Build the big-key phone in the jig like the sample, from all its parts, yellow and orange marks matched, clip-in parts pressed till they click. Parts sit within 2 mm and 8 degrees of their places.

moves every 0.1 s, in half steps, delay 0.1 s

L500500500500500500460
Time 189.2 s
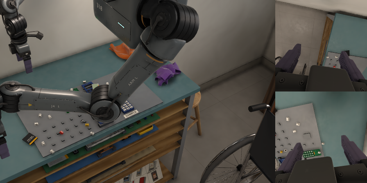C542 R383743555500600500443500582094e415650616 L394733432500600500443500582094e482689442

R500498500498500501500 L513504494500500500460
R499496498496500505500 L532510483500500500460
R500494500494500509500 L555518471
R497490500492500513500 L577524460500500500460
R496488498490500514500 L588528455500500500460
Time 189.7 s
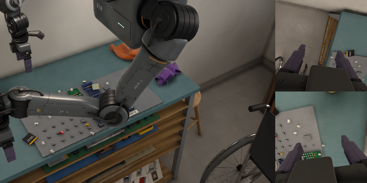C542 R383742555494600496443500582094e415643619 L405737426500600500443500582060e493695440

R497488495489500515500e511452522 L590528454500500500465
R497486492487500516500e536482526 L591528453
R497486495487500519500e564512531 L595530450e581524514
R496486498487500519500e584530532 L598530448499498498500e579520522
R494484499488500518500e596544525 L599530450e575512520
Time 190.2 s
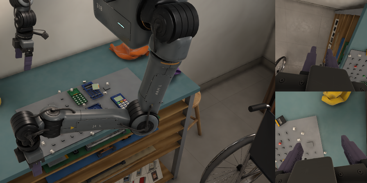C542 R382738553478596484443500582094e428641627 L432745413500600500443500582025e516702442

R493484497488500518500e602552516 L598530448
R497486495487500519500e606552508 L598530448
R498486497488500518500e599544501 L595530450
R496484498490500517500e585536496 L593528451
R496488498490500514500e570528492 L580524458
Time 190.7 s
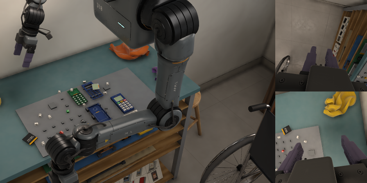C542 R381734553462589474443500582094e454653629 L458753399499600500443500582025e533703450

R497492500493500510500e556524490 L563520468
R499492498496500508500e537516491 L541512478
Re518510495 L517506490
hold
R497500500
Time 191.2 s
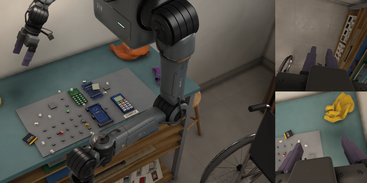C542 R380732553457586471443499582094e462657627 L468756394500600500443500582025e536703454

hold
L500500500502498499500 B500500499
B498500494
L498500501500500500500 B495499486
B492498478
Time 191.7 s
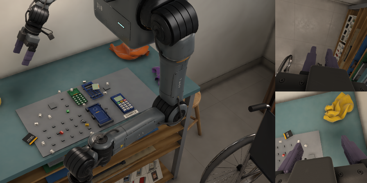C542 R382732555457586472445500583094e465657628 L466756395500600500444500583025e535703454

B490498471
B488498464
B485497457
B483497451
B481497445
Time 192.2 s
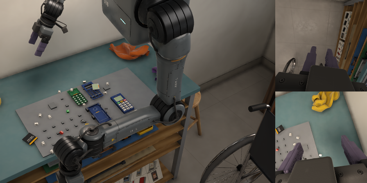C542 R396732578453586478458500591094e489657638 L456756407500600500457500590025e533703454

B479496439
L502500499 B478496434
B476496430
B475496426
B474496423
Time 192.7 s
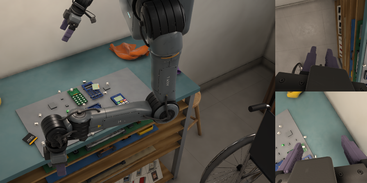C542 R432732615449586493485500599094e533657645 L441756434500600500484500599025e528703457

B473496421
B472496419
B472496419
B472496419
B472496419
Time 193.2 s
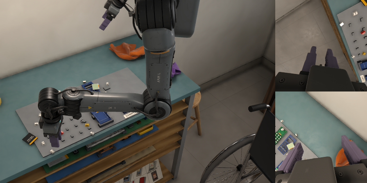C542 R476732639449586507513500599094e586657638 L434756462500600500512500599025e524703460

B472496419
B473496422
B474496425
B476496428
B477496431
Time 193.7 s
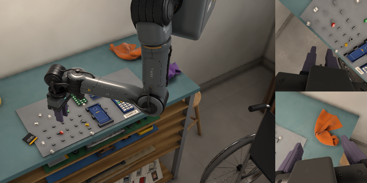C542 R527732650453586522542500591094e633657617 L436756494500600500541500591025e521703465

B478496436
B480496442
B482497448
B484497453
B487498460
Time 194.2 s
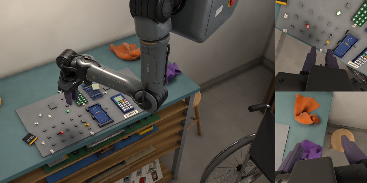C542 R566732648459586531560500580094e662657594 L443756515500600500560500580025e520703469

B489498467
B491498474
B494498481
B497499489
hold
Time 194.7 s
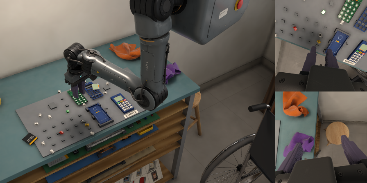C542 R582732645462586535567500574094e673657582 L447756524500600500567500574025e520703471

hold
hold
hold
hold
R500506500 L500506500
R500520500e500518500 L500520500e500518500
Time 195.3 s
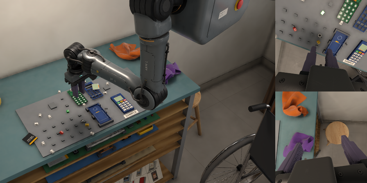C542 R582732645462586535567500574094e672657582 L447756524500600500567500575025e520703471

R500536500e500536500 L500536500e500536500
R500546500e499546498 L500546500e500544500
R500546500e499544498 L500546500e500542500
R499544498e499542498 L500544500e500542500
R500544500e499542498 L500544500e500540500
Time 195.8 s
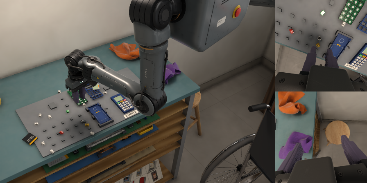C542 R582743645462586535567500574094e672668582 L447767524500600500567500575025e520714472

R500540500e500540500 L500540500e500540500
R500536500e501538502 L500536500e500540500
R500530500e502536503 L500530500e500540500
R500516500e504522502 L500518500e499528498
L500504500
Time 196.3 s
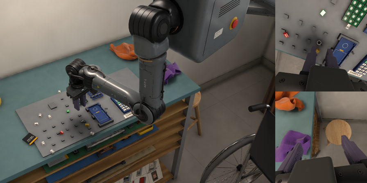C542 R582753645462586535567500574094e673678582 L447777524500600500567500575025e520724471

hold
hold
R500502500
hold
L499510496502498499500
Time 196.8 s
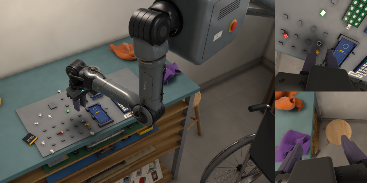C542 R582753645462586535567500574094e672678582 L447777524500600500567500575025e520724471

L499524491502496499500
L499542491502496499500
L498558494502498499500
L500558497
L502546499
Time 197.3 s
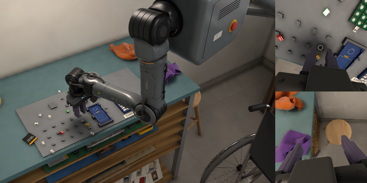C542 R582753645462586535567500574094e672678582 L447789523502600501565498576025e522724474

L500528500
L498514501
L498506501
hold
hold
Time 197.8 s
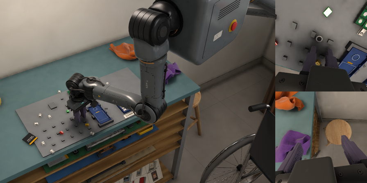C542 R582753645462586535567500574094e672678582 L447793523501600501565498576025e522724475

L497492500500514500500
L494486502500530500500
L489488505500554500500
L486494505498574501500
L483498507500588503500
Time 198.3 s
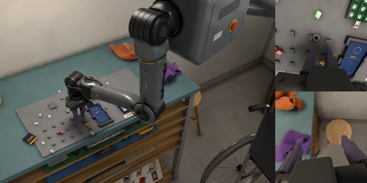C542 R582753645462586535567500574094e672678582 L444791524501600500589499545025e520724475

L483500507501594502500
L483500510500594500500
L481500508500594500500
L483502507501590502500
L485504506501582502500
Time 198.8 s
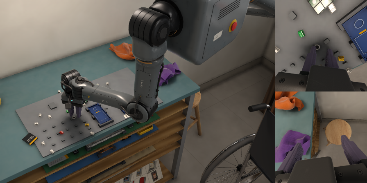C542 R582753645462586535567500574094e672678582 L440791526500600500591500459025e513724476

L489508505500562500500
L492512503500540500500
L497512502500520500500
L500508500
L500504500
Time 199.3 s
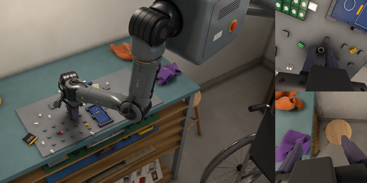C542 R582753645462586535567500574094e672678582 L438793526500600500571500430025e508724476

L500502500
hold
hold
L500506500502500499500
L502512499
L500512500503500500500
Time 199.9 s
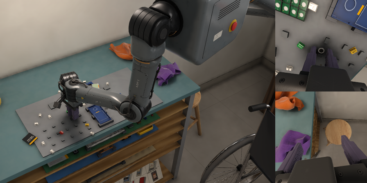C542 R582753645462586535567500574094e672678582 L438794526501600500572500430025e508724476

L500510500
hold
hold
hold
L500500500500500500486
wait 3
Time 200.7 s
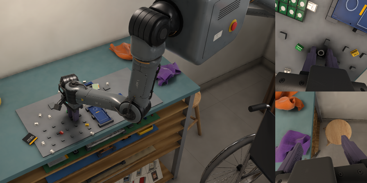C542 R582753645462586535567500574094e672678582 L438796526500600501572501430025e507724475

hold
hold
L500490500
L502474499500498500500
L511462505500482500500
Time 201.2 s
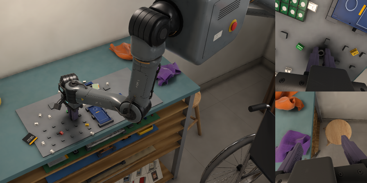C542 R582753645462586535567500574094e672678582 L438793526500600502572501431015e509724476

L529462516499454498500
L544472525499432498500
L551488527500418500500
L552498529498412501500
L554500531499410498500
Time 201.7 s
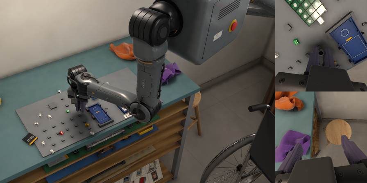C542 R582753645462586535567500574094e672678582 L451787534499600500600501497015e518724475

L554502531499412498500
L551506527499418498500
L539510521500434500500
L526518516500456500500
L513520508500476500500
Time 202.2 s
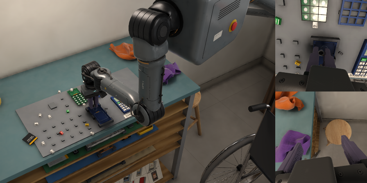C542 R582753645462586535567500574094e672678582 L461790539500600500585500553015e520724471

L505514504
hold
L500502500
hold
hold
L500504500
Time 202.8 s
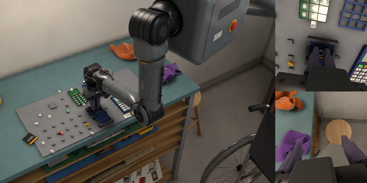C542 R582753645462586535567500574094e672678582 L462792540500600500583500556015e520724471

L500508500
L500508500
L500506500
L500504500
hold
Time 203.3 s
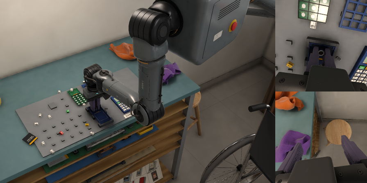C542 R582753645462586535567500574094e672678582 L462794540500600500583500556015e520724472

hold
L500500500500500500510
L500500500500500500507
hold
hold
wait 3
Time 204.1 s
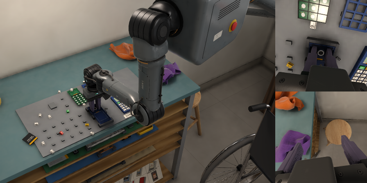C542 R582753645462586535567500574094e672678582 L462794540500600500583500556022e520724472

L500494500
L500488500
hold
L500498497
hold
L500500500
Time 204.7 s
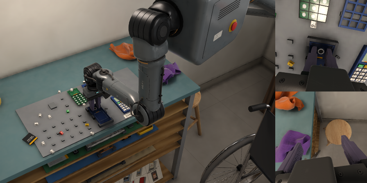C542 R582753645462586535567500574094e672678582 L462792540500600500583500556022e520724471

L500500503500500500485
hold
L500500500
hold
hold
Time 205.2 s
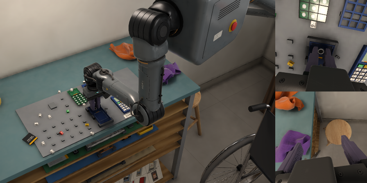C542 R582753645462586535567500574094e672678582 L462792540500600500583500556003e520724471

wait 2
L500502500
L500504500
L500506500
L500506500
L500508500
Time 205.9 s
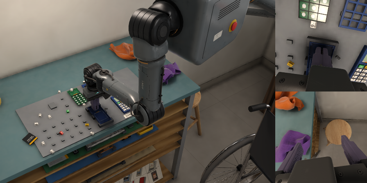C542 R582753645462586535567500574094e672678582 L462793540500600500583500556003e520724472

L502512499
L503518498
L502522496
L502520496
hold
hold
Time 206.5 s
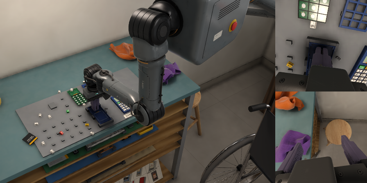C542 R582753645462586535567500574094e672678582 L462793540500600500583500556003e520724472

L502498496500500500540
L493478490500504500540
L459468473503520500540
L425472453506536501540
L407484438506546501540
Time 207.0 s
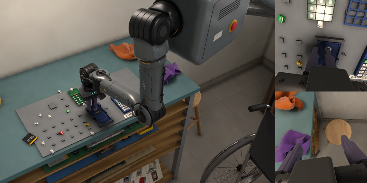C542 R582753645462586535567500574094e672678582 L453788534500600502590499544032e521724473

L399494434507552500531
L397500433507552500500
L398500432506552498500
L399500429504552499500
L397500431506552498500
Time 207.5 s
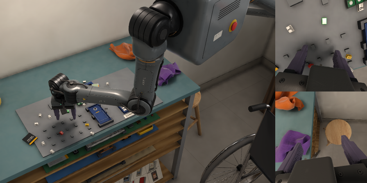C542 R582753645462586535567500574094e672678582 L426788515504600508600496495063e509724486

L397498431505552497500
L398498432505552497500
L403502432505550497500
L412506437503546498500
L435514453502534499500
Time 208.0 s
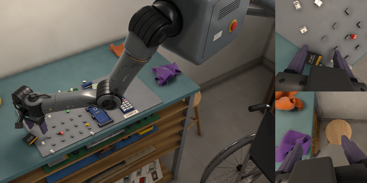C542 R582753645462586535567500574094e672678582 L399788496512599509586494449063e476715481

L462522473502520499500e446472475
L486520488
L498512497
hold
L501502502
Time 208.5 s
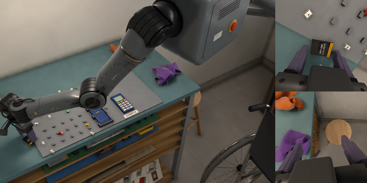C542 R582753645462586535567500574094e673678582 L394792492514599509581494441063e469711477

hold
hold
hold
L502506499
L503512500503500500500
L503516500
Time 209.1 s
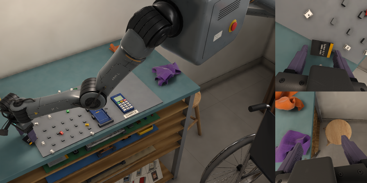C542 R582753645462586535567500574094e673678582 L394794493513599510581495441063e469711477

L503516500
L503514500
L501510502
hold
hold
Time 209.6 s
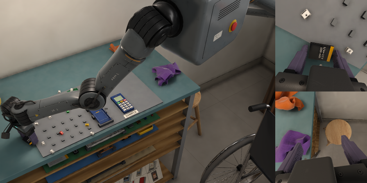C542 R582753645462586535567500574094e673678582 L395797493513599510581495441063e468711477

hold
L500500500500500500487
hold
hold
hold
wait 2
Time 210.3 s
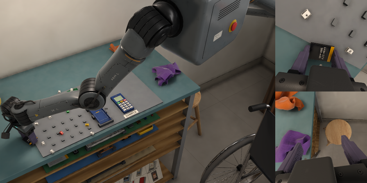C542 R582753645462586535567500574094e673678582 L395797493513599510581495441053e468711477

L500490500
L501468502500498500500
L517454510498482501500
L542454522498454501500
L567468533498430501500
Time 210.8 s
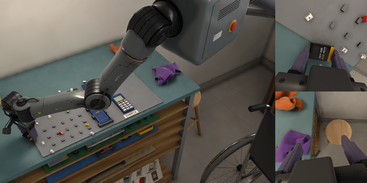C542 R581753645462586535567500574094e672678582 L398788495510599512590496456053e478716482

L581488538496416501500
L584500539494410502500
L584502539494408502500
L585500540494410499500
L585500540496410498500
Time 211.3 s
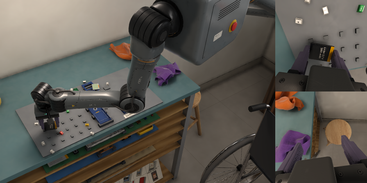C542 R582753645462586535567499574094e673678582 L421786506499599510593497538053e510724485

L584502539496410498500
L584502539496410498500
L584500539497408495500
R500500500 L584500539497410495500
L586500539497410495500
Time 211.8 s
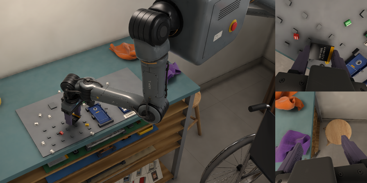C542 R582753645462586535567500574094e673678582 L444786517495600503531499595053e525724472

L588500538498408494500
L585502540500410493500
L581506538501416494500
L566514532499432496500
L544522520500454497500
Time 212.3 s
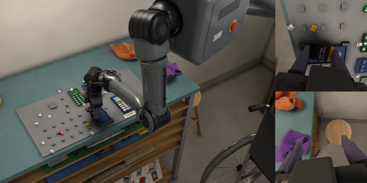C542 R582753645462586535567500574094e673678582 L468788528499600500450500587053e525723464

L521522512502474499500
L511516505
hold
L497502500
L497500500
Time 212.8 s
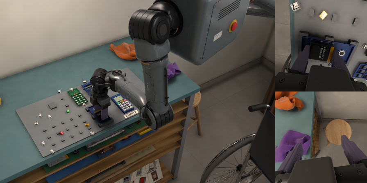C542 R582753645462586535567500574094e673678582 L470791529500600500444500583053e528723466

hold
hold
L500506500
L502510499
L502510499
L502508499
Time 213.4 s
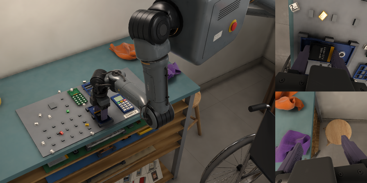C542 R582753645462586535567500574094e673678582 L470793529500600500444500583053e529723467

L500504500
hold
hold
L500500500500500500510
L500500500500500500509
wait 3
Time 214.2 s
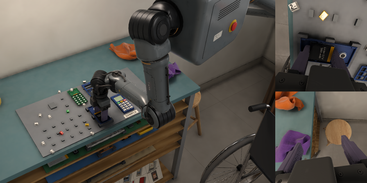C542 R582753645462586535567500574094e673678582 L470793529500600500444500583053e529723468

hold
hold
hold
L493482507500502500461
L481466518500506500500
L455470544500516500500
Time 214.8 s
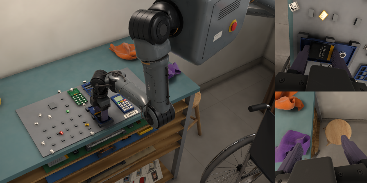C542 R582753645462586535567500574094e673678582 L469791530499600500445499584041e525723467

L433484572500526500500
L420492588500530500500
L415496592499532498500
L414498590500534500500
L413498591502534499500
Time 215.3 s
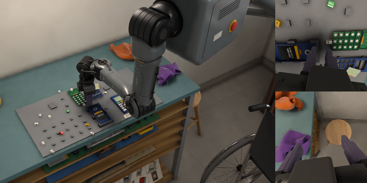C542 R582753645462586535567499574094e673678582 L449788550500600499468501595023e506723489

L417502588502532499500
L423502581501530502500
L442508560501524502500
L463514538501514502500
L484514516501506502500
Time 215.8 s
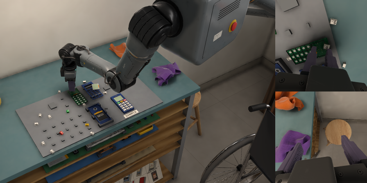C542 R582753645462586535567499574094e673678582 L429789571500600500495500600023e490714511

L496510505
hold
L500500500500500500500
hold
hold
hold
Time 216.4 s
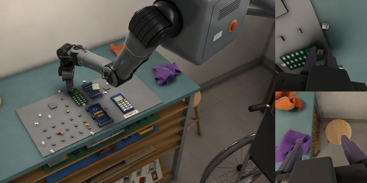C542 R582753645462586535567500574094e673678582 L428791572500600500496500600023e490713512

L502506499
L500512497497498500500
L502512499
L498508501
hold
hold
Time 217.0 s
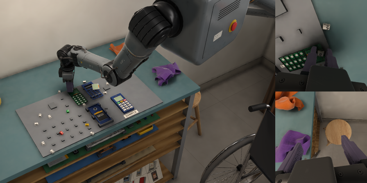C542 R582753645462586535567500574094e673678582 L428793572500600499496501600023e489712513

hold
L502500499500500500487
hold
hold
hold
hold
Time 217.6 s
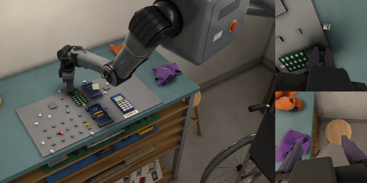C542 R582753645462586535567500574094e673678582 L428793572500600499496501600013e489713512

hold
L497490495
L492472489
L473468465
L448480429
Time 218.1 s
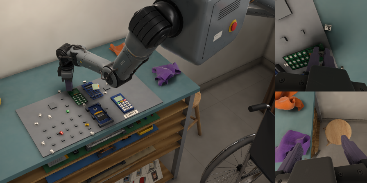C542 R582753645462586535567500574094e673678582 L425788569500600499496501600013e489714509

L430494405502500499500
L427504400
L441514419
L460526447
L480526475
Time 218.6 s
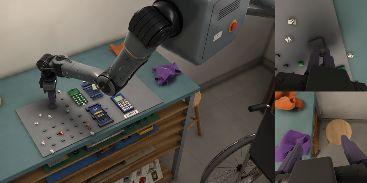C542 R582753645462586535567500574094e673678582 L409791546501600500496500600013e484715501

L493518490
L498508497
L500502500501500502500
hold
hold
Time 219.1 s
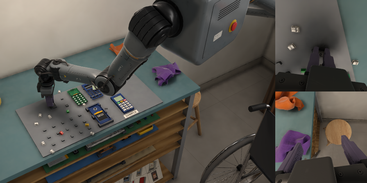C542 R582753645462586535567500574094e673678582 L408793545500600500496500600013e483715501

hold
L500502500
L500506500
hold
hold
hold
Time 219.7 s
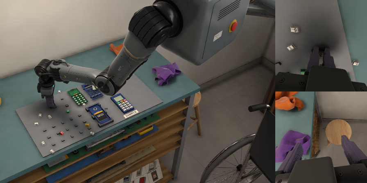C542 R582753645462586535567500574094e673678582 L408794545500600500496500600013e483715501

L500500500500500500510
L500500500500500500509
hold
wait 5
L507484503500506500540
L516470508500514500540
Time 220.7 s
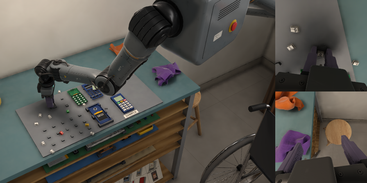C542 R582753645462586535567500574094e673678582 L408793545500600500496500600022e484715501

L539476521500538500540
L563486534500562500540
L580494541499574498540
L583500544499578498530
L579504542500576500500
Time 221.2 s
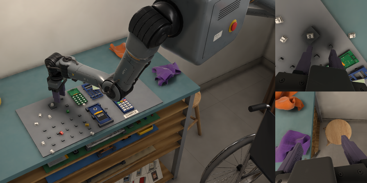C542 R582753645462586535567500574094e673678582 L423788553500600500545500590056e493720496

L574506539500570500500
L554512528502552499500
L533518519502532499500
L514516510500514500500
L504510502
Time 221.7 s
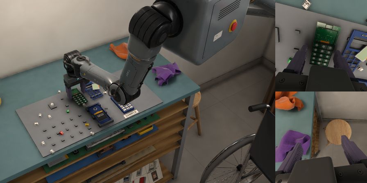C542 R582753645462586535567500574094e673678582 L438791561500600500582500557065e497721495

hold
hold
hold
L500506500
L499512498500502497500
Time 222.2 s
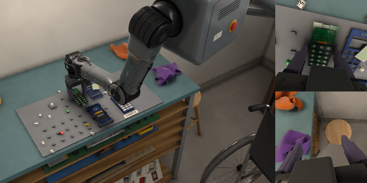C542 R582753645462586535567500574094e673678582 L438793561500600500582500557065e497721495

L499512498
L500508500500500500500
hold
hold
hold
L500500500500500500485
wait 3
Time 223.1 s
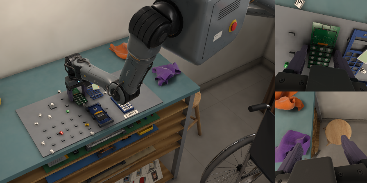C542 R582753645462586535567500574094e673678582 L438795561501600500582500557065e497721495

hold
hold
L500496500
L502480496
L509466489
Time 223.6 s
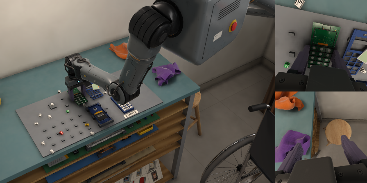C542 R582753645462586535567500574094e673678582 L438793561501600500582500557055e498721495

L535468463
L564478435
L582492418
L584500414
L582504418500500500500
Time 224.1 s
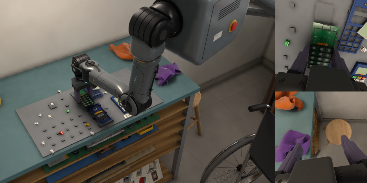C542 R582753645462586535567500574094e673678582 L455787544500600500582500557055e515725477

L576506424
L557512442
L533518464
L514516485
L504510495
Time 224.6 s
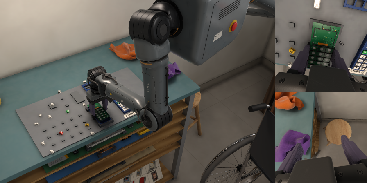C542 R582753645462586535567500574094e673678582 L468790531500600500582500557055e527723463

hold
L500502500
hold
hold
hold
L500504500
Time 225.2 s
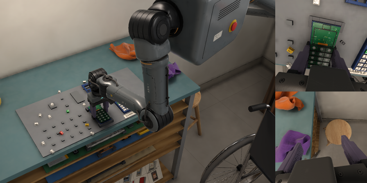C542 R582753645462586535567500574094e673678582 L468791531500600500582500557055e527723463

L500506497498500501500
hold
hold
hold
L501500502500500500510
L500500500500500500506
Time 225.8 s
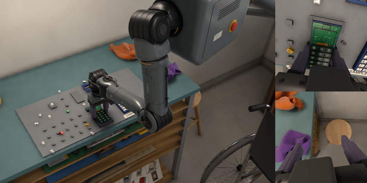C542 R582753645462586535567500574094e673678582 L468792530500600499582500557055e526723463

hold
L500500500
hold
L500494500
L500490500
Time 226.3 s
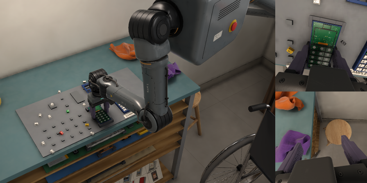C542 R582753645462586535567500574094e673678582 L468792530500600499582500557061e526723463

L500494500502500499500
hold
hold
hold
L500498500500500500460
hold
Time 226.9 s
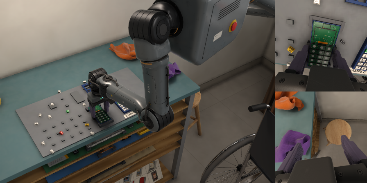C542 R582753645462586535567500574094e673678582 L468791530500600500582500557061e527723463

hold
hold
hold
hold
hold
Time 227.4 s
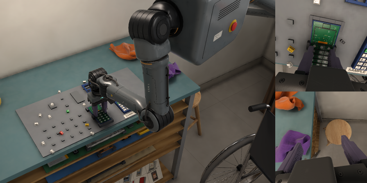C542 R582753645462586535567500574094e673678582 L468791531500600500582500557022e527723463

hold
L498502501
L497504502
L496504505
L498504504
L500506500
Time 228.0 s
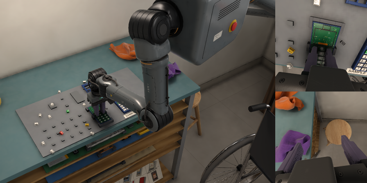C542 R582753645462586535567500574094e673678582 L468791531500600500582500557021e526723464

L500508497
L502512496
L502516496
L504520495
L504520495
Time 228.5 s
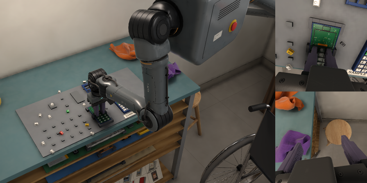C542 R582753645462586535567500574094e672678582 L468792531500600501582500557021e527723464

hold
hold
L504502495497498500491
L506488498497492500500
L511480512500466500500
L515478528500440500500
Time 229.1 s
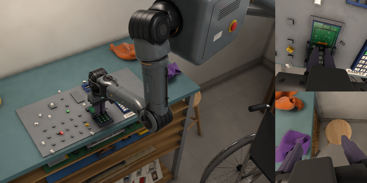C542 R582753645462586535567500574094e673678582 L469790532500600500575500566012e526723463

L518486536500422500500
L519496538500414500500
L520502535500418500500
L517504532500428500500
L512508524500446500500
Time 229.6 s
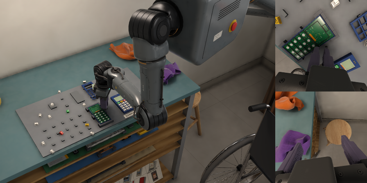C542 R582753645462586535567500574094e673678582 L474789542500600500510500599012e521724466

L509512516500464500500
L506512508500482500500
L501508502
L500504500
hold
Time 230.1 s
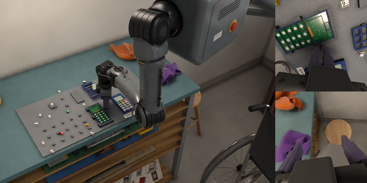C542 R582753645462586535567500574094e673678582 L475791544500600500493500600012e521724468

hold
hold
L500508500
L502514499
L502518499
L500520500
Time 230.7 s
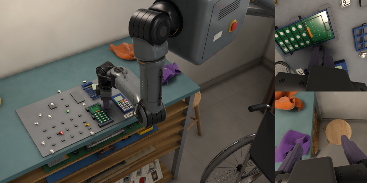C542 R582753645462586535567500574094e673678582 L475794544500600500494500600012e522724469

L500516500
L500510500
L500506500
L500502500
hold
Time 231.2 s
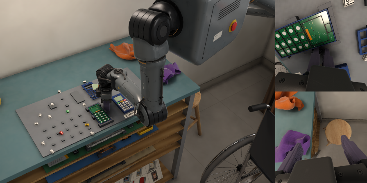C542 R582753645462586535567500574094e673678582 L475796544500600500493500600012e523724470

hold
L500500500500500500494
hold
L500500500
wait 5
L500498500
L500484500
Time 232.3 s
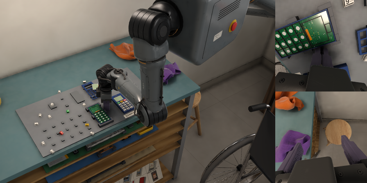C542 R582753645462586535567500574094e673678582 L475796544500600500493500600006e523724470

L494470499500494500500
L476464500500476500500
L456464500500456500500
L441478500500444500500
L441496500500442500500
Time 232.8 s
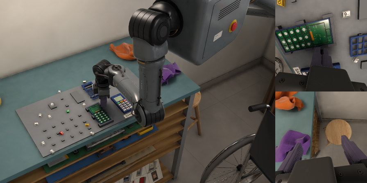C542 R582753645462586535567500574094e673678582 L469788544500600500470500595006e518724472

L457510501500456500500
L473516500500472500500
L487514499
L497508500
L500504500
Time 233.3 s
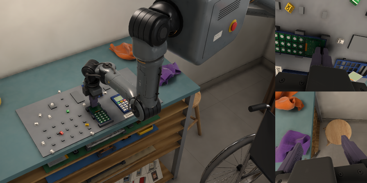C542 R582753645462586535567500574094e673678582 L460791544501600500444500583006e517725478

L500502500500498500500
hold
hold
hold
L500504500498502501500
L500506500
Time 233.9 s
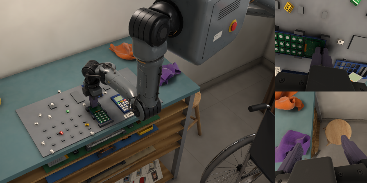C542 R582753645462586535567500574094e673678582 L460792544500600500444500583006e517725478

hold
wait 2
L500500500500500500510
L500500500500500500506
hold
hold
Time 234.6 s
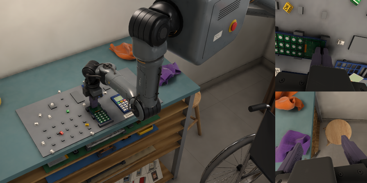C542 R582753645462586535567500574094e673678582 L460792543500600500444500583006e517725478

hold
hold
L500498500
L500492500
L500492500
L502496499
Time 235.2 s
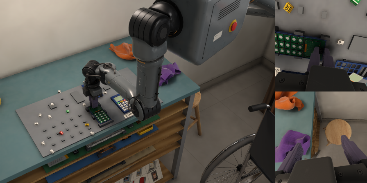C542 R582753645462586535567500574094e673678582 L460791544500600500444500583012e516725478

hold
L501500502
hold
L500500500502500499488
L500500500
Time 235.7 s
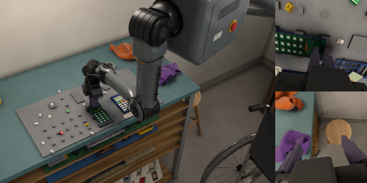C542 R582753645462586535567500574094e673678582 L460791544500600500444500583012e517725478

hold
hold
hold
hold
L499500498
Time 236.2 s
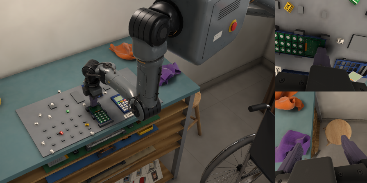C542 R582753645462586535567500574094e673678582 L460791544500600500444500583000e517725478

L496504498
L496506498
hold
L502508499
L503516498
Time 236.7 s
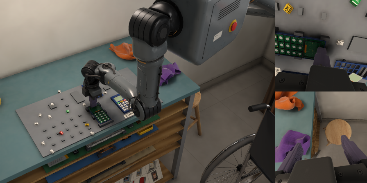C542 R582753645462586535567500574094e673678582 L460792543500600500444500583000e518725479

L504522495
L505530494
L507532493
hold
L507534493
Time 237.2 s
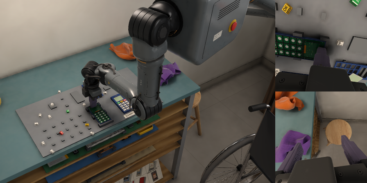C542 R581754645462586535567500574094e672678582 L459792543500600501444499583000e519724479

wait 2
L507514493498500501540
L506494498498502501540
L505480531499510498540
L500470573500522500540
L495478604500528500540
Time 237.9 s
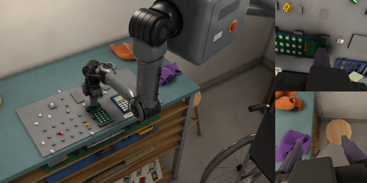C542 R582754645462586535567500574094e673678582 L460790548500600500449500586009e513725481

L498492612500530500537
L500500610500532500500
L497504600500530500500
L496512574502520499500
L500518544502512499500
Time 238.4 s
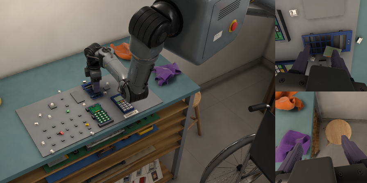C542 R582753645462586535567499574094e673678582 L459788577500600499474501597053e505720503

L501516519
L501510504501502502500
hold
hold
hold
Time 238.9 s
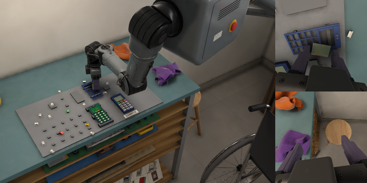C542 R582753645462586535567500574094e673678582 L459791580500600500478500598053e505719506

L500508500
L500514500
L500512500
L500508500
hold
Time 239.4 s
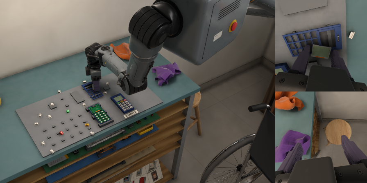C542 R582753645462586535567500574094e673678582 L459794580500600500478500598053e505719507

L500502500499500498500
hold
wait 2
L500500500500500500486
hold
hold
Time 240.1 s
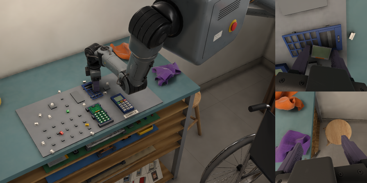C542 R582753645462586535567500574094e673678582 L459794580501600500478500598053e505719507

hold
hold
hold
L500498500
L500484497500502500500
L502470489500510500500
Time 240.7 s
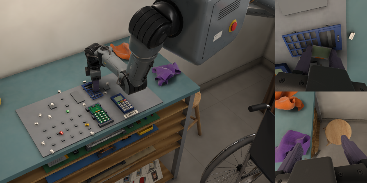C542 R582753645462586535567500574094e673678582 L459792580501600500479500598043e505719506

L502470462500530500500
L504480433500552500500
L508490414500568500500
L509498408500574500500
L508502407500576500500
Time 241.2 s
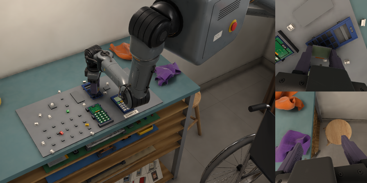C542 R582753645462586535567500574094e673678582 L461787562500600500528500596043e509724487

L508502407500576500500
L508504411500572500500
L508508421499564498500
L504512443499546498500
L503516466500528500500
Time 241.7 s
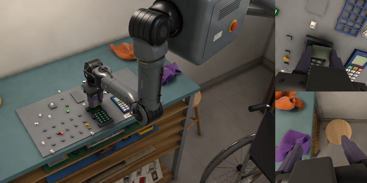C542 R582753645462586535567500574094e673678582 L463789540501600500579499562043e520724472

L501514484498514501500
L499510496
hold
hold
hold
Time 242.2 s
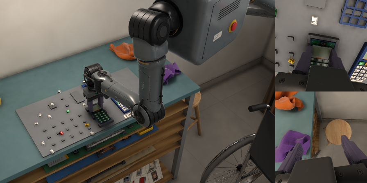C542 R582753645462586535567500574094e673678582 L463791538500600499582500557043e520724470

hold
L502504499502500499500
L502506499
L502504499
L500502500
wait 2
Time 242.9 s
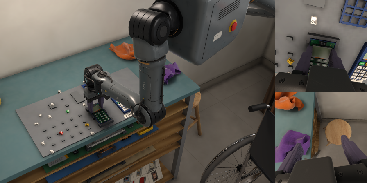C542 R582753645462586535567500574094e673678582 L463792538501600500582499557043e521724470

hold
L500500500500502500510
L500500500500502500507
hold
hold
hold
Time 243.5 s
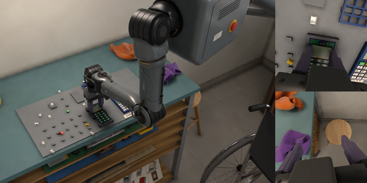C542 R582753645462586535567500574094e673678582 L463792538501600500583499556051e521724470

hold
L500498500
L500492500
L500490500
hold
hold
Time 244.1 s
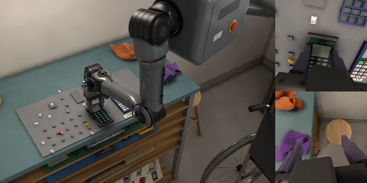C542 R582753645462586535567500574094e673678582 L463791538501600500583499556050e521724470

hold
L500500500500500500465
hold
hold
hold
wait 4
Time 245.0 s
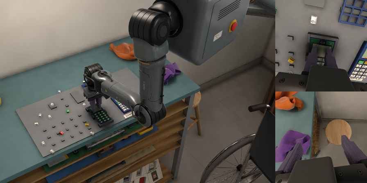C542 R582753645462586535567500574094e673678582 L463791538501600500583499556015e521724470

L500502500
L498504501
L498504501
L498504501
L500508497
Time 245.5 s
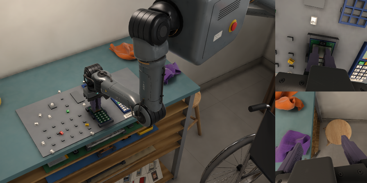C542 R582753645462586535567500574094e673678582 L463792539501600500583499556015e521724470

L502512496
L502518496
L504524495
L505524494
L505524494
hold
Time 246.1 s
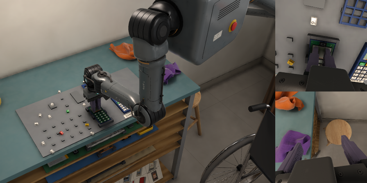C542 R582753645462586535567500574094e672678582 L463792539500600501583499556015e521724470

hold
L505506494498500501510
L502488486
L489476456500510500500
L472474429502520499500
L463490413500526500500
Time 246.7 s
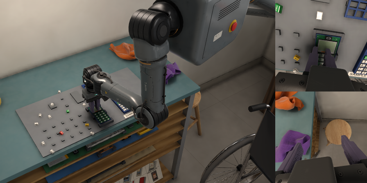C542 R582753645462586535567500574094e673678582 L459788527500600501588500547025e525724468

L467506415500526500500
L476520438500518500500
L487526468498510501500
L494520487
L497512495
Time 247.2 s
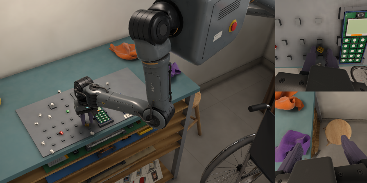C542 R582753645462586535567500574094e673678582 L454793515500600500593500536025e528723467

hold
hold
hold
L501506502
L501512502503498500500
L500512500
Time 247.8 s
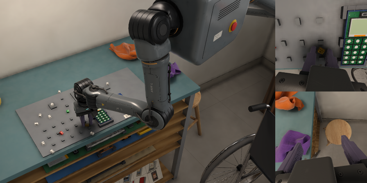C542 R582753645462586535567500574094e673678582 L454794516500600501593500537025e528723466

L502508499500500500500
L500504500
hold
hold
L500500500500500500485
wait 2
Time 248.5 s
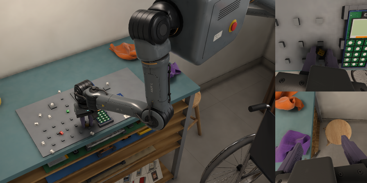C542 R582753645462586535567500574094e673678582 L455796516500600501593500537025e528723466

hold
hold
hold
L500496500
L501478502500498500500
L502460503500488500500
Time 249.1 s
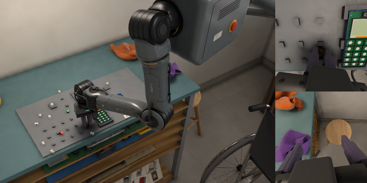C542 R582753645462586535567500574094e673678582 L455795516500600501593500537015e529723467

L506458508500456500500
L509470513500422500500
L512486516499402498500
L513496518499396498500
L513498518500394500500
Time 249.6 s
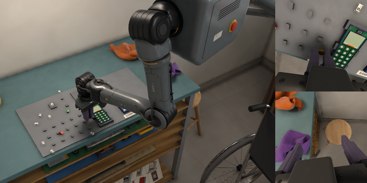C542 R582753645462586535567500574094e673678582 L457787519500600500554500584013e530723466

L514500517500394500500
L514502517500396500500
L514500520500396500500
L514500520500394500500
L513500518500394500500
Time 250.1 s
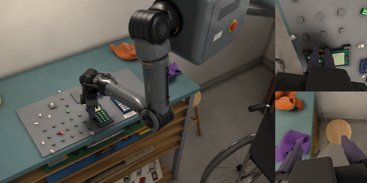C542 R582753645462586535567500574094e673678582 L461787524500600500447500585013e526723465

L513500518500394500500
L514500520500394500500
L514500520500394500500
L513500518500394500500
L513502518500398500500
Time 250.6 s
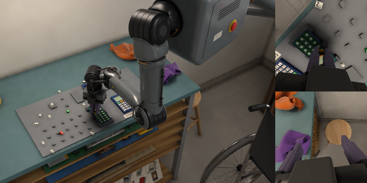C542 R582753645462586535567500574094e673678582 L464787529500600500400500510013e520724468

L512504516500406500500
L509512513500428500500e510500525
L506518508500454500500e527498528
L504516502500478500500e523500523
L501510502
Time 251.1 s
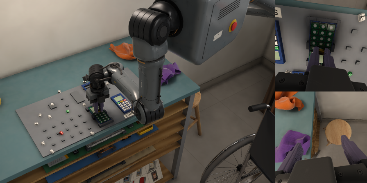C542 R582753645462586535567500574094e672678582 L467790533500600500416500445013e522724475

hold
L500502500500500500500
hold
hold
hold
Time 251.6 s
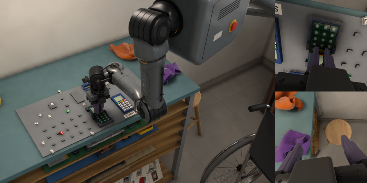C542 R582753645462586535567500574094e673678582 L467791533500600500417500444013e523724476

L500502500
L500506500500502500500
L500508500
hold
L500502500
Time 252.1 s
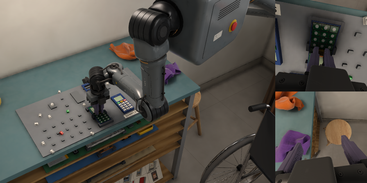C542 R582753645462586535567500574094e672678582 L467792533500600500417500445013e524724477

hold
hold
L500500500502500499510
L500500500502500499509
L500500500500500500500
hold
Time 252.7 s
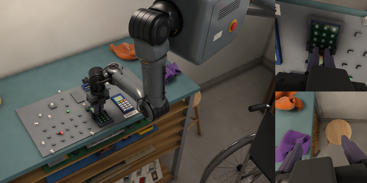C542 R582753645462586535567500574094e672678582 L467792533500600501417501445013e525724478

hold
hold
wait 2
L499484496500506500500
L497468485500516500500
L490472455500538500500
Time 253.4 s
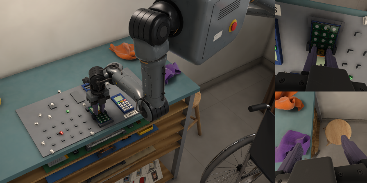C542 R582753646462586535567499574094e673678582 L467789532500600500415500448022e521724472

L488486430500564500500
L486496417500578500500
L483500414500584500500
L482506415500580500500
L485516423500572500500
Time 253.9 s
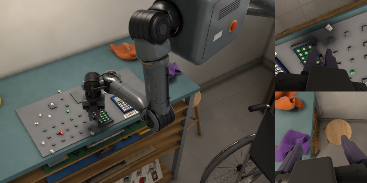C542 R582753645462586535567500574094e673678582 L463787512500600500401500511022e534721464

L490526448500552500500
L495530472498528501500
L498522490498512501500
L498512497
hold
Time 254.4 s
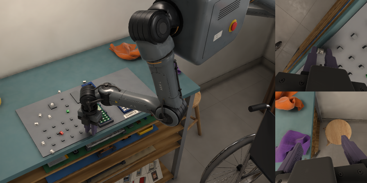C542 R582753645462586535567500574094e673678582 L461793502500600500410500544022e540720469

hold
hold
hold
L500506500501498502500
L500512500
L501512502
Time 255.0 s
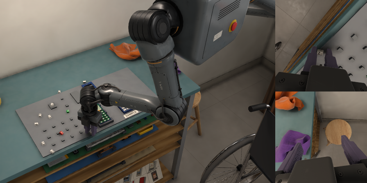C542 R582753645462586535567500574094e672678582 L461794502500600500409500542022e541720471

L500508500
hold
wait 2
L500500500500500500488
hold
hold
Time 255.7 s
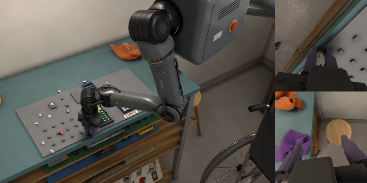C542 R582753645462586535567500574094e672678582 L461795502499600500409499543022e542720472

hold
hold
hold
L500488500500502500500
L500466503500504500500
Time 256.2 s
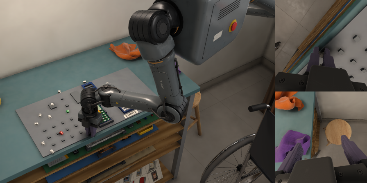C542 R582753645462586535567500574094e672678582 L461794502500600500410499543013e541720471

L502454513500524500500
L506456530500560500500
L512470541500586500500
L512488548500598500500
L512498552502604499500
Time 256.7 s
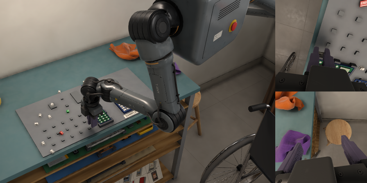C542 R582753645462586535567500574094e673678582 L463785510499600500450500586013e536720460

L512500552502606499500
L512500552500606500500
L512500552500606500500
L513500550500604500500
L513502550500598500500
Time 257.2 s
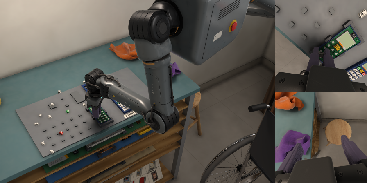C542 R582753645462586535567500574094e672678582 L466785524499600500547500588013e531721461

L510508539500582500500
L505516528502558499500
L504516517502534499500
L502512506500512500500
L500508500
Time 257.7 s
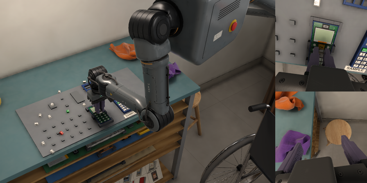C542 R582753645462586535567500574094e673678582 L468789531500600500583500556013e527723463

hold
hold
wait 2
L500504497
L500508497499502498500
L500508497
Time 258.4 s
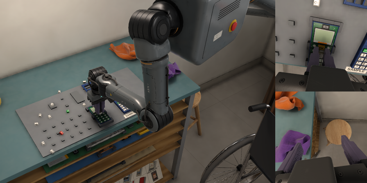C542 R582753645462586535567500574094e672678582 L468790531500600500583500556013e527723463

L498506501
hold
L500500500
hold
hold
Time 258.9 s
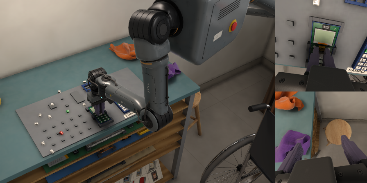C542 R582753645462586535567500574094e672678582 L468791531500600500583500556013e527723464

L500500500500500500510
L500500500500500500509
hold
hold
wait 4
L501486509500510500493
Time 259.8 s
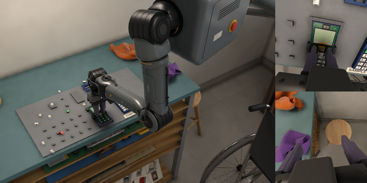C542 R582753645462586535567500574094e672678582 L468791531500600500583500556022e527723464

L503472518500526500500
L505476538500554500500
L506490554500578500500
L507496566500592500500
L508498570500598500500
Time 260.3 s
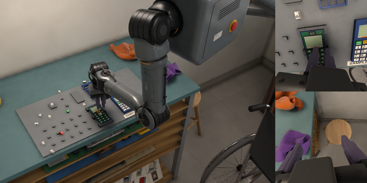C542 R582753645462586535567500574094e673678582 L469786540500600499599500511015e521724470

L508500570500600500500
L508500567502598499500
L508500567502598499500
L510500569500598500500
L508504567500594500500
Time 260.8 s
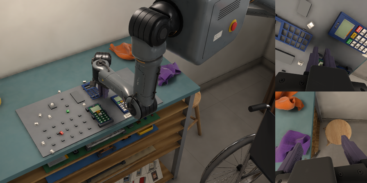C542 R582753645462586535567499574094e673678582 L471787559500600500566500425015e510724485

L508510560502586499500
L506520543502562499500
L503530525500536500500
L501524509500516500500
L500512500
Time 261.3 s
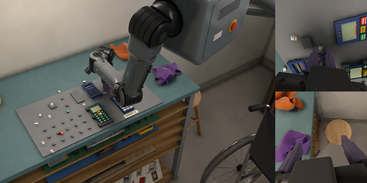C542 R582753645462586535567500574094e672678582 L473792571500600499513500401015e498721492

hold
L500502500
hold
hold
L500506500
L500514500500498500500
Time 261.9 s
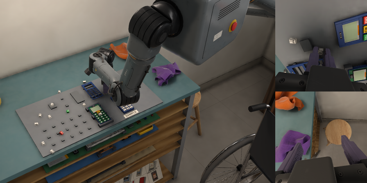C542 R582753645462586535567500574094e672678582 L473793571500600500513500401015e497721492

L499514498
L499510498
L500506500
hold
hold
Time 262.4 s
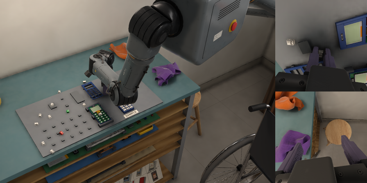C542 R582753645462586535567500574094e672678582 L473796571500600500513500401015e496721492

L500500500502500499493
hold
hold
hold
L501496502
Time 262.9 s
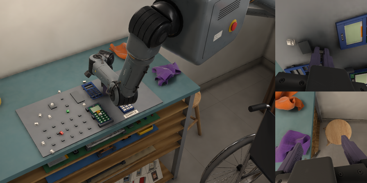C542 R582753645462586535567500574094e672678582 L473796571500600501513501401010e496721491

L501480502
L501464494499498498497
L501456467499490498506
L502458437498482501500
L502476406498476501500
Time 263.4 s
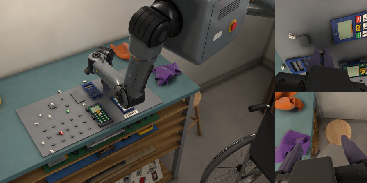C542 R582753645462586535567500574094e672678582 L473786565501600501520501402010e507723489

L500492392498470501500
L500500385498468501500
L501502387500468500500
L503506393500470500500
L502510406497474500500
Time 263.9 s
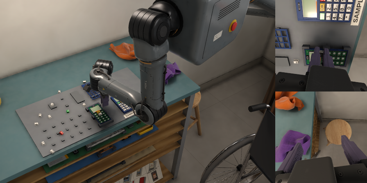C542 R582753645462586535567500574094e673678582 L474786532500600501550500413010e525724470

L500518434497482500500
L499524464500488500500
L498520484
L501512494
hold
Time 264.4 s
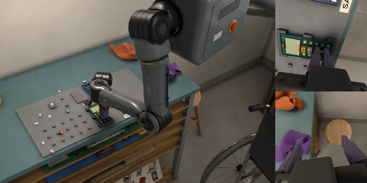C542 R582753645462586535567500574094e672678582 L474790524500600500556500417010e525722460

hold
L498500501
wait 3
L499502498
L500506497
L500506497
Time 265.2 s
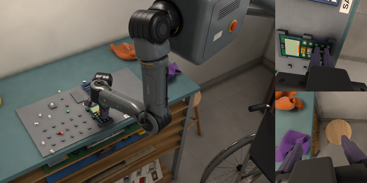C542 R582753645462586535567500574094e672678582 L474791524500600500556500417010e524722459

L500504500
hold
L500502500
hold
hold
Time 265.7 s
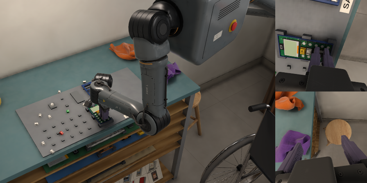C542 R582753645462586535567500574094e672678582 L474792524500600500556500417010e524722458

hold
L500500500498500501510
L500500500498500501509
hold
hold
hold
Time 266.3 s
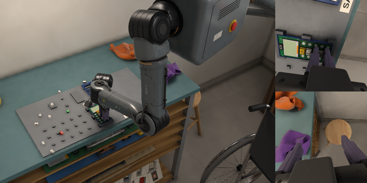C542 R582753645462586535567500574094e672678582 L474792524500600499556500417020e523722458

hold
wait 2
L494482502500494500504
L485468506500482500500
L464474515502456499500
L441486520500430500500
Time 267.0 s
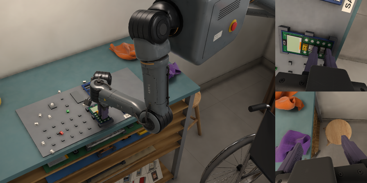C542 R582753645462586535567499574094e673678582 L471788525500600500565500424019e528723466

L426492523498414501500
L422498525500410500500
L422500528500406500500
L421500527498406501500
L421498527498408501500
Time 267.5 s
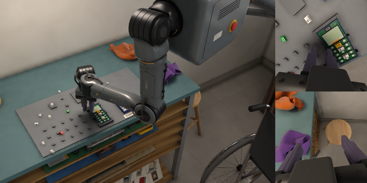C542 R582753645462586535567499574094e673678582 L451786532501600500600499497023e516725477

L422498525501408502500
L424500527501408502500
L422500525498408501500
L421498527498408501500
L422500528501408502500
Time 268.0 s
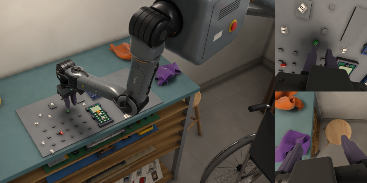C542 R582753645462586535567500574094e673678582 L429786539501600499565500576023e500723488

L425504526501412502500
L432508521500420500500
L450516516498442501500
L473522510500466503500
L491520504501484502500
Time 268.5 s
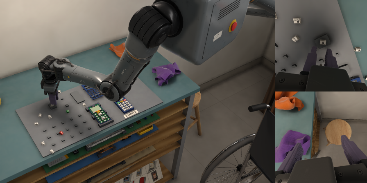C542 R582753645462586535567500574094e673678582 L412789545501600500500500600023e486717498

L498512501
L500504503
hold
hold
hold
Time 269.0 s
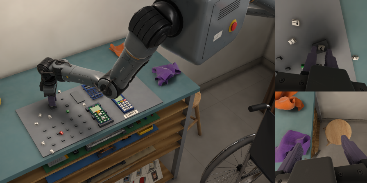C542 R582753645462586535567500574094e672678582 L411791545500600500495500600023e486717499

hold
L499506498500502500500
L499510498497502500500
L499510498
L498508501500502500500
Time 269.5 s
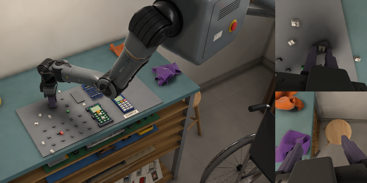C542 R582753645462586535567500574094e672678582 L411793545500600499496501600023e485716499

hold
hold
hold
L500500500500500500487
hold
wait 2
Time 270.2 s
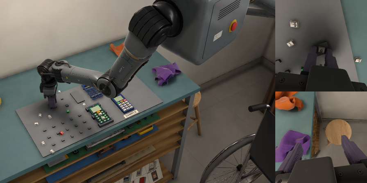C542 R582753645462586535567500574094e672678582 L411794545500600499497501600018e485716499

hold
hold
L502488499
L506468498500502500500
L528462488500512500500
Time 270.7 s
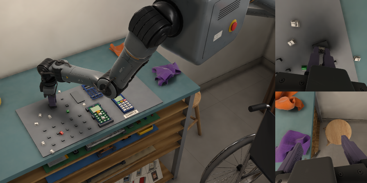C542 R582753645462586535567500574094e672678582 L412790545500600500498500600013e486717498

L565466474500528500500
L597480461500542500500
L611494456499548498500
L614500454499550498500
L614502454502552499500
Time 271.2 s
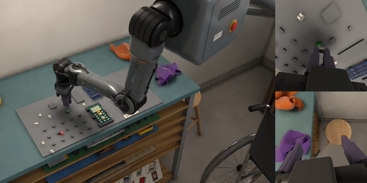C542 R582753645462586535567500574094e673678582 L436785535499600500535501594013e508724481

L616502453500552497500
L616502453499552498500
L610502454500550500500
L606504457500548500500
L588510465499540498500
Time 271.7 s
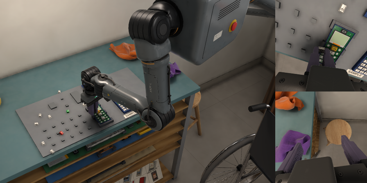C542 R582753645462586535567500574094e672678582 L467785523499600500574500567013e532721461

L560516475499526498500
L531518488502514499500
L512514496
hold
L500502500
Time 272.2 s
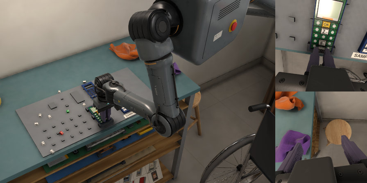C542 R582753645462586535567500574094e672678582 L476789520500600500583500556013e536719454

hold
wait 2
L500506500498502501500
L499512498
L499512498
L500510500
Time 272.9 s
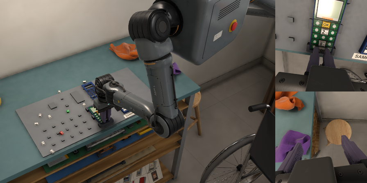C542 R582753645462586535567500574094e673678582 L476791519500600500583501556013e535719453

hold
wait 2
L500500500500500500510
L500500500500500500509
hold
hold
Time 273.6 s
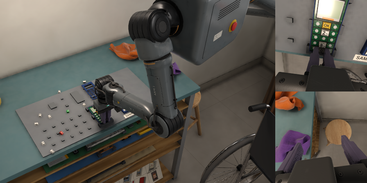C542 R582753645462586535567500574094e672678582 L476792519500600500583500556018e535719453

hold
hold
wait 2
L498480501500500500503
L492458506
L468450527
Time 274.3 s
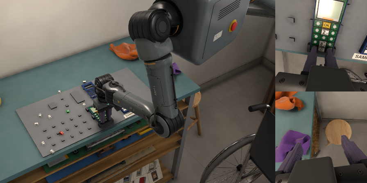C542 R582753645462586535567500574094e672678582 L475787520500600500583500556022e536719454

L442456553500498500500
L419472572
L409490579
L406498581500498500500
L406498581
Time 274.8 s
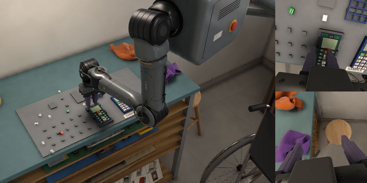C542 R582753645462586535567499574094e673678582 L453781538500600500582500557025e518724475

L407498580
L406500581
L404500582500498500500
L406498579
L409498576501498502500
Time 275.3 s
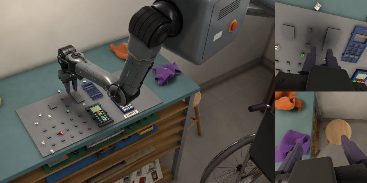C542 R582753645462586535567499574094e673678582 L425781563501600499582500558025e492719498

L416502572
L439510555
L461514535
L483514514
L495510503
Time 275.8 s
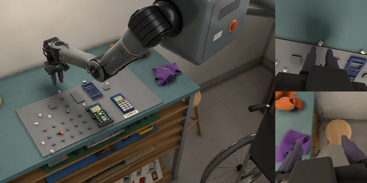C542 R582753645462586535567500574094e673678582 L412783573500600499581500558025e475706512

hold
hold
hold
R500504500 L500506500
R500518500e500518500 L500520500e498518497
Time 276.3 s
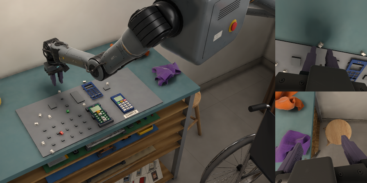C542 R582754645462586535567500574094e672678582 L412784573500600500581500558025e475706512

R500534500e500536500 L500534500e498538497
R499542498e500544500 L500542497e500546497
R500538500e500538500 L500538500e502540499
R500526500e500526500 L500526500e500528500
Le500512500
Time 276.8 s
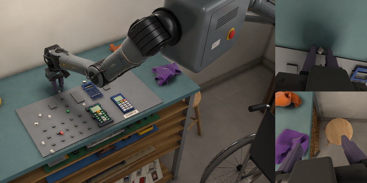C542 R582763645462586535567500574094e672688582 L412794573500600500581500558025e475716512

hold
hold
hold
L500508500
L500514500
L500514500
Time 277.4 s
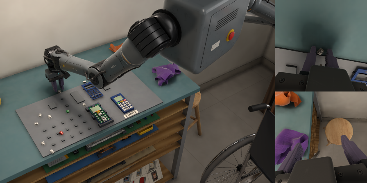C542 R582763645462586535567500574094e672688582 L413795573500600500581500558025e474715512

L500510500
hold
hold
hold
L500500500500498500483
hold
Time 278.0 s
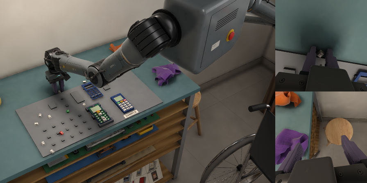C542 R582763645462586535567500574094e672688582 L413797573500600500581500558025e474715512

hold
hold
hold
hold
hold
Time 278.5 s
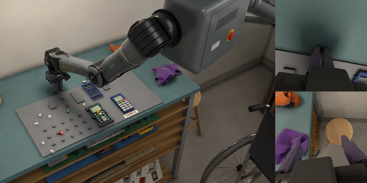C542 R582763645462586535567500574094e672688582 L413797573500600500581500559010e474715512

hold
L500490500
L500470500
L514454488500490500500
L539446468500470500500
L564460445500452500500
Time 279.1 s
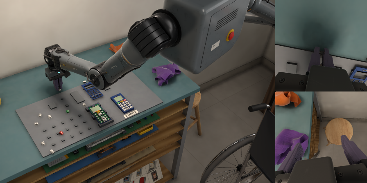C542 R581763645462586535567500574094e672688582 L414789571499600500577501564010e481721507

L580482433500440500500
L587498429499434498500
L589502428500432497500
L590502427499430498500
L589502425499430498500
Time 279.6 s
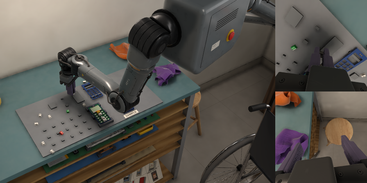C542 R582763645462586535567500574094e672688582 L437785553500600501529500596010e503733487

L589502425499430498500
L589502425499432498500
L587504429499434498500
L582506432500436500500
L567510446500448500500
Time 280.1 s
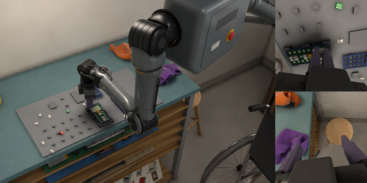C542 R582763645462586535567500574094e672688582 L461785533500600500464500593010e519733462

L545516463499464498500
L525516480499480498500
L510512493
L502508499
hold
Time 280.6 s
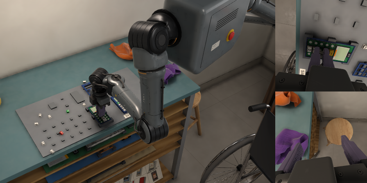C542 R582763645462586535567500574094e672688582 L470789526500600500443500582010e524731456

hold
hold
L499504498500498500500
L499510498
L500510497
L502506499
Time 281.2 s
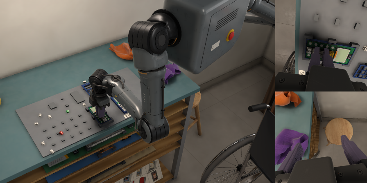C542 R582763645462586535567500574094e672688582 L470790526500600500443500582010e525731457

hold
hold
hold
L500500500501500502508
hold
hold
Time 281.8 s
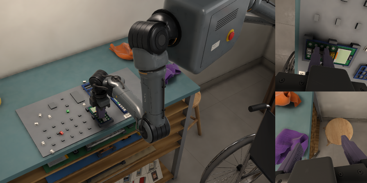C542 R582763645462586535567500574094e672688582 L470791526500600500443500582010e525731457

hold
hold
hold
hold
hold
L487486502500490500500
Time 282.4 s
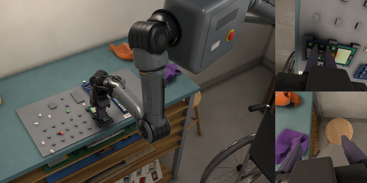C542 R582763645462586535567500574094e672688582 L470791526500600500443499582018e525731457

L469474507499474498500
L439478514499448498500
L412488521500424500500
L400494524500412500500
L395500525500408500500
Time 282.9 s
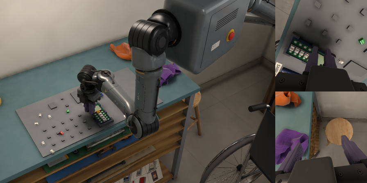C542 R582763645462586535567499574094e673688582 L448786530500600500405500531018e511734468

L397506524500410500500
L406512522500418500500
L433522516500440500500
L463532509500466503500
L487528502500486503500
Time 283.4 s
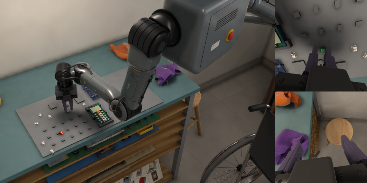C542 R582763645462586535567500574094e672688582 L430791535501600500403501476018e499732487

L498514501
hold
hold
hold
L502508499
L502514499
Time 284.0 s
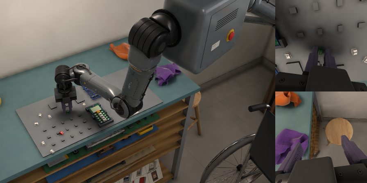C542 R582763645462586535567500574094e672688582 L430793535500600500403500475018e501732489

L502512499499500498500
L500508500
hold
hold
hold
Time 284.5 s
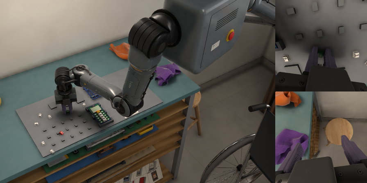C542 R582763645462586535567500574094e672688582 L430796535500600500403500475018e501732490

hold
L500500500500500500490
hold
hold
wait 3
L500496500
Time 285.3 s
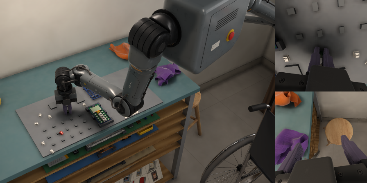C542 R582763645462586535567500574094e672688582 L430796535500600500403500475010e501732490

L502476499500502500500
L508458497500510500500
L534454493500540500500
L565462488500572500500
L586482483500590500500
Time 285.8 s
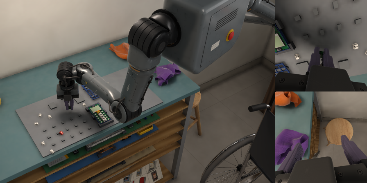C542 R582763645462586535567500574094e672688582 L437786533500600500400500504010e501733477

L589496484502598499500
L587502485502598499500
L581504487500590500500
L564512489499568498500
L539518492499544498500
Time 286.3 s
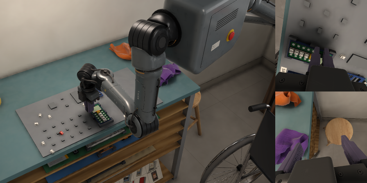C542 R582763645462586535567500574094e673688582 L461787529500600500439500579010e517733463

L518516497500520500500
L504510499
L500504500502500499500
hold
hold
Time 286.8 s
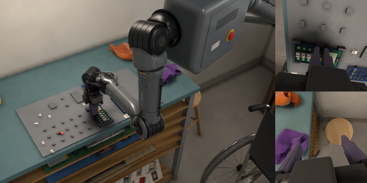C542 R582763645462586535567500574094e672688582 L462789529500600500444500583010e520733463

L500508500498500501500
L500514500
L500514500
L500510500
hold
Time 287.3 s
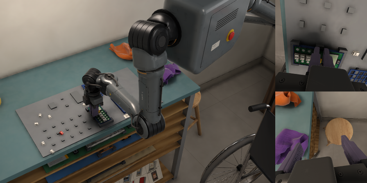C542 R582763645462586535567500574094e672688582 L462792529500600500444500583010e521733464

hold
hold
L500502500500500500509
hold
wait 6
L493482493500506500500
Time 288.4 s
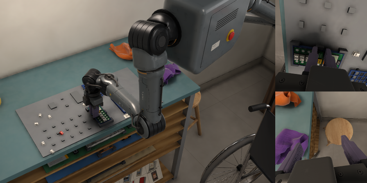C542 R582763645462586535567500574094e672688582 L462792529500600500444500583019e521733464

L481466484500516500500
L453470462500540500500
L430486442500562500500
L419494430500574500500
L414498426500578500500
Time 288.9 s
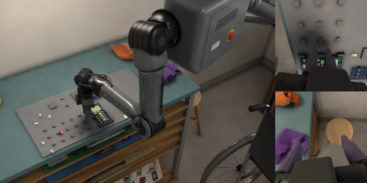C542 R582763645462586535567500574094e673688582 L450786519500600500477500597019e522734467

L413500425500580500500
L411500426498580501500
L411500426498580501500
L411500426498578501500
L415506428500576500500
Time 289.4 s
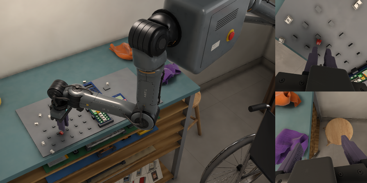C542 R582763645462586535567500574094e673688582 L424786496500600500556500583019e512734478

L422514435500570500500
L446524455500550503500
L470530475500528503500
L490526490
L496514498500502500500
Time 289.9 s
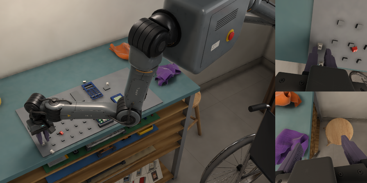C542 R582763645462586535567500574094e673688582 L411792485500600500584500554019e501733479

hold
hold
hold
L502506499498500501500
L502510499
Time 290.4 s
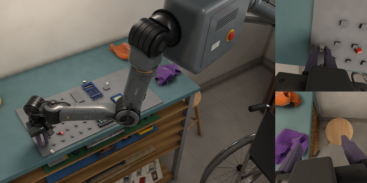C542 R582763645462586535567500574094e672688582 L411794485500600500584500554019e501733478

L502510499
L500506500
L499504498
hold
L500500500
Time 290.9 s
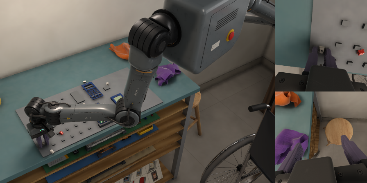C542 R582763645462586535567500574094e672688582 L411795485500600499584500554019e501733477

hold
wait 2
L500500500501500502489
hold
L500500500500500500500
hold
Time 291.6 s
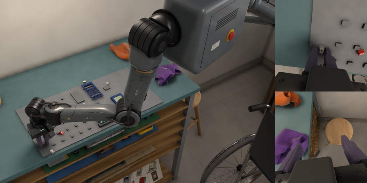C542 R582763645462586535567500574094e672688582 L411795485499600500584501554015e501733478

hold
hold
L501488502
L504468502500498500500
L522456511500486500500
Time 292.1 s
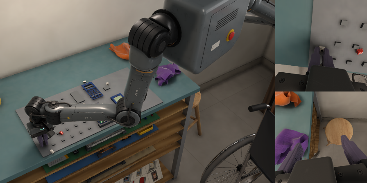C542 R582763645462586535567500574094e672688582 L412791485499600500583501556010e502733478

L554456531500464500500
L581470546499446498500
L599488553499438498500
L604498557502434499500
L604502557502432499500
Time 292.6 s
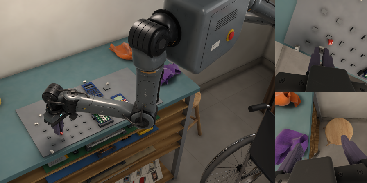C542 R582763645462586535567500574094e672688582 L433785497499600499548501588010e521734475

L602502558500430500500
L604500557500430500500
L604500557502432499500
L602502558502432499500
L599502557502434499500
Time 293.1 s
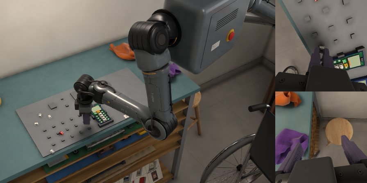C542 R582763645462586535567500574094e672688582 L461785514499600499484500599010e532730458

L595504555502436499500
L581510546502446499500
L555516530500462500500
L530518515500478500500
L512512506
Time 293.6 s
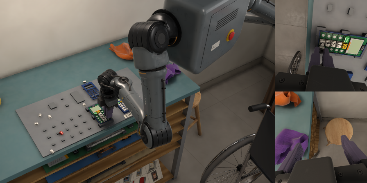C542 R582763645462586535567500574094e672688582 L480788524499600500444500583010e525729448

L502508503
hold
hold
hold
L500506500
L503512500
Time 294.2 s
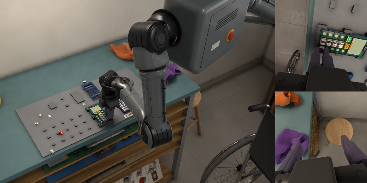C542 R582763645462586535567500574094e672688582 L480789524500600500444500583010e527729449

L503512500
L500508500
hold
hold
L500502500
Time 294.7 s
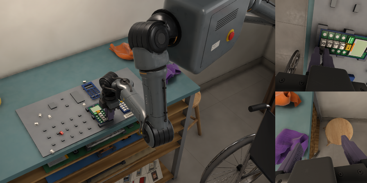C542 R582763645462586535567500574094e672688582 L480791524500600500444500583010e528729450

hold
hold
hold
L500500500502500499509
hold
hold
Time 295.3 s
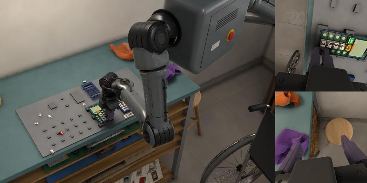C542 R582763645462586535567500574094e672688582 L480792524500600501444500583010e529729451

hold
hold
hold
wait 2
L493484500500506500500
L481470501500514500500
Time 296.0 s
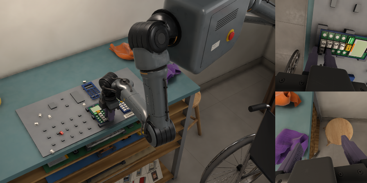C542 R582763645462586535567500574094e672688582 L480790524500600501446500584019e528729450

L450474501498534501500
L422484504500556500500
L404492506499568498500
R501500502 L399498505499572498500
L395500503500574500500
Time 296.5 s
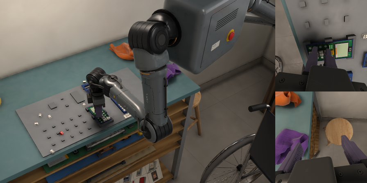C542 R582763645462586535567499574094e673688582 L462786525501600500487500599019e524733464

L396500502501576502500
L396498505501576502500
L396498505498574501500
L393498505500574503500
L395500503501574502500
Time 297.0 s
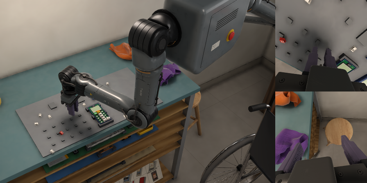C542 R582763645462586535567500574094e673688582 L433786526501600499556500583019e508734482

L397500504500574500500
L397500504500574500500
L402506503501570502500
L412514503501562502500
L440524501501544502500
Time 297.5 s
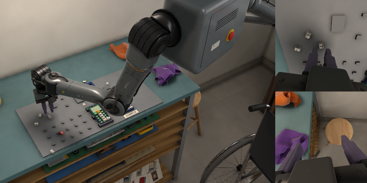C542 R582763645462586535567500574094e673688582 L405788527501600500596499529019e483727490

L468530500501522502500
L493526500498508501500
L498512501
L500504500
hold
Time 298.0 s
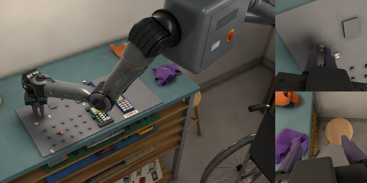C542 R582763645462586535567500574094e673688582 L398793527500600499599500513019e478725489

hold
hold
hold
L500506500
L499512498503502500500
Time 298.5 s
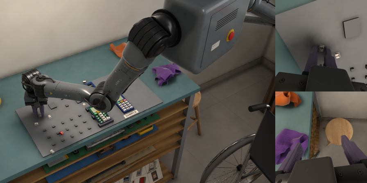C542 R582763645462586535567500574094e673688582 L399794527500600499599500513019e478725489

L499510498
L502508499500500500500
hold
hold
hold
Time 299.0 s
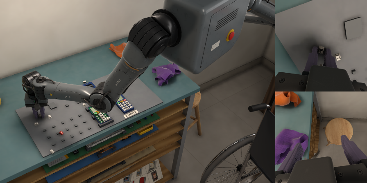C542 R582763645462586535567500574094e673688582 L399795527500600500599500512019e478725488

L500500500500500500489
hold
hold
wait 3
L500488500
L503466500500496500500
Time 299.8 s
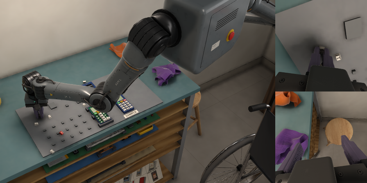C542 R582763645462586535567500574094e673688582 L399794527500600500599500512010e478725489

L526454502500480500500
L563456502500452500500
L597472502499430498500
L613490504499418498500
L614498503500414500500
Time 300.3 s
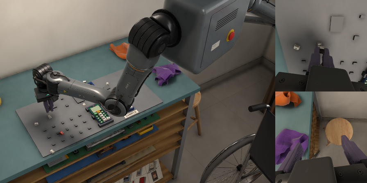C542 R582763645462586535567500574094e673688582 L417785528499600500582500557010e498732487

L614502503500414500500
L616502504499414498500
L616502504500414497500
L614502505502412499500
L613502504500414500500
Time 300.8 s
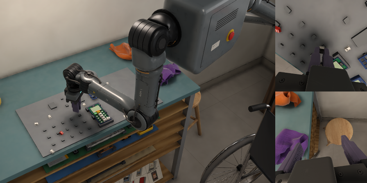C542 R582763645462586535567500574094e672688582 L449785529499600500513500599010e518734471

L610502503499416498500
L607504503500418497500
L590508503502430499500
L563516502500452500500
L536518502500474500500
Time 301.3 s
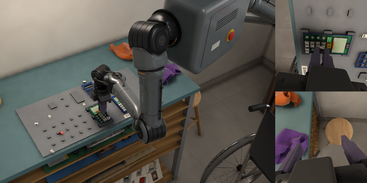C542 R582763645462586535567500574094e672688582 L474787530499600500448500585010e521731455

L513512501502490499500
L503508500
L498504501499500498500
hold
hold
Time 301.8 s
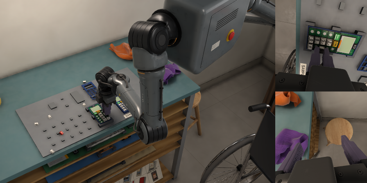C542 R582763645462586535567500574094e673688582 L476789530500600500444500583010e522731455

hold
L502506499
L501512502501500502500
L501512502
L502510499
hold
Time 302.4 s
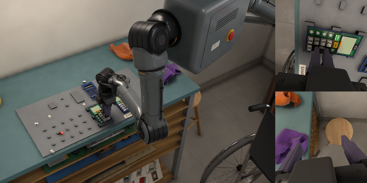C542 R582763645462586535567500574094e673688582 L476791530500600500444500583010e524731456

L500502500
hold
hold
L500500500500500500509
hold
hold
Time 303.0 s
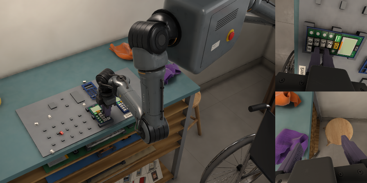C542 R582763645462586535567500574094e673688582 L476792530500600500444500583018e524731456

hold
hold
hold
L492484499
L479468495500502500500
L444472490500508500500
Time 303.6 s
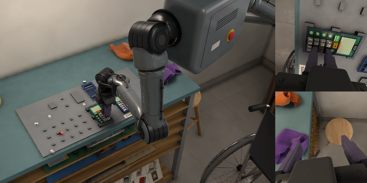C542 R582763645462586535567500574094e673688582 L474788530500600500444500583019e522731455

L414484485500512500500
L395494483500514500500
L386498480500516500500
L385500479500518500500
L383500477498518501500
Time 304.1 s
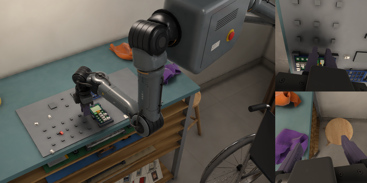C542 R582763645462586535567500574094e673688582 L446786524500600501457500590019e517734470

L383500477498516501500
L382498478500516500500
L385498479500518500500
L385500479500516503500
L390506480500514503500
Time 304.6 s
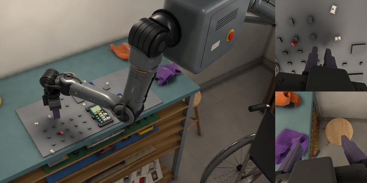C542 R582763645462586535567500574094e673688582 L414787518501600500472500596019e497732484

L401514482498514501500
L435524487500510500500
L465530493501506502500
L490526497
L497514500
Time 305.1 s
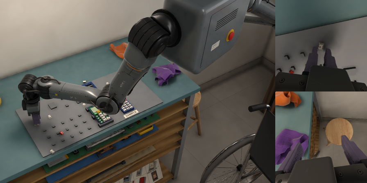C542 R582763645462586535567500574094e673688582 L399792515501600500480500598019e484728489

hold
hold
hold
hold
L502506499498498501500
L502512499498496501500
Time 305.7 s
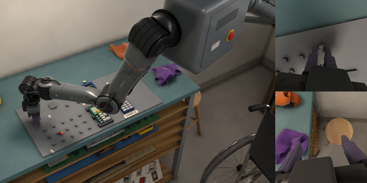C542 R582763645462586535567500574094e673688582 L398794515500600500479500598019e484728488

L500512497
L500506500
L500504500
hold
L500500500
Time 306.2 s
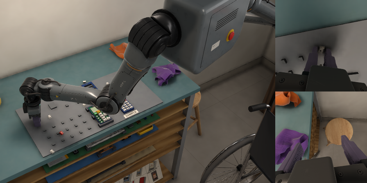C542 R582763645462586535567500574094e673688582 L399795515500600500478500598019e484728488

hold
hold
hold
L500500500500500500489
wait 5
L502488499500502500500
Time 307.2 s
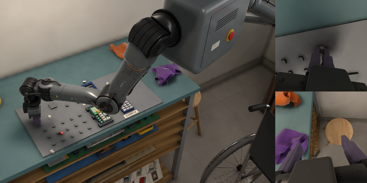C542 R582763645462586535567500574094e673688582 L398795515500600500478500598010e484728488

L503466500500504500500
L520454501500522500500
L550456501500554500500
L577472502499582498500
L590488503499596498500
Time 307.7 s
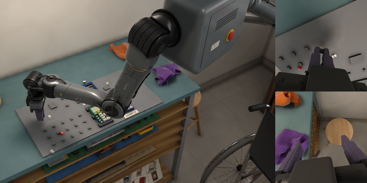C542 R582763645462586535567500574094e672688582 L408785515499600500515500599010e494731484

L591498504500600500500
L593502503500600500500
L592502501499600498500
L590502503500600497500
L590502503500600497500e575498506
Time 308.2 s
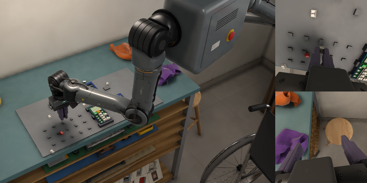C542 R582763645462586535567500574094e672688582 L433785516499600500590501544010e516734481

L590502503499600498500e574496504
L590500503500600500500
L590500503500600500500
L590502503499598498500e564486469
L584504502499594498500e556484448
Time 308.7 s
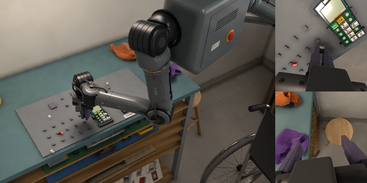C542 R582763645462586535567499574094e673688582 L461785517500600500583500444010e535732478

L572510501500580500500e541486451
L550516501500556500500e522492465
L527518503502532499500e507496478
L510514500e499498488
Le498500497
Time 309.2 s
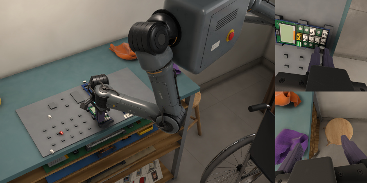C542 R582763645462586535567500574094e673688582 L470789517499600500556501417010e541730468

L500502500
hold
hold
L499508498499500498500
L499514498
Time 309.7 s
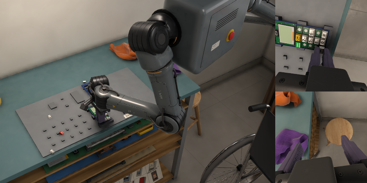C542 R582763645462586535567500574094e673688582 L470790517500600500556500417010e540730468

L497512500
L500508500
hold
L500502500
hold
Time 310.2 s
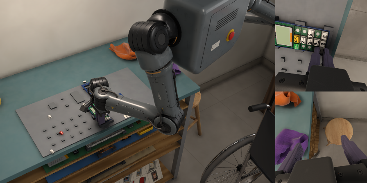C542 R582763645462586535567500574094e673688582 L470792517501600500557500417010e539730467

hold
hold
L501500502498500501509
hold
hold
hold
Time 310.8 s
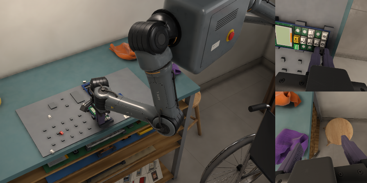C542 R582763645462586535567500574094e672688582 L470792517500600499556499417010e538730466

hold
hold
hold
hold
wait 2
L497478500
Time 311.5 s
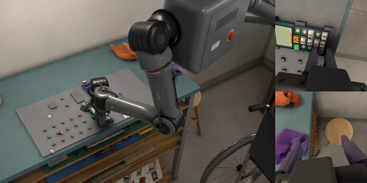C542 R582763645462586535567500574094e673688582 L470791517500600499556499417019e538730466

L492456496500506503500
L464460484495530513500
L435474467488550525500
L427486463490552527500
L436496472495546523500
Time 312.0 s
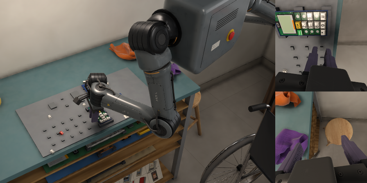C542 R582763645462586535567500574094e672688582 L459783512484599496529500404019e531731458

L443498479496542522500
L445498478498540521500
L449498477499538520500e375432375
L455500481501536519500e383412387
L457500484503536518500e398404408
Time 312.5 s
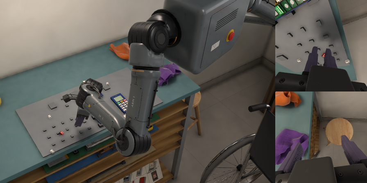C542 R582763645462586535567500574094e673688582 L444783506464593503491500400019e500716427

L446504482508544521500e405392420
L432510477511552526500e411386433
L441516478510546525500
L462526488507530517500
L482528495506516508500
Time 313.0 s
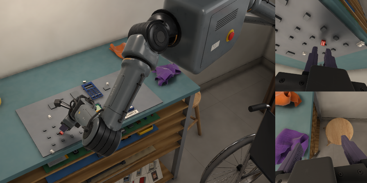C542 R582763645462586535567500574094e673688582 L430788501452584526453500412019e481695413

L491518501
hold
L498502501
hold
hold
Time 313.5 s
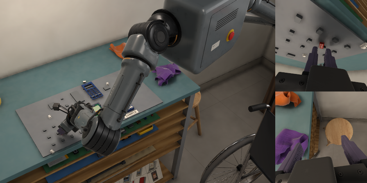C542 R582763645462586535567500574094e673688582 L429789501452583527452501412019e481695414

hold
L498506501
L495512503499498498500
L495516506
L493514507
L492512503499500498500
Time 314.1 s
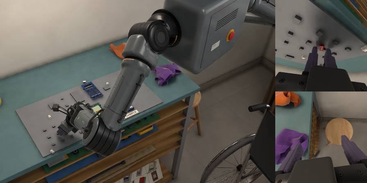C542 R582763645462586535567500574094e673688582 L428792502452584527453501412019e482698416

L494508502
hold
hold
hold
hold
L500500500500500500489
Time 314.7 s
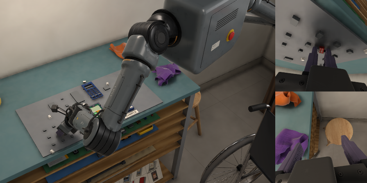C542 R582763645462586535567500574094e673688582 L427794502453584526453501412019e481699417

hold
hold
hold
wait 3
Le530520501
Le557538504
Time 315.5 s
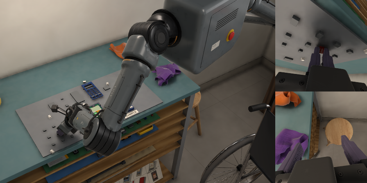C542 R582763645462586535567500574094e673688582 L427793502453584526453501412010e484701417

L503502500e565542508
Le565540513
Le567542519
Le569542525
R500500500 Le568540530
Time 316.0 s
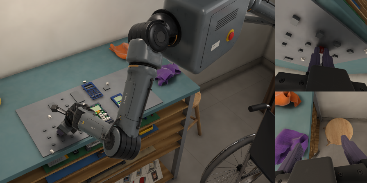C542 R582763645462586535567500574094e673688582 L427794502453584526452501412010e502712421

Le567538536
Le563536541
L500500500e561534545
Le559532552
Le556530556
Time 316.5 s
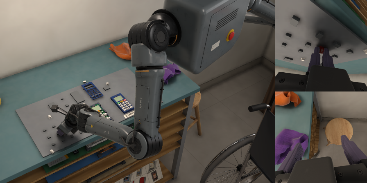C542 R582763645462586535567500574094e672688582 L427794502453584526452501412010e520722433

Le553528561
Le551526565
L500496500e540518557
L500478500e516504516
L500458500498498497500e492496486
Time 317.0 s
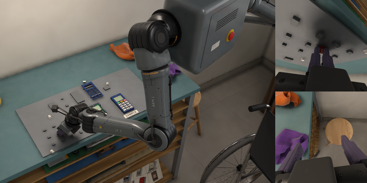C542 R582763645462586535567499574094e673688582 L427793502453584526453501412010e530727446

L503446498492492486500
L508448501486486470500
L514470502481480459500e471544650
L516494501479474453500e468536701
L525506507481468449500e463514687
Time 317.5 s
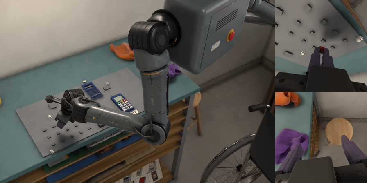C542 R582763645462586535567500574094e672688582 L429782501472595512464501407010e524734472

L532504514487458450500e466498629
L534500520493432466500
L537500525498410484500
L538502527498400494500
L536502531499398498500
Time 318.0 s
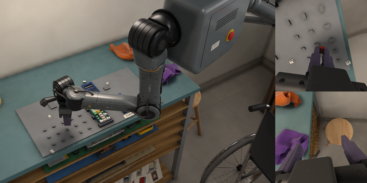C542 R582763645462586535567500574094e672688582 L438782506500600500525500403010e523734486

L532500531500398500500
L534500530500398500500
L536500531500398500500
L535500529500400500500
L534500530500398500500
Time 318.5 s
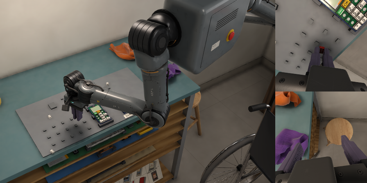C542 R582763645462586535567500574094e672688582 L448782515500600499594500466010e528733475

L534500530502398499500
L534500530503398500500
L535500529500398500500
L535500529500398500500
L534500530500398500500
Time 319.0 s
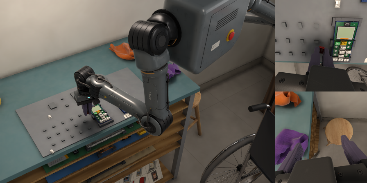C542 R582763645462586535567500574094e672688582 L457782523500600500581500559010e526733465

L535500532502398499500
L534500530502400499500
L534500530500400500500
L534500530500398500500
L532502529500402500500
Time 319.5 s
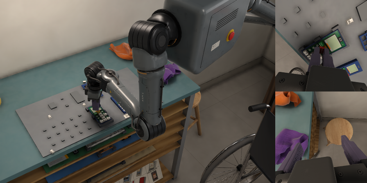C542 R582763645462586535567500574094e672688582 L466782532499600500496500600010e518732459

L530508525502414499500
L519524516502444499500
L510534507500474500500
L505526504500490500500
L500514500
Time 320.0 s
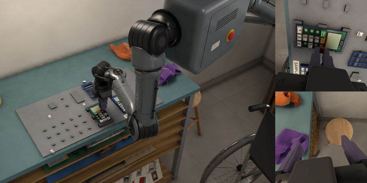C542 R582763645462586535567499574094e672688582 L472788536500600500444500583010e516733461

hold
L500500500
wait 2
L500502500
L500506500
L502512499
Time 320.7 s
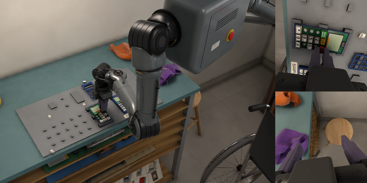C542 R582763645462586535567500574094e672688582 L472789536500600500444500583010e517733461

L502514499
L500510500500498500500
hold
L500502500
hold
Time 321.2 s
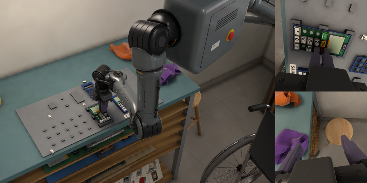C542 R582763645462586535567500574094e672688582 L472791536500600500443500582010e518733462

hold
L500502500500500500509
hold
hold
hold
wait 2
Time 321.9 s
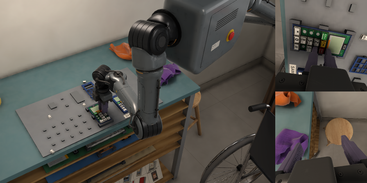C542 R582763645462586535567500574094e672688582 L472792536500600500443500582019e519733462

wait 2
L497484507500502500519
L491468519500504500500
L473472548500510500500
L459486580500516500500
L452492602500520500500
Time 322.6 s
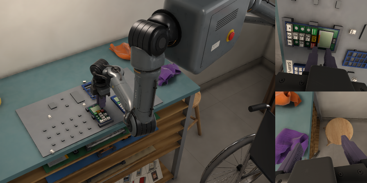C542 R582763645462586535567500574094e672688582 L467787546500600500449500586031e511734470

L447496606500520500500
L445498605500520500500
L446500604502520499500
L446500604502520499500
L448500603501522502500
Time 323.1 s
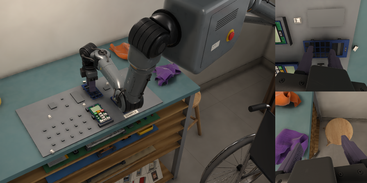C542 R582763645462586535567499574094e672688582 L452787575501600500467501594038e500730501

L448506600501520502500
L453516589501518502500
L469526561501512502500
L485532528501506502500
L495526506
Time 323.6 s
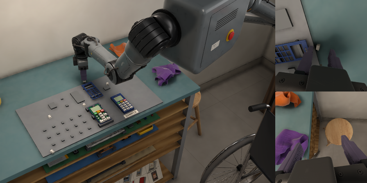C542 R582763645462586535567499574094e672688582 L442792595500600499481501598038e491717522

L498514501
hold
hold
hold
hold
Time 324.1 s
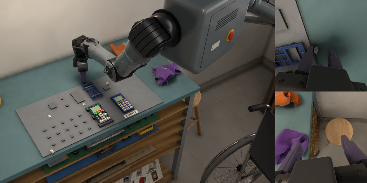C542 R582763645462586535567500574094e672688582 L441793595500600500480500598038e491717523

L500508500
L500514497500500497500
L502514499
L500510500
L500506503
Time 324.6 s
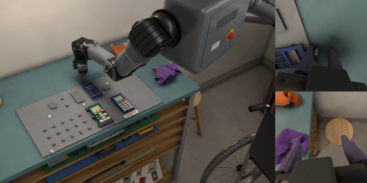C542 R582763645462586535567500574094e672688582 L441796595501600500480500598038e490716524

L498502504
L497496507
L497494507
L499494506
L499494506
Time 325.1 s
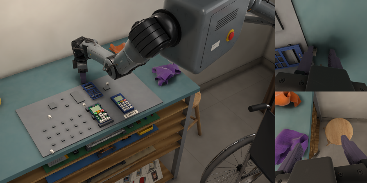C542 R582763645462586535567500574094e672688582 L441795596501600500480500598038e490715525

L499496506
L499498506
L499498506
L499498506
hold
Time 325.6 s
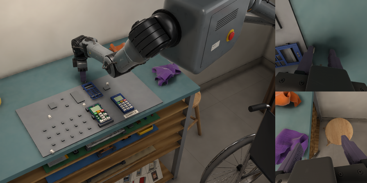C542 R582763645462586535567500574094e672688582 L441795598501600500480500598038e489713527

hold
hold
L500498500
L500496497
L501496492
L502498489
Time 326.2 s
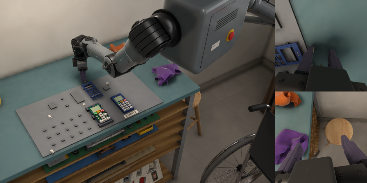C542 R582763645462586535567500574094e672688582 L441794597501600500480500598038e489714526

L502500489
L502500489
L501500492498500501500
hold
hold
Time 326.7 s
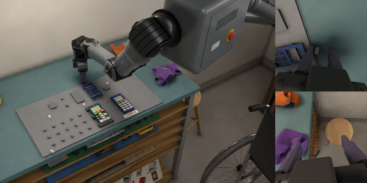C542 R582763645462586535567500574094e672688582 L441794595500600500480500598038e490716524

L500508500
L500514500501500502500
L501512502
L501508502
L498504504
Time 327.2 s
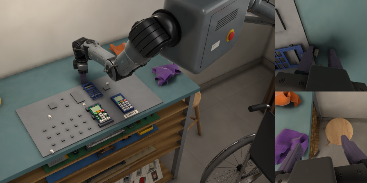C542 R582763645462586535567500574094e672688582 L442796595500600500480500598038e490716524

L497500507
L497496507
L499496506
L499496506
L499496506
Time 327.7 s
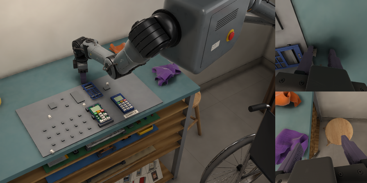C542 R582763645462586535567500574094e672688582 L441796597500600500480500598038e490715526

L497496507
L499498508
L499498508
L499498508
L500500507
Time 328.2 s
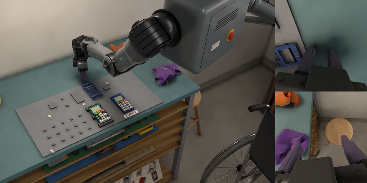C542 R582763645462586535567500574094e672688582 L440795599499600500480500598038e489712528

L499500506
hold
hold
hold
L502496499
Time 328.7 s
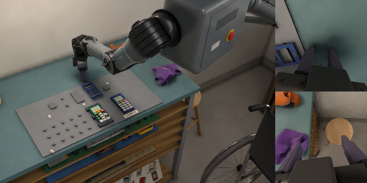C542 R582763645462586535567500574094e672688582 L440795600500600500480500598038e488712529

L501490494
L502488486
L505488482
L504494488
hold
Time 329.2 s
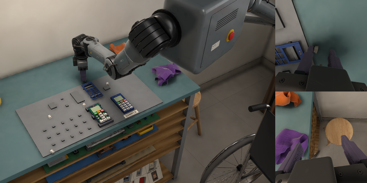C542 R582763645462586535567500574094e672688582 L441793597500600500480500598038e490716525

hold
hold
hold
L499482498500506503487
L498468497500516507500
L496474491500536517500
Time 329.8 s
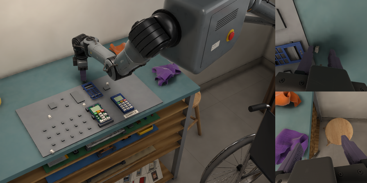C542 R582763645462586535567500574094e672688582 L441790597498600500484499599037e491717522

L498486487501558526500
L498494487506572533500
L498498490510576535500
L500500490514576534500e495534403
L501498492519576531500e498528404
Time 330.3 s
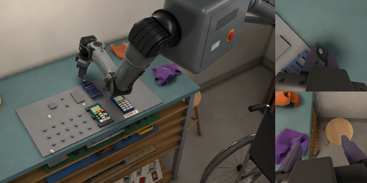C542 R582763645462586535567500574094e672688582 L440786594474595514543498590025e490727500

L503498493523576525500
L505496497528576522500
L507500495532574517500e503510432
L508504494531568512500
L505514494525550507500
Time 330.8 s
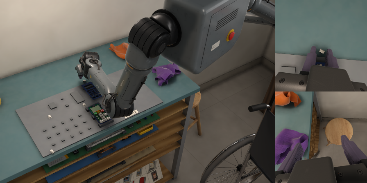C542 R582763645462586535567500574094e673688582 L442786592481579558594498533025e491731480

L503522498516530501500
L501518502507514500500
L499508506
hold
hold
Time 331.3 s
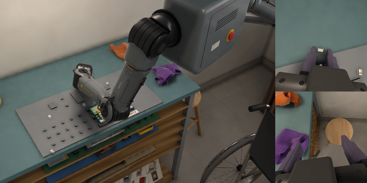C542 R582763645462586535567500574094e672688582 L443790592489574566598498519025e488730479

hold
L499508506
L498516511
L499520516501500502500
L496518515
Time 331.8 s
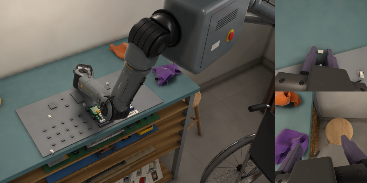C542 R582763645462586535567500574094e672688582 L443793594489574566598498519025e488730481

L496514512
L499510508
L501506504
hold
hold
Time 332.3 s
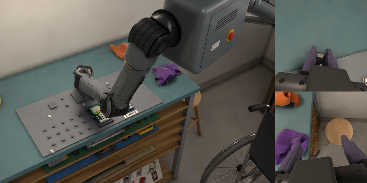C542 R582763645462586535567500574094e673688582 L442795596488574566598498519025e488730484

hold
L500500500500500500487
hold
hold
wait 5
L500490500
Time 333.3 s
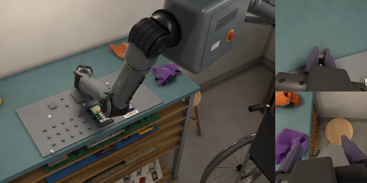C542 R582763645462586535567500574094e672688582 L442795596488574566598498519015e488730484

L500470500
L510462493492498499500
L527466483477494495500
L543478474467490491500
L551492471463490492500
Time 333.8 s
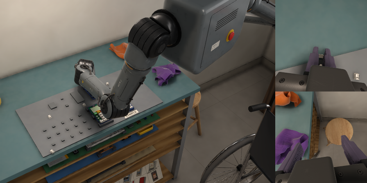C542 R582763645462586535567500574094e672688582 L448787593488583554597498524015e490731483

L553502468460490492500
L553504468460488489500
L556504468459488487500
L556504468459488487500
L556504468458490486500
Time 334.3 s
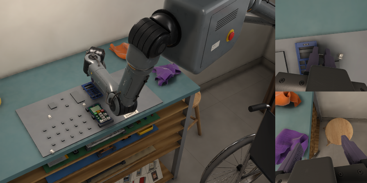C542 R582763645462586535567500574094e672688582 L461788585493597523594499534015e499732493

L556504465460490484500
L556506468461488486500
L554512469462490485500
L544516476471492486500
L528522485480494492500
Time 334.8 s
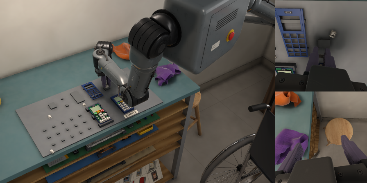C542 R582763645462586535567499574094e672688582 L475790576506599488590499543015e508730504

L515520490489496495500
L507510495496498498500
L502502499
hold
hold
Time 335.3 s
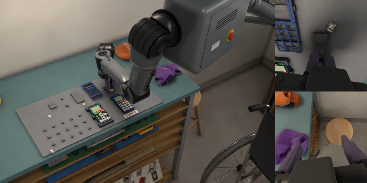C542 R582763645462586535567500574094e673688582 L478793575509598481589500545015e508729505

hold
hold
L500506500
L500512500
L500512500
L500510500
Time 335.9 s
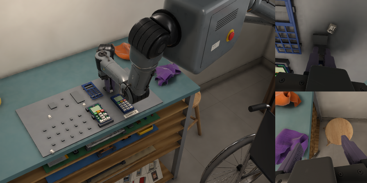C542 R582763645462586535567500574094e672688582 L478795575509598481589500545015e507729505

hold
hold
hold
L500500500500500500513
hold
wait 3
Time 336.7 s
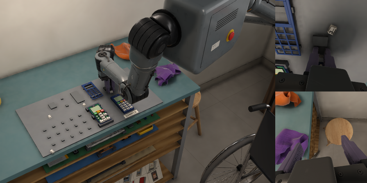C542 R582763645462586535567500574094e672688582 L478795575509598481589500545027e507729505

hold
hold
hold
L500482500500496500491
L500468500503484500500
L503474500505456504500
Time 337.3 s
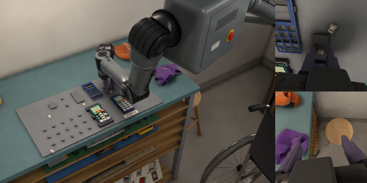C542 R582763645462586535567500574094e672688582 L478792575510598483587500550028e509730505

L503488498507428507500
L500496497509412509500
L498500497507406510500
L496500498504406512500
L496500498502406513500
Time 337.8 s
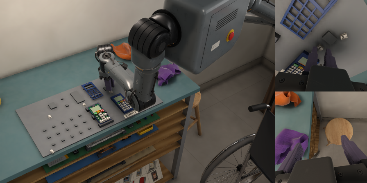C542 R582763645462586535567500574094e673688582 L478790574509600497524500597019e514733496

L497502495501410512500
L495506493500418510500
L497510495499438508500
L498514497497460507500
L499512498500480503500
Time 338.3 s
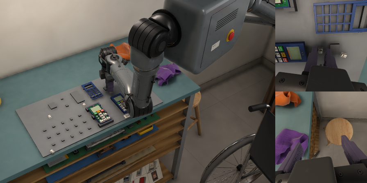C542 R582763645462586535567500574094e673688582 L477792573501600500458500591019e510734489

L500508500
L501506502500500500500
hold
hold
hold
L502504499
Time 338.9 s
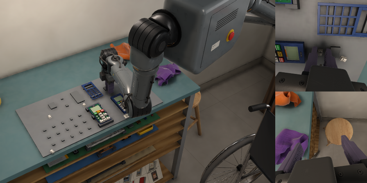C542 R582763645462586535567500574094e672688582 L477793573500600500456500590019e510734489

L502510499500500503500
L502512499
L500508500
hold
hold
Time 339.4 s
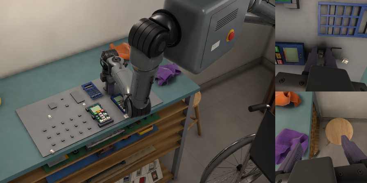C542 R582763645462586535567500574094e672688582 L478795573499600500456500590019e510734489

hold
L499500498500500500489
hold
L500500500
hold
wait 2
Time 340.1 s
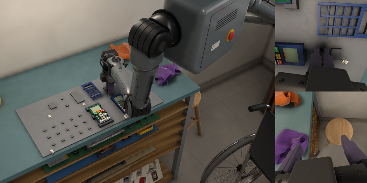C542 R582763645462586535567500574094e672688582 L478795573499600500456500590010e510734489

L499490498500500500497
L499472498500500500506
L495458479500498500500
L488454448500496500500
L482466415499494498500
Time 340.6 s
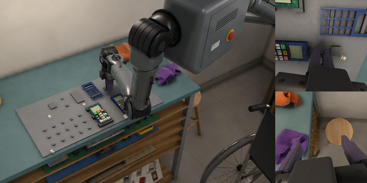C542 R582763646462586535567500574094e673688582 L476787568499600500455499589010e511734483

L478484396499492498500
L475498388500490500500
L473502385500490500500
L473502389499490498500
L475504395499490498500
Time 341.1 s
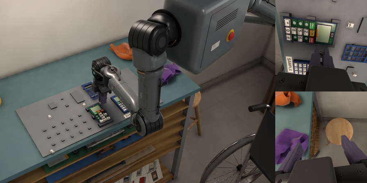C542 R582763645462586535567500574094e673688582 L469785537500600501447500585010e523733465

L482510415498492501500
L487516440
L491516470
L496512491500498500500
L500508500
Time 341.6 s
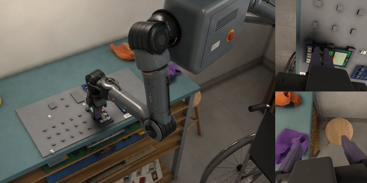C542 R582763645462586535567500574094e672688582 L466788523500600500443500582010e531731460

hold
hold
L500500500
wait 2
L500506500
L499514498500502500500
L499514498
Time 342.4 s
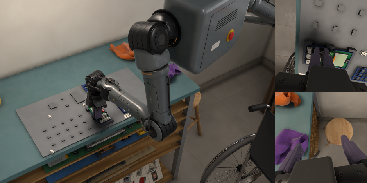C542 R582763645462586535567500574094e672688582 L466790523500600500444500583010e531731460

L500508500
L500504500
hold
hold
L500500500500500500510
L500500500500500500509
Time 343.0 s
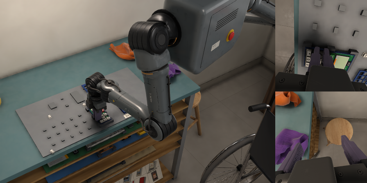C542 R582763645462586535567500574094e672688582 L466792523500600500444500583010e531731460

hold
hold
hold
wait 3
L494484495500498500504
L487470485
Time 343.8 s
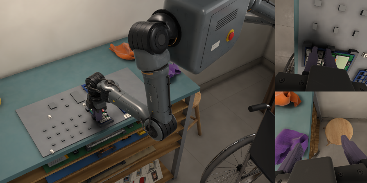C542 R582763645462586535567500574094e672688582 L466791523500600500444500583019e531731460

L462474460500494500500
L441486437499488498500
L426492423500486500500
L420498417500486500500
L418500416500486500500
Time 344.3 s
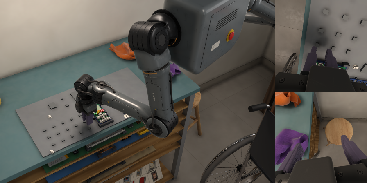C542 R582763645462586535567500574094e673688582 L452786508500600500436500577023e532732469

L418500416498484501500
L417500414498484501500
L417500414498486501500
L422506421498486501500
L431514426498486501500
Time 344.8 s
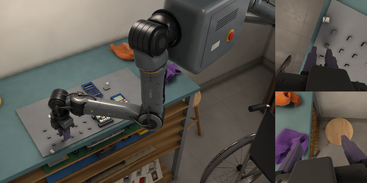C542 R582763645462586535567500574094e673688582 L430787484500600500426500567023e518735476

L453524450
L474530474500496500500
L491524491
L499512498
L500504500
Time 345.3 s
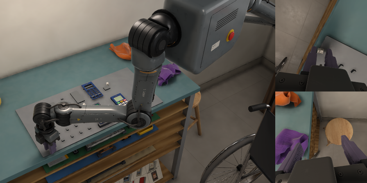C542 R582763645462586535567500574094e673688582 L421793475501600500422500563023e511734477

L500502500
hold
hold
L500506500498500501500
L500510500
L502510499
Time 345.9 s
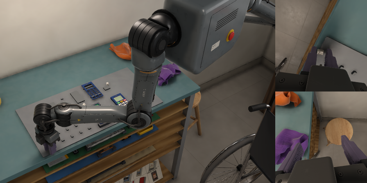C542 R582763645462586535567500574094e672688582 L421794475500600500422500563023e511734476

L500508500
hold
hold
hold
L500500500501500502487
hold
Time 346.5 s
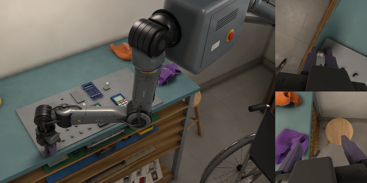C542 R582763645462586535567500574094e672688582 L421795475500600500422500563023e512735477

hold
hold
hold
hold
L500490500
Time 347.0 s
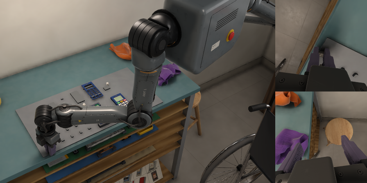C542 R582763645462586535567500574094e672688582 L421795475499600500422499563013e512735477

L501470502500502500500
L515458514500516500500
L537454535499540498500
L555466554499560498500
L566486566500572500500
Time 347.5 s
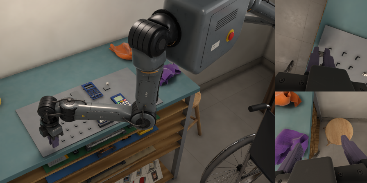C542 R582763645462586535567500574094e672688582 L428785482499600499443500582013e519734476

L571498570502580499500
L572500571502582499500
L572500571500580500500e552490500
L572502571499580498500e544490493
L572502571500580497500e538492488
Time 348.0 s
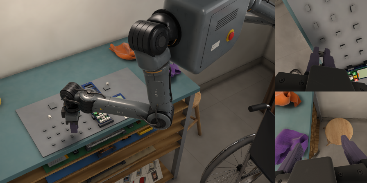C542 R582763645462586535567499574094e672688582 L448785502499600499516501599013e534732475

L571500572502580499500
L570502571502578499500
L566504566502574499500
L555510554500562500500
L538516537500542500500
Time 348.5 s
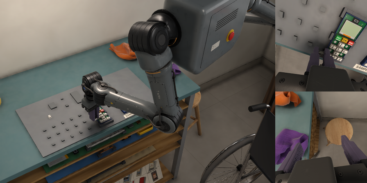C542 R582763645462586535567499574094e673688582 L466786520499600500576501565013e538731467

L518516519500524497500
L506512508
L500508503
L499504498
hold
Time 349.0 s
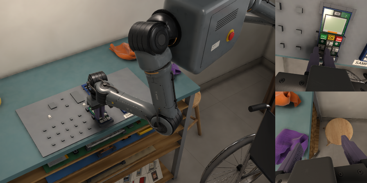C542 R582763645462586535567500574094e673688582 L469789522501600500583500556013e537731467

hold
L502504499
L502510499500500503500
L502510499
L499506498
hold
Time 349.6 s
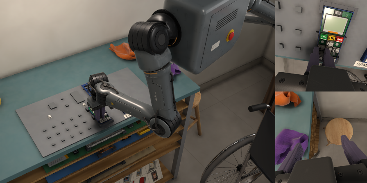C542 R582763645462586535567500574094e672688582 L469790522499600500583501556013e535731464

hold
L500500500
hold
hold
L500500500500500500510
L500500500500500500509
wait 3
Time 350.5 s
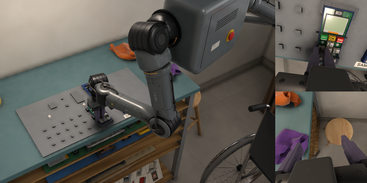C542 R582763645462586535567500574094e673688582 L469791522499600500583501556021e535731464

hold
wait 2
L487486502500500500497
L468472503500498500500
L431476507500496500500
L399490510500496500500
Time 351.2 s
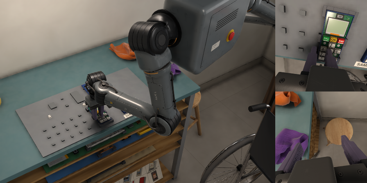C542 R582763645462586535567499574094e673688582 L461787523499600500582500558019e533732472

L380496514500496500500
L374498513499494498500
L374498513500494500500
L373498511500494503500
L379504509498494501500
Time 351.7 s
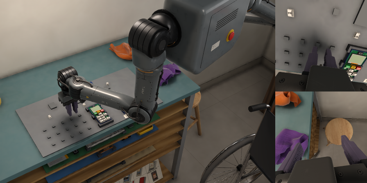C542 R582763645462586535567500574094e673688582 L427786526500600500579500562019e506734486

L389512510500496500500
L423524508
L458532503500498503500
L487528499
L498514501
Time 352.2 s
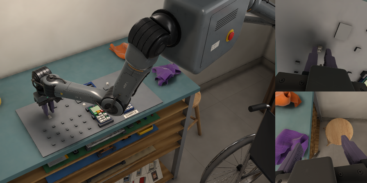C542 R582763645462586535567500574094e673688582 L409792528500600500577500564019e488730488

hold
L500502500
hold
hold
hold
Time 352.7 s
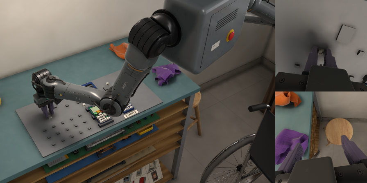C542 R582763645462586535567500574094e673688582 L409793528500600500577500564019e488730487

L502506499502498499500
L502512499
L502510499
L500506500
hold
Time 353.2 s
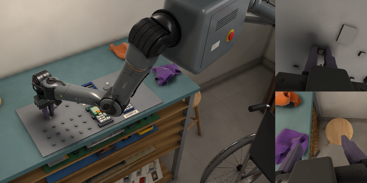C542 R582763645462586535567500574094e673688582 L409795528500600500577500564019e488730487

L500502500
hold
hold
L500500500500500500489
hold
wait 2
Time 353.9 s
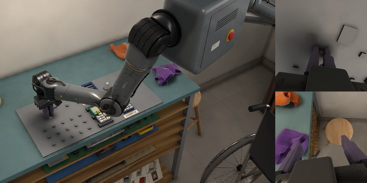C542 R582763645462586535567500574094e673688582 L409795528500600500577500564010e488730487

hold
hold
Le510502503
hold
Le511502505
hold
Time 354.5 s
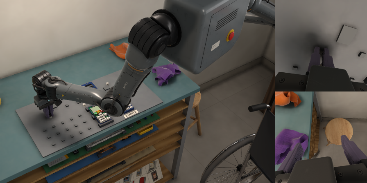C542 R582763645462586535567500574094e672688582 L409795528500600501577499564010e490730488

Le507502507
L500496500
L504478502500502500500
L512460499498510501500
L539454500500534500500
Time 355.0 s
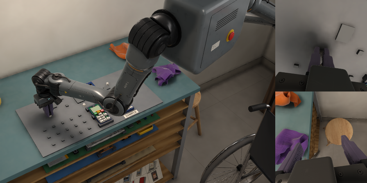C542 R582763645462586535567500574094e673688582 L410790528500600500579500562010e492731488

L570460499500558500500
L592478499500574500500
L600496500500584500500
L603502501499586498500e580508471
L603502501499586498500
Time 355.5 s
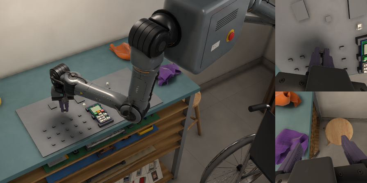C542 R582763645462586535567500574094e673688582 L434785528500600500600500497010e512734482

L602500499500586500500
L602500499500584500500
L598504500500580500500
L586508500499572498500
L563514499499554498500
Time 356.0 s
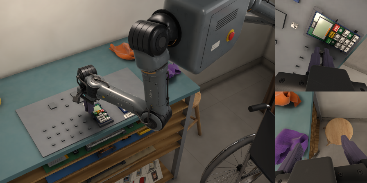C542 R582763645462586535567500574094e672688582 L461786528500600500569500427010e530733473

L539518500502534499500
L517514500502516499500
L504508502
L498504501
hold
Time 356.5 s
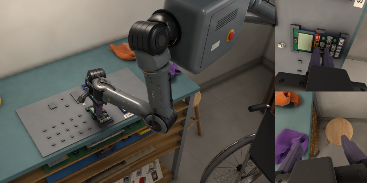C542 R582763645462586535567500574094e672688582 L466789528500600500556500417010e532732470

hold
hold
L502504499
L502510499498500501500
L500510497
L499506498
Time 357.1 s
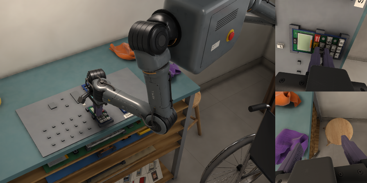C542 R582763645462586535567500574094e673688582 L467790528500600500556500417010e531732468

L500504500
hold
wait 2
L500500500500500500508
hold
hold
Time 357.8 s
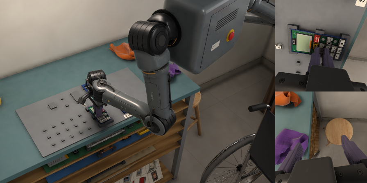C542 R582763645462586535567500574094e672688582 L466791528500600500556500417010e531732468

hold
hold
hold
L496484505500490500500
L489472512500476500500
L477478526500450500500
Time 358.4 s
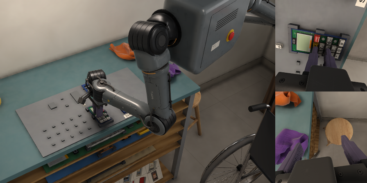C542 R582763645462586535567500574094e673688582 L466788528500600500561500421018e531733470

L468488537500426500500
L461494542500412500500
L459498546500406500500
L457500547500404500500
L459502546500404500500
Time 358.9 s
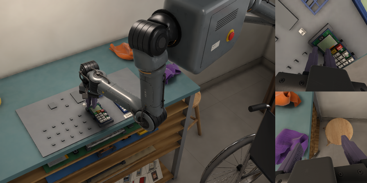C542 R582763645462586535567500574094e673688582 L456786539500600499599500485018e518734477

L461506545500408500500
L464512540500418500500
L475524527500442500500
L489532515500470500500
L496526505501488502500
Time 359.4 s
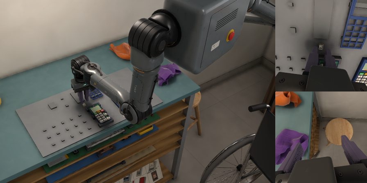C542 R582763645462586535567500574094e672688582 L447790549501600499585499553018e508734484

L500512503
L500504500
hold
hold
L500500500
hold
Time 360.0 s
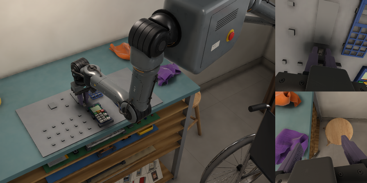C542 R582763645462586535567500574094e672688582 L447793550500600500583500556018e509734484

hold
L500506500
L502510499
L502510499
L500508500
hold
L500502500
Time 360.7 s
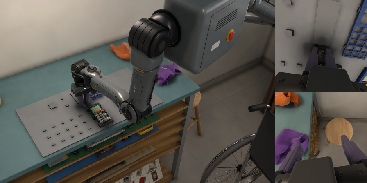C542 R582763645462586535567500574094e672688582 L447795550500600500583500556018e509734484

hold
hold
hold
L500500500500500500490
hold
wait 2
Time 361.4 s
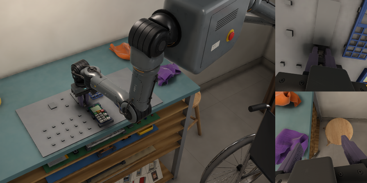C542 R582763645462586535567500574094e672688582 L447795549500600500583500556010e509734484

hold
hold
L500488500
L502466499500502500500
L515454490500522500500
L536456475500554500500
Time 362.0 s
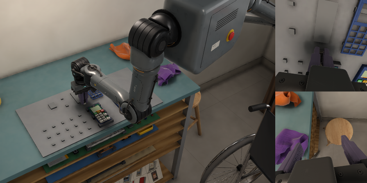C542 R582763645462586535567500574094e672688582 L448789549500600500587500550010e510734482

L554470459500578500500
L564488452500592500500
L569498452500598500500
L567500450500598500500
L566502451500596500500
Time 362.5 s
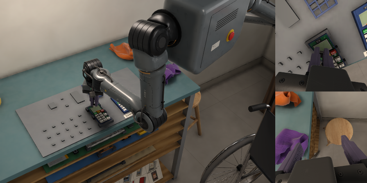C542 R582763645462586535567500574094e672688582 L465785536500600500594500467010e527733471

L563504453499594498500e555484456
L554508462499578498500e540486460
L538516473500554500500e524490468
L521518485500530500500
L505512494500512500500
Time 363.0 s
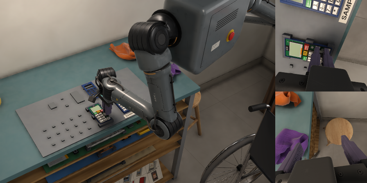C542 R582763645462586535567500574094e673688582 L478788527500600500557500418010e536730461

L500508500
hold
hold
hold
L500504500
L499508498
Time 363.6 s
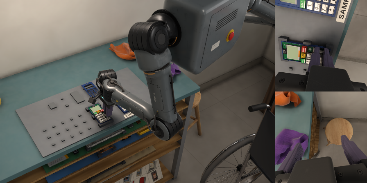C542 R582763645462586535567500574094e673688582 L478789527500600500556500417010e536730460

L499508498
L500506500
L500504500
hold
hold
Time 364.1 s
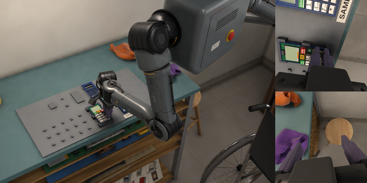C542 R582763645462586535567500574094e673688582 L478791527500600500556500417010e535730460

hold
L500500500500500500509
hold
hold
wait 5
L500486510500494500500
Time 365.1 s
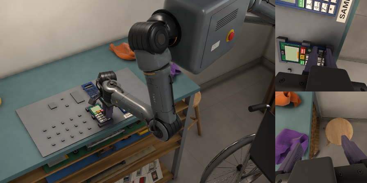C542 R582763645462586535567500574094e673688582 L478791527500600500556500417019e535730460

L498474526500484500500
L497478558500468500500
L495488587500454500500
L492494603500444500500
L491498609500440500500
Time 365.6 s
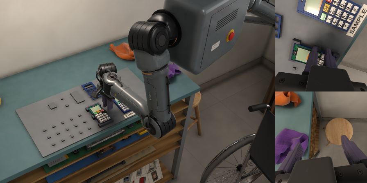C542 R582763645462586535567499574094e673688582 L477786542500600500577500437019e525734469

L494500612499438498500
L494498612500438500500
L494498612500438500500
L492500611502440499500
L492506606503444500500
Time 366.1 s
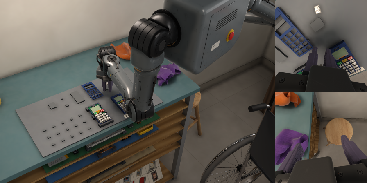C542 R582763645462586535567499574094e673688582 L474786576501600499600499497019e509733492

L494514595501448502500
L496524564500464500500
L499530533500482500500
L501526509501492502500
L501512502503498500500
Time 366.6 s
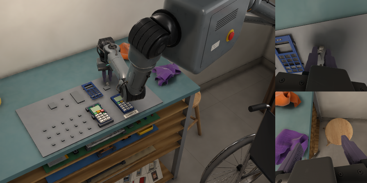C542 R582763645462586535567499574094e673688582 L473792591500600499597500525019e504729507

L500506500
hold
hold
hold
L500506497
L500510497
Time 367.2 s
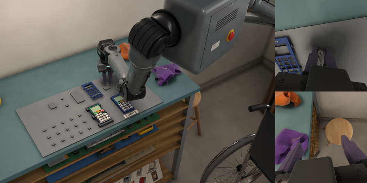C542 R582763645462586535567500574094e673688582 L473793591500600500597500526019e505729506

L500510500498502501500
L498508501
hold
L502502499
hold
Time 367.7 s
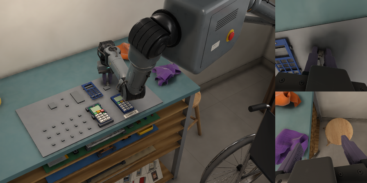C542 R582763645462586535567500574094e673688582 L473795591500600500597501525019e504729507

hold
hold
L500500500500500500489
hold
hold
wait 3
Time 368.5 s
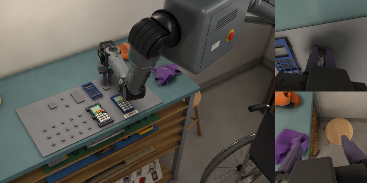C542 R582763645462586535567500574094e673688582 L473795591500600500597500525010e504729507

L500496500
L499482498
L500466493500504500500
L500456468500520500500
L501456438500538500500
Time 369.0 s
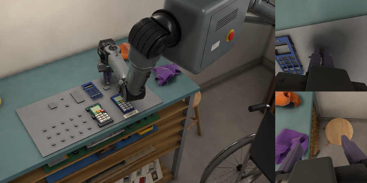C542 R582763645462586535567500574094e673688582 L473790589500600500598501522010e505730503

L501474411500552500500
L501492397499562498500
L500500392499566498500
L500502392500564500500
L501502394500564500500
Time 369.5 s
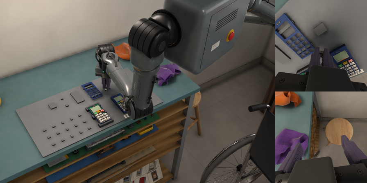C542 R582763645462586535567500574094e673688582 L474785564500600500595500468010e516735481

L501502394500566500500
L500504400498562501500
L500506410497556500500
L500512434499540498500
L501518460500524500500
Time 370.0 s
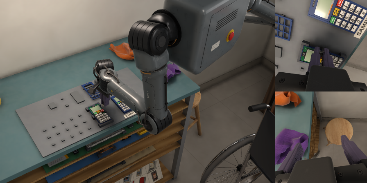C542 R582763645462586535567500574094e673688582 L474786537500600500563500422010e531733468

L500516483498512501500
L499510496
hold
L500500500
hold
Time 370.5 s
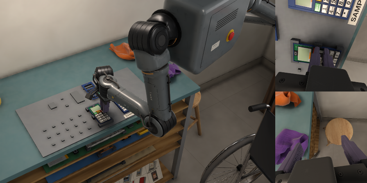C542 R582763645462586535567500574094e673688582 L474789533500600500556500417010e531732466

hold
L500504500
L499510498
L499510498
L500506500
hold
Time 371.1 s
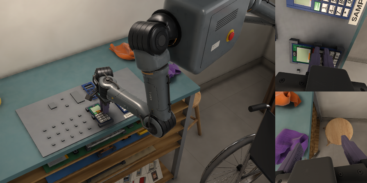C542 R582763645462586535567500574094e673688582 L474790533500600500557500418010e530732465

hold
hold
L500500500502500499509
hold
L500500500500500500500
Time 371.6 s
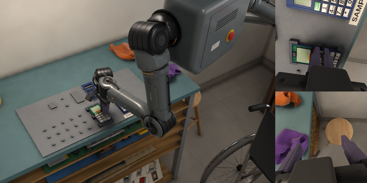C542 R582763645462586535567500574094e673688582 L474791533500600501557500418010e531732466

hold
hold
hold
hold
hold
L497486510500490500540
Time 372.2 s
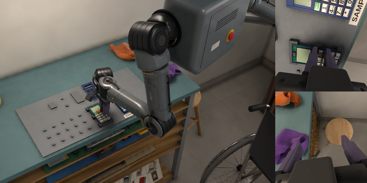C542 R582763645462586535567500574094e673688582 L474791533500600500557500418019e531732466

L492474523500474500540
L479478549500450500536
L468488569500426500500
L460494579500412500500
L461498584500408500500
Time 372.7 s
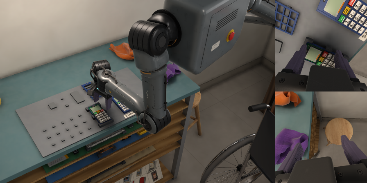C542 R582763645462586535567500574094e673688582 L468786545500600500587500451069e521734475

L462500585500408500500
L462500585500406500500
L463504583500410500500
L465510576500418500500
L476520553500440500500
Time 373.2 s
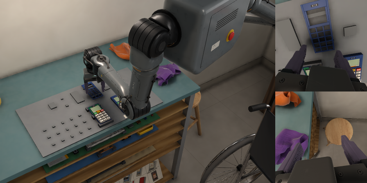C542 R582763645462586535567499574094e673688582 L458787568500600500593500536069e504732494

L488528531501466502500
L495524511501486502500
L500512503
hold
hold
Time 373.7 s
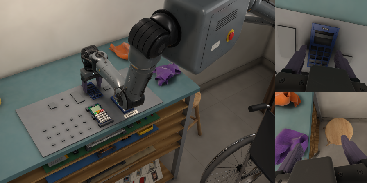C542 R582763645462586535567500574094e673688582 L455792574500600500582500557069e503731498

hold
L500508497
L500514497502500499500
L500512497
L500508500
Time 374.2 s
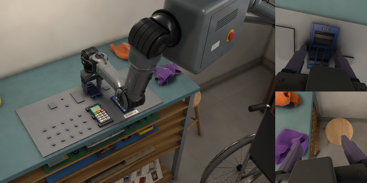C542 R582763645462586535567500574094e673688582 L455794574500600501583499556069e503731498

hold
hold
hold
L500500500500500500485
hold
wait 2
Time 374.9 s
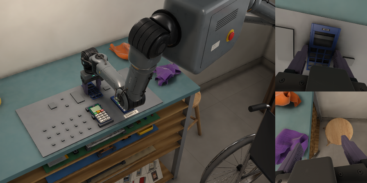C542 R582763645462586535567500574094e673688582 L455795574500600501583499556058e503731498

hold
hold
L500488497
L501468494
L508460473
L520464432
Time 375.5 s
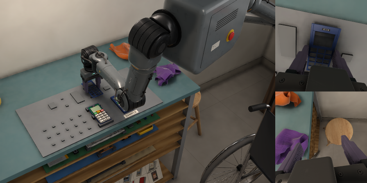C542 R582763646462586535567500574094e673688582 L456789572500600501583499556058e504732495

L531478398
L535492383497500500500
L533500381
L533504384
L528510402
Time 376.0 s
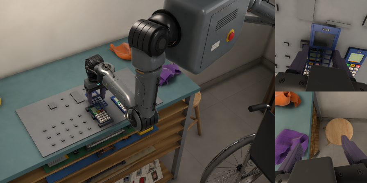C542 R582763645462586535567500574094e673688582 L465786541500600501583500556058e519734469

L519518433
L510518466
L504512488
L500506497
L500504500
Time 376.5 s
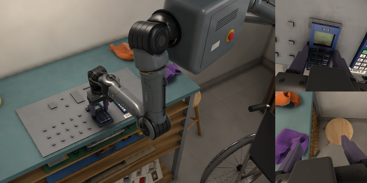C542 R582763645462586535567500574094e673688582 L468790532500600500583500556058e526733462

hold
hold
hold
L500506500502500499500
L500510500
L500510500500500497500
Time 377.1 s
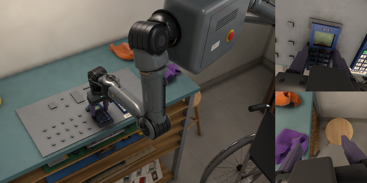C542 R582763645462586535567500574094e673688582 L468791532501600501583499556058e527733463

L499508498
hold
L500504500501500502500
hold
hold
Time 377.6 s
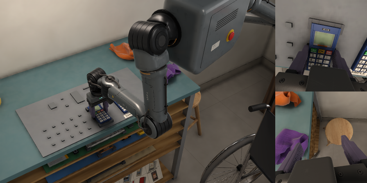C542 R582763645462586535567500574094e673688582 L468792532501600501583498556058e527733464

L502504499500500500490
L502510499
L503514498
L503518498
L505524497
L504526495
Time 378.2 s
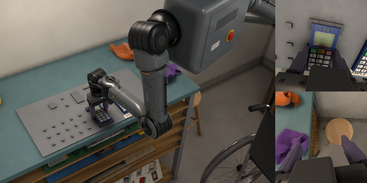C542 R582763645462586535567500574094e672688582 L468792532501600501583499556058e527732463

hold
L505524497
L503512498
L502502499
L500500500
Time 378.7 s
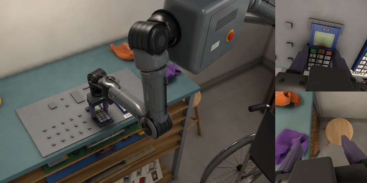C542 R582763645462586535567500574094e672688582 L468792532501600501583499556058e527733463

hold
hold
L500500500499500498514
hold
hold
hold
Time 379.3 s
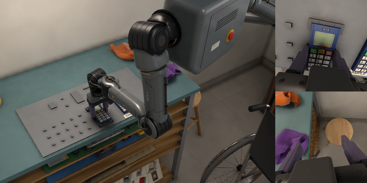C542 R582763645462586535567500574094e673688582 L468792532501600501583498556058e527733464

hold
hold
L500496500
L500474500
L500452500
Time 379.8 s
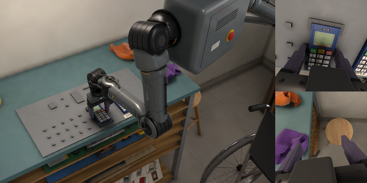C542 R582763645462586535567500574094e673688582 L468790532502600501583498556072e527733464

L500444500
L500450500
L500472500
L500492500
hold
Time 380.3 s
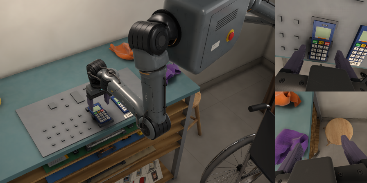C542 R582763645462586535567500574094e673688582 L468780532502600501583498556072e526733463

hold
R500496500 L498496501
R500486500e500484500 L500484500e495484496
R500470500e499468498 L500470500e497466495
R500456500e500458500 L500458500e499456498
R500448500e501454502 L500450500e499458498
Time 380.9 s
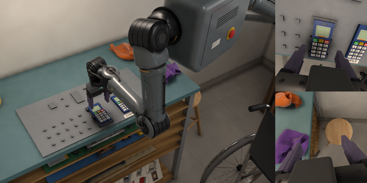C542 R582758645462586535567500574094e673682582 L468775531502600501583498556072e525727462

R500450500e501454502 L500450500e497458500
R500456500e501458502 L500456500e500458500
R500458500e500458500 L500458500e500460500
R500460500e500460500 L501460502e500460500
R500462500e500462500 L500462500e500460500
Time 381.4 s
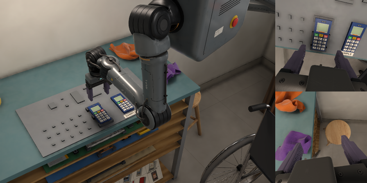C542 R582745645462586535567500574094e673670582 L468762531502600501583498556072e524715462

R500464500e500462500 L500464500e502460499
R500472500e499466498 L500472500e503460500
R500486500e498480497 Le503474500
L500498500
hold
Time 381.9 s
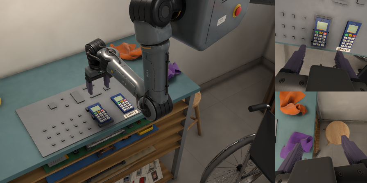C542 R582738645462586535567500574094e672663582 L468755532502600501583498556072e525708462

hold
hold
hold
hold
hold
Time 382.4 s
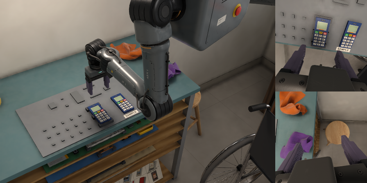C542 R582738645462586535567500574094e673663582 L468755532502600501583498556072e525708462

hold
hold
hold
hold
hold
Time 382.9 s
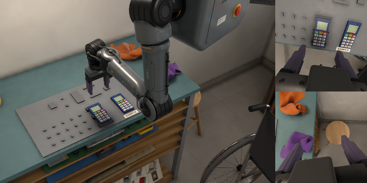C542 R582738645462586535567500574094e673663582 L468755532502600501583498556072e525708462

done
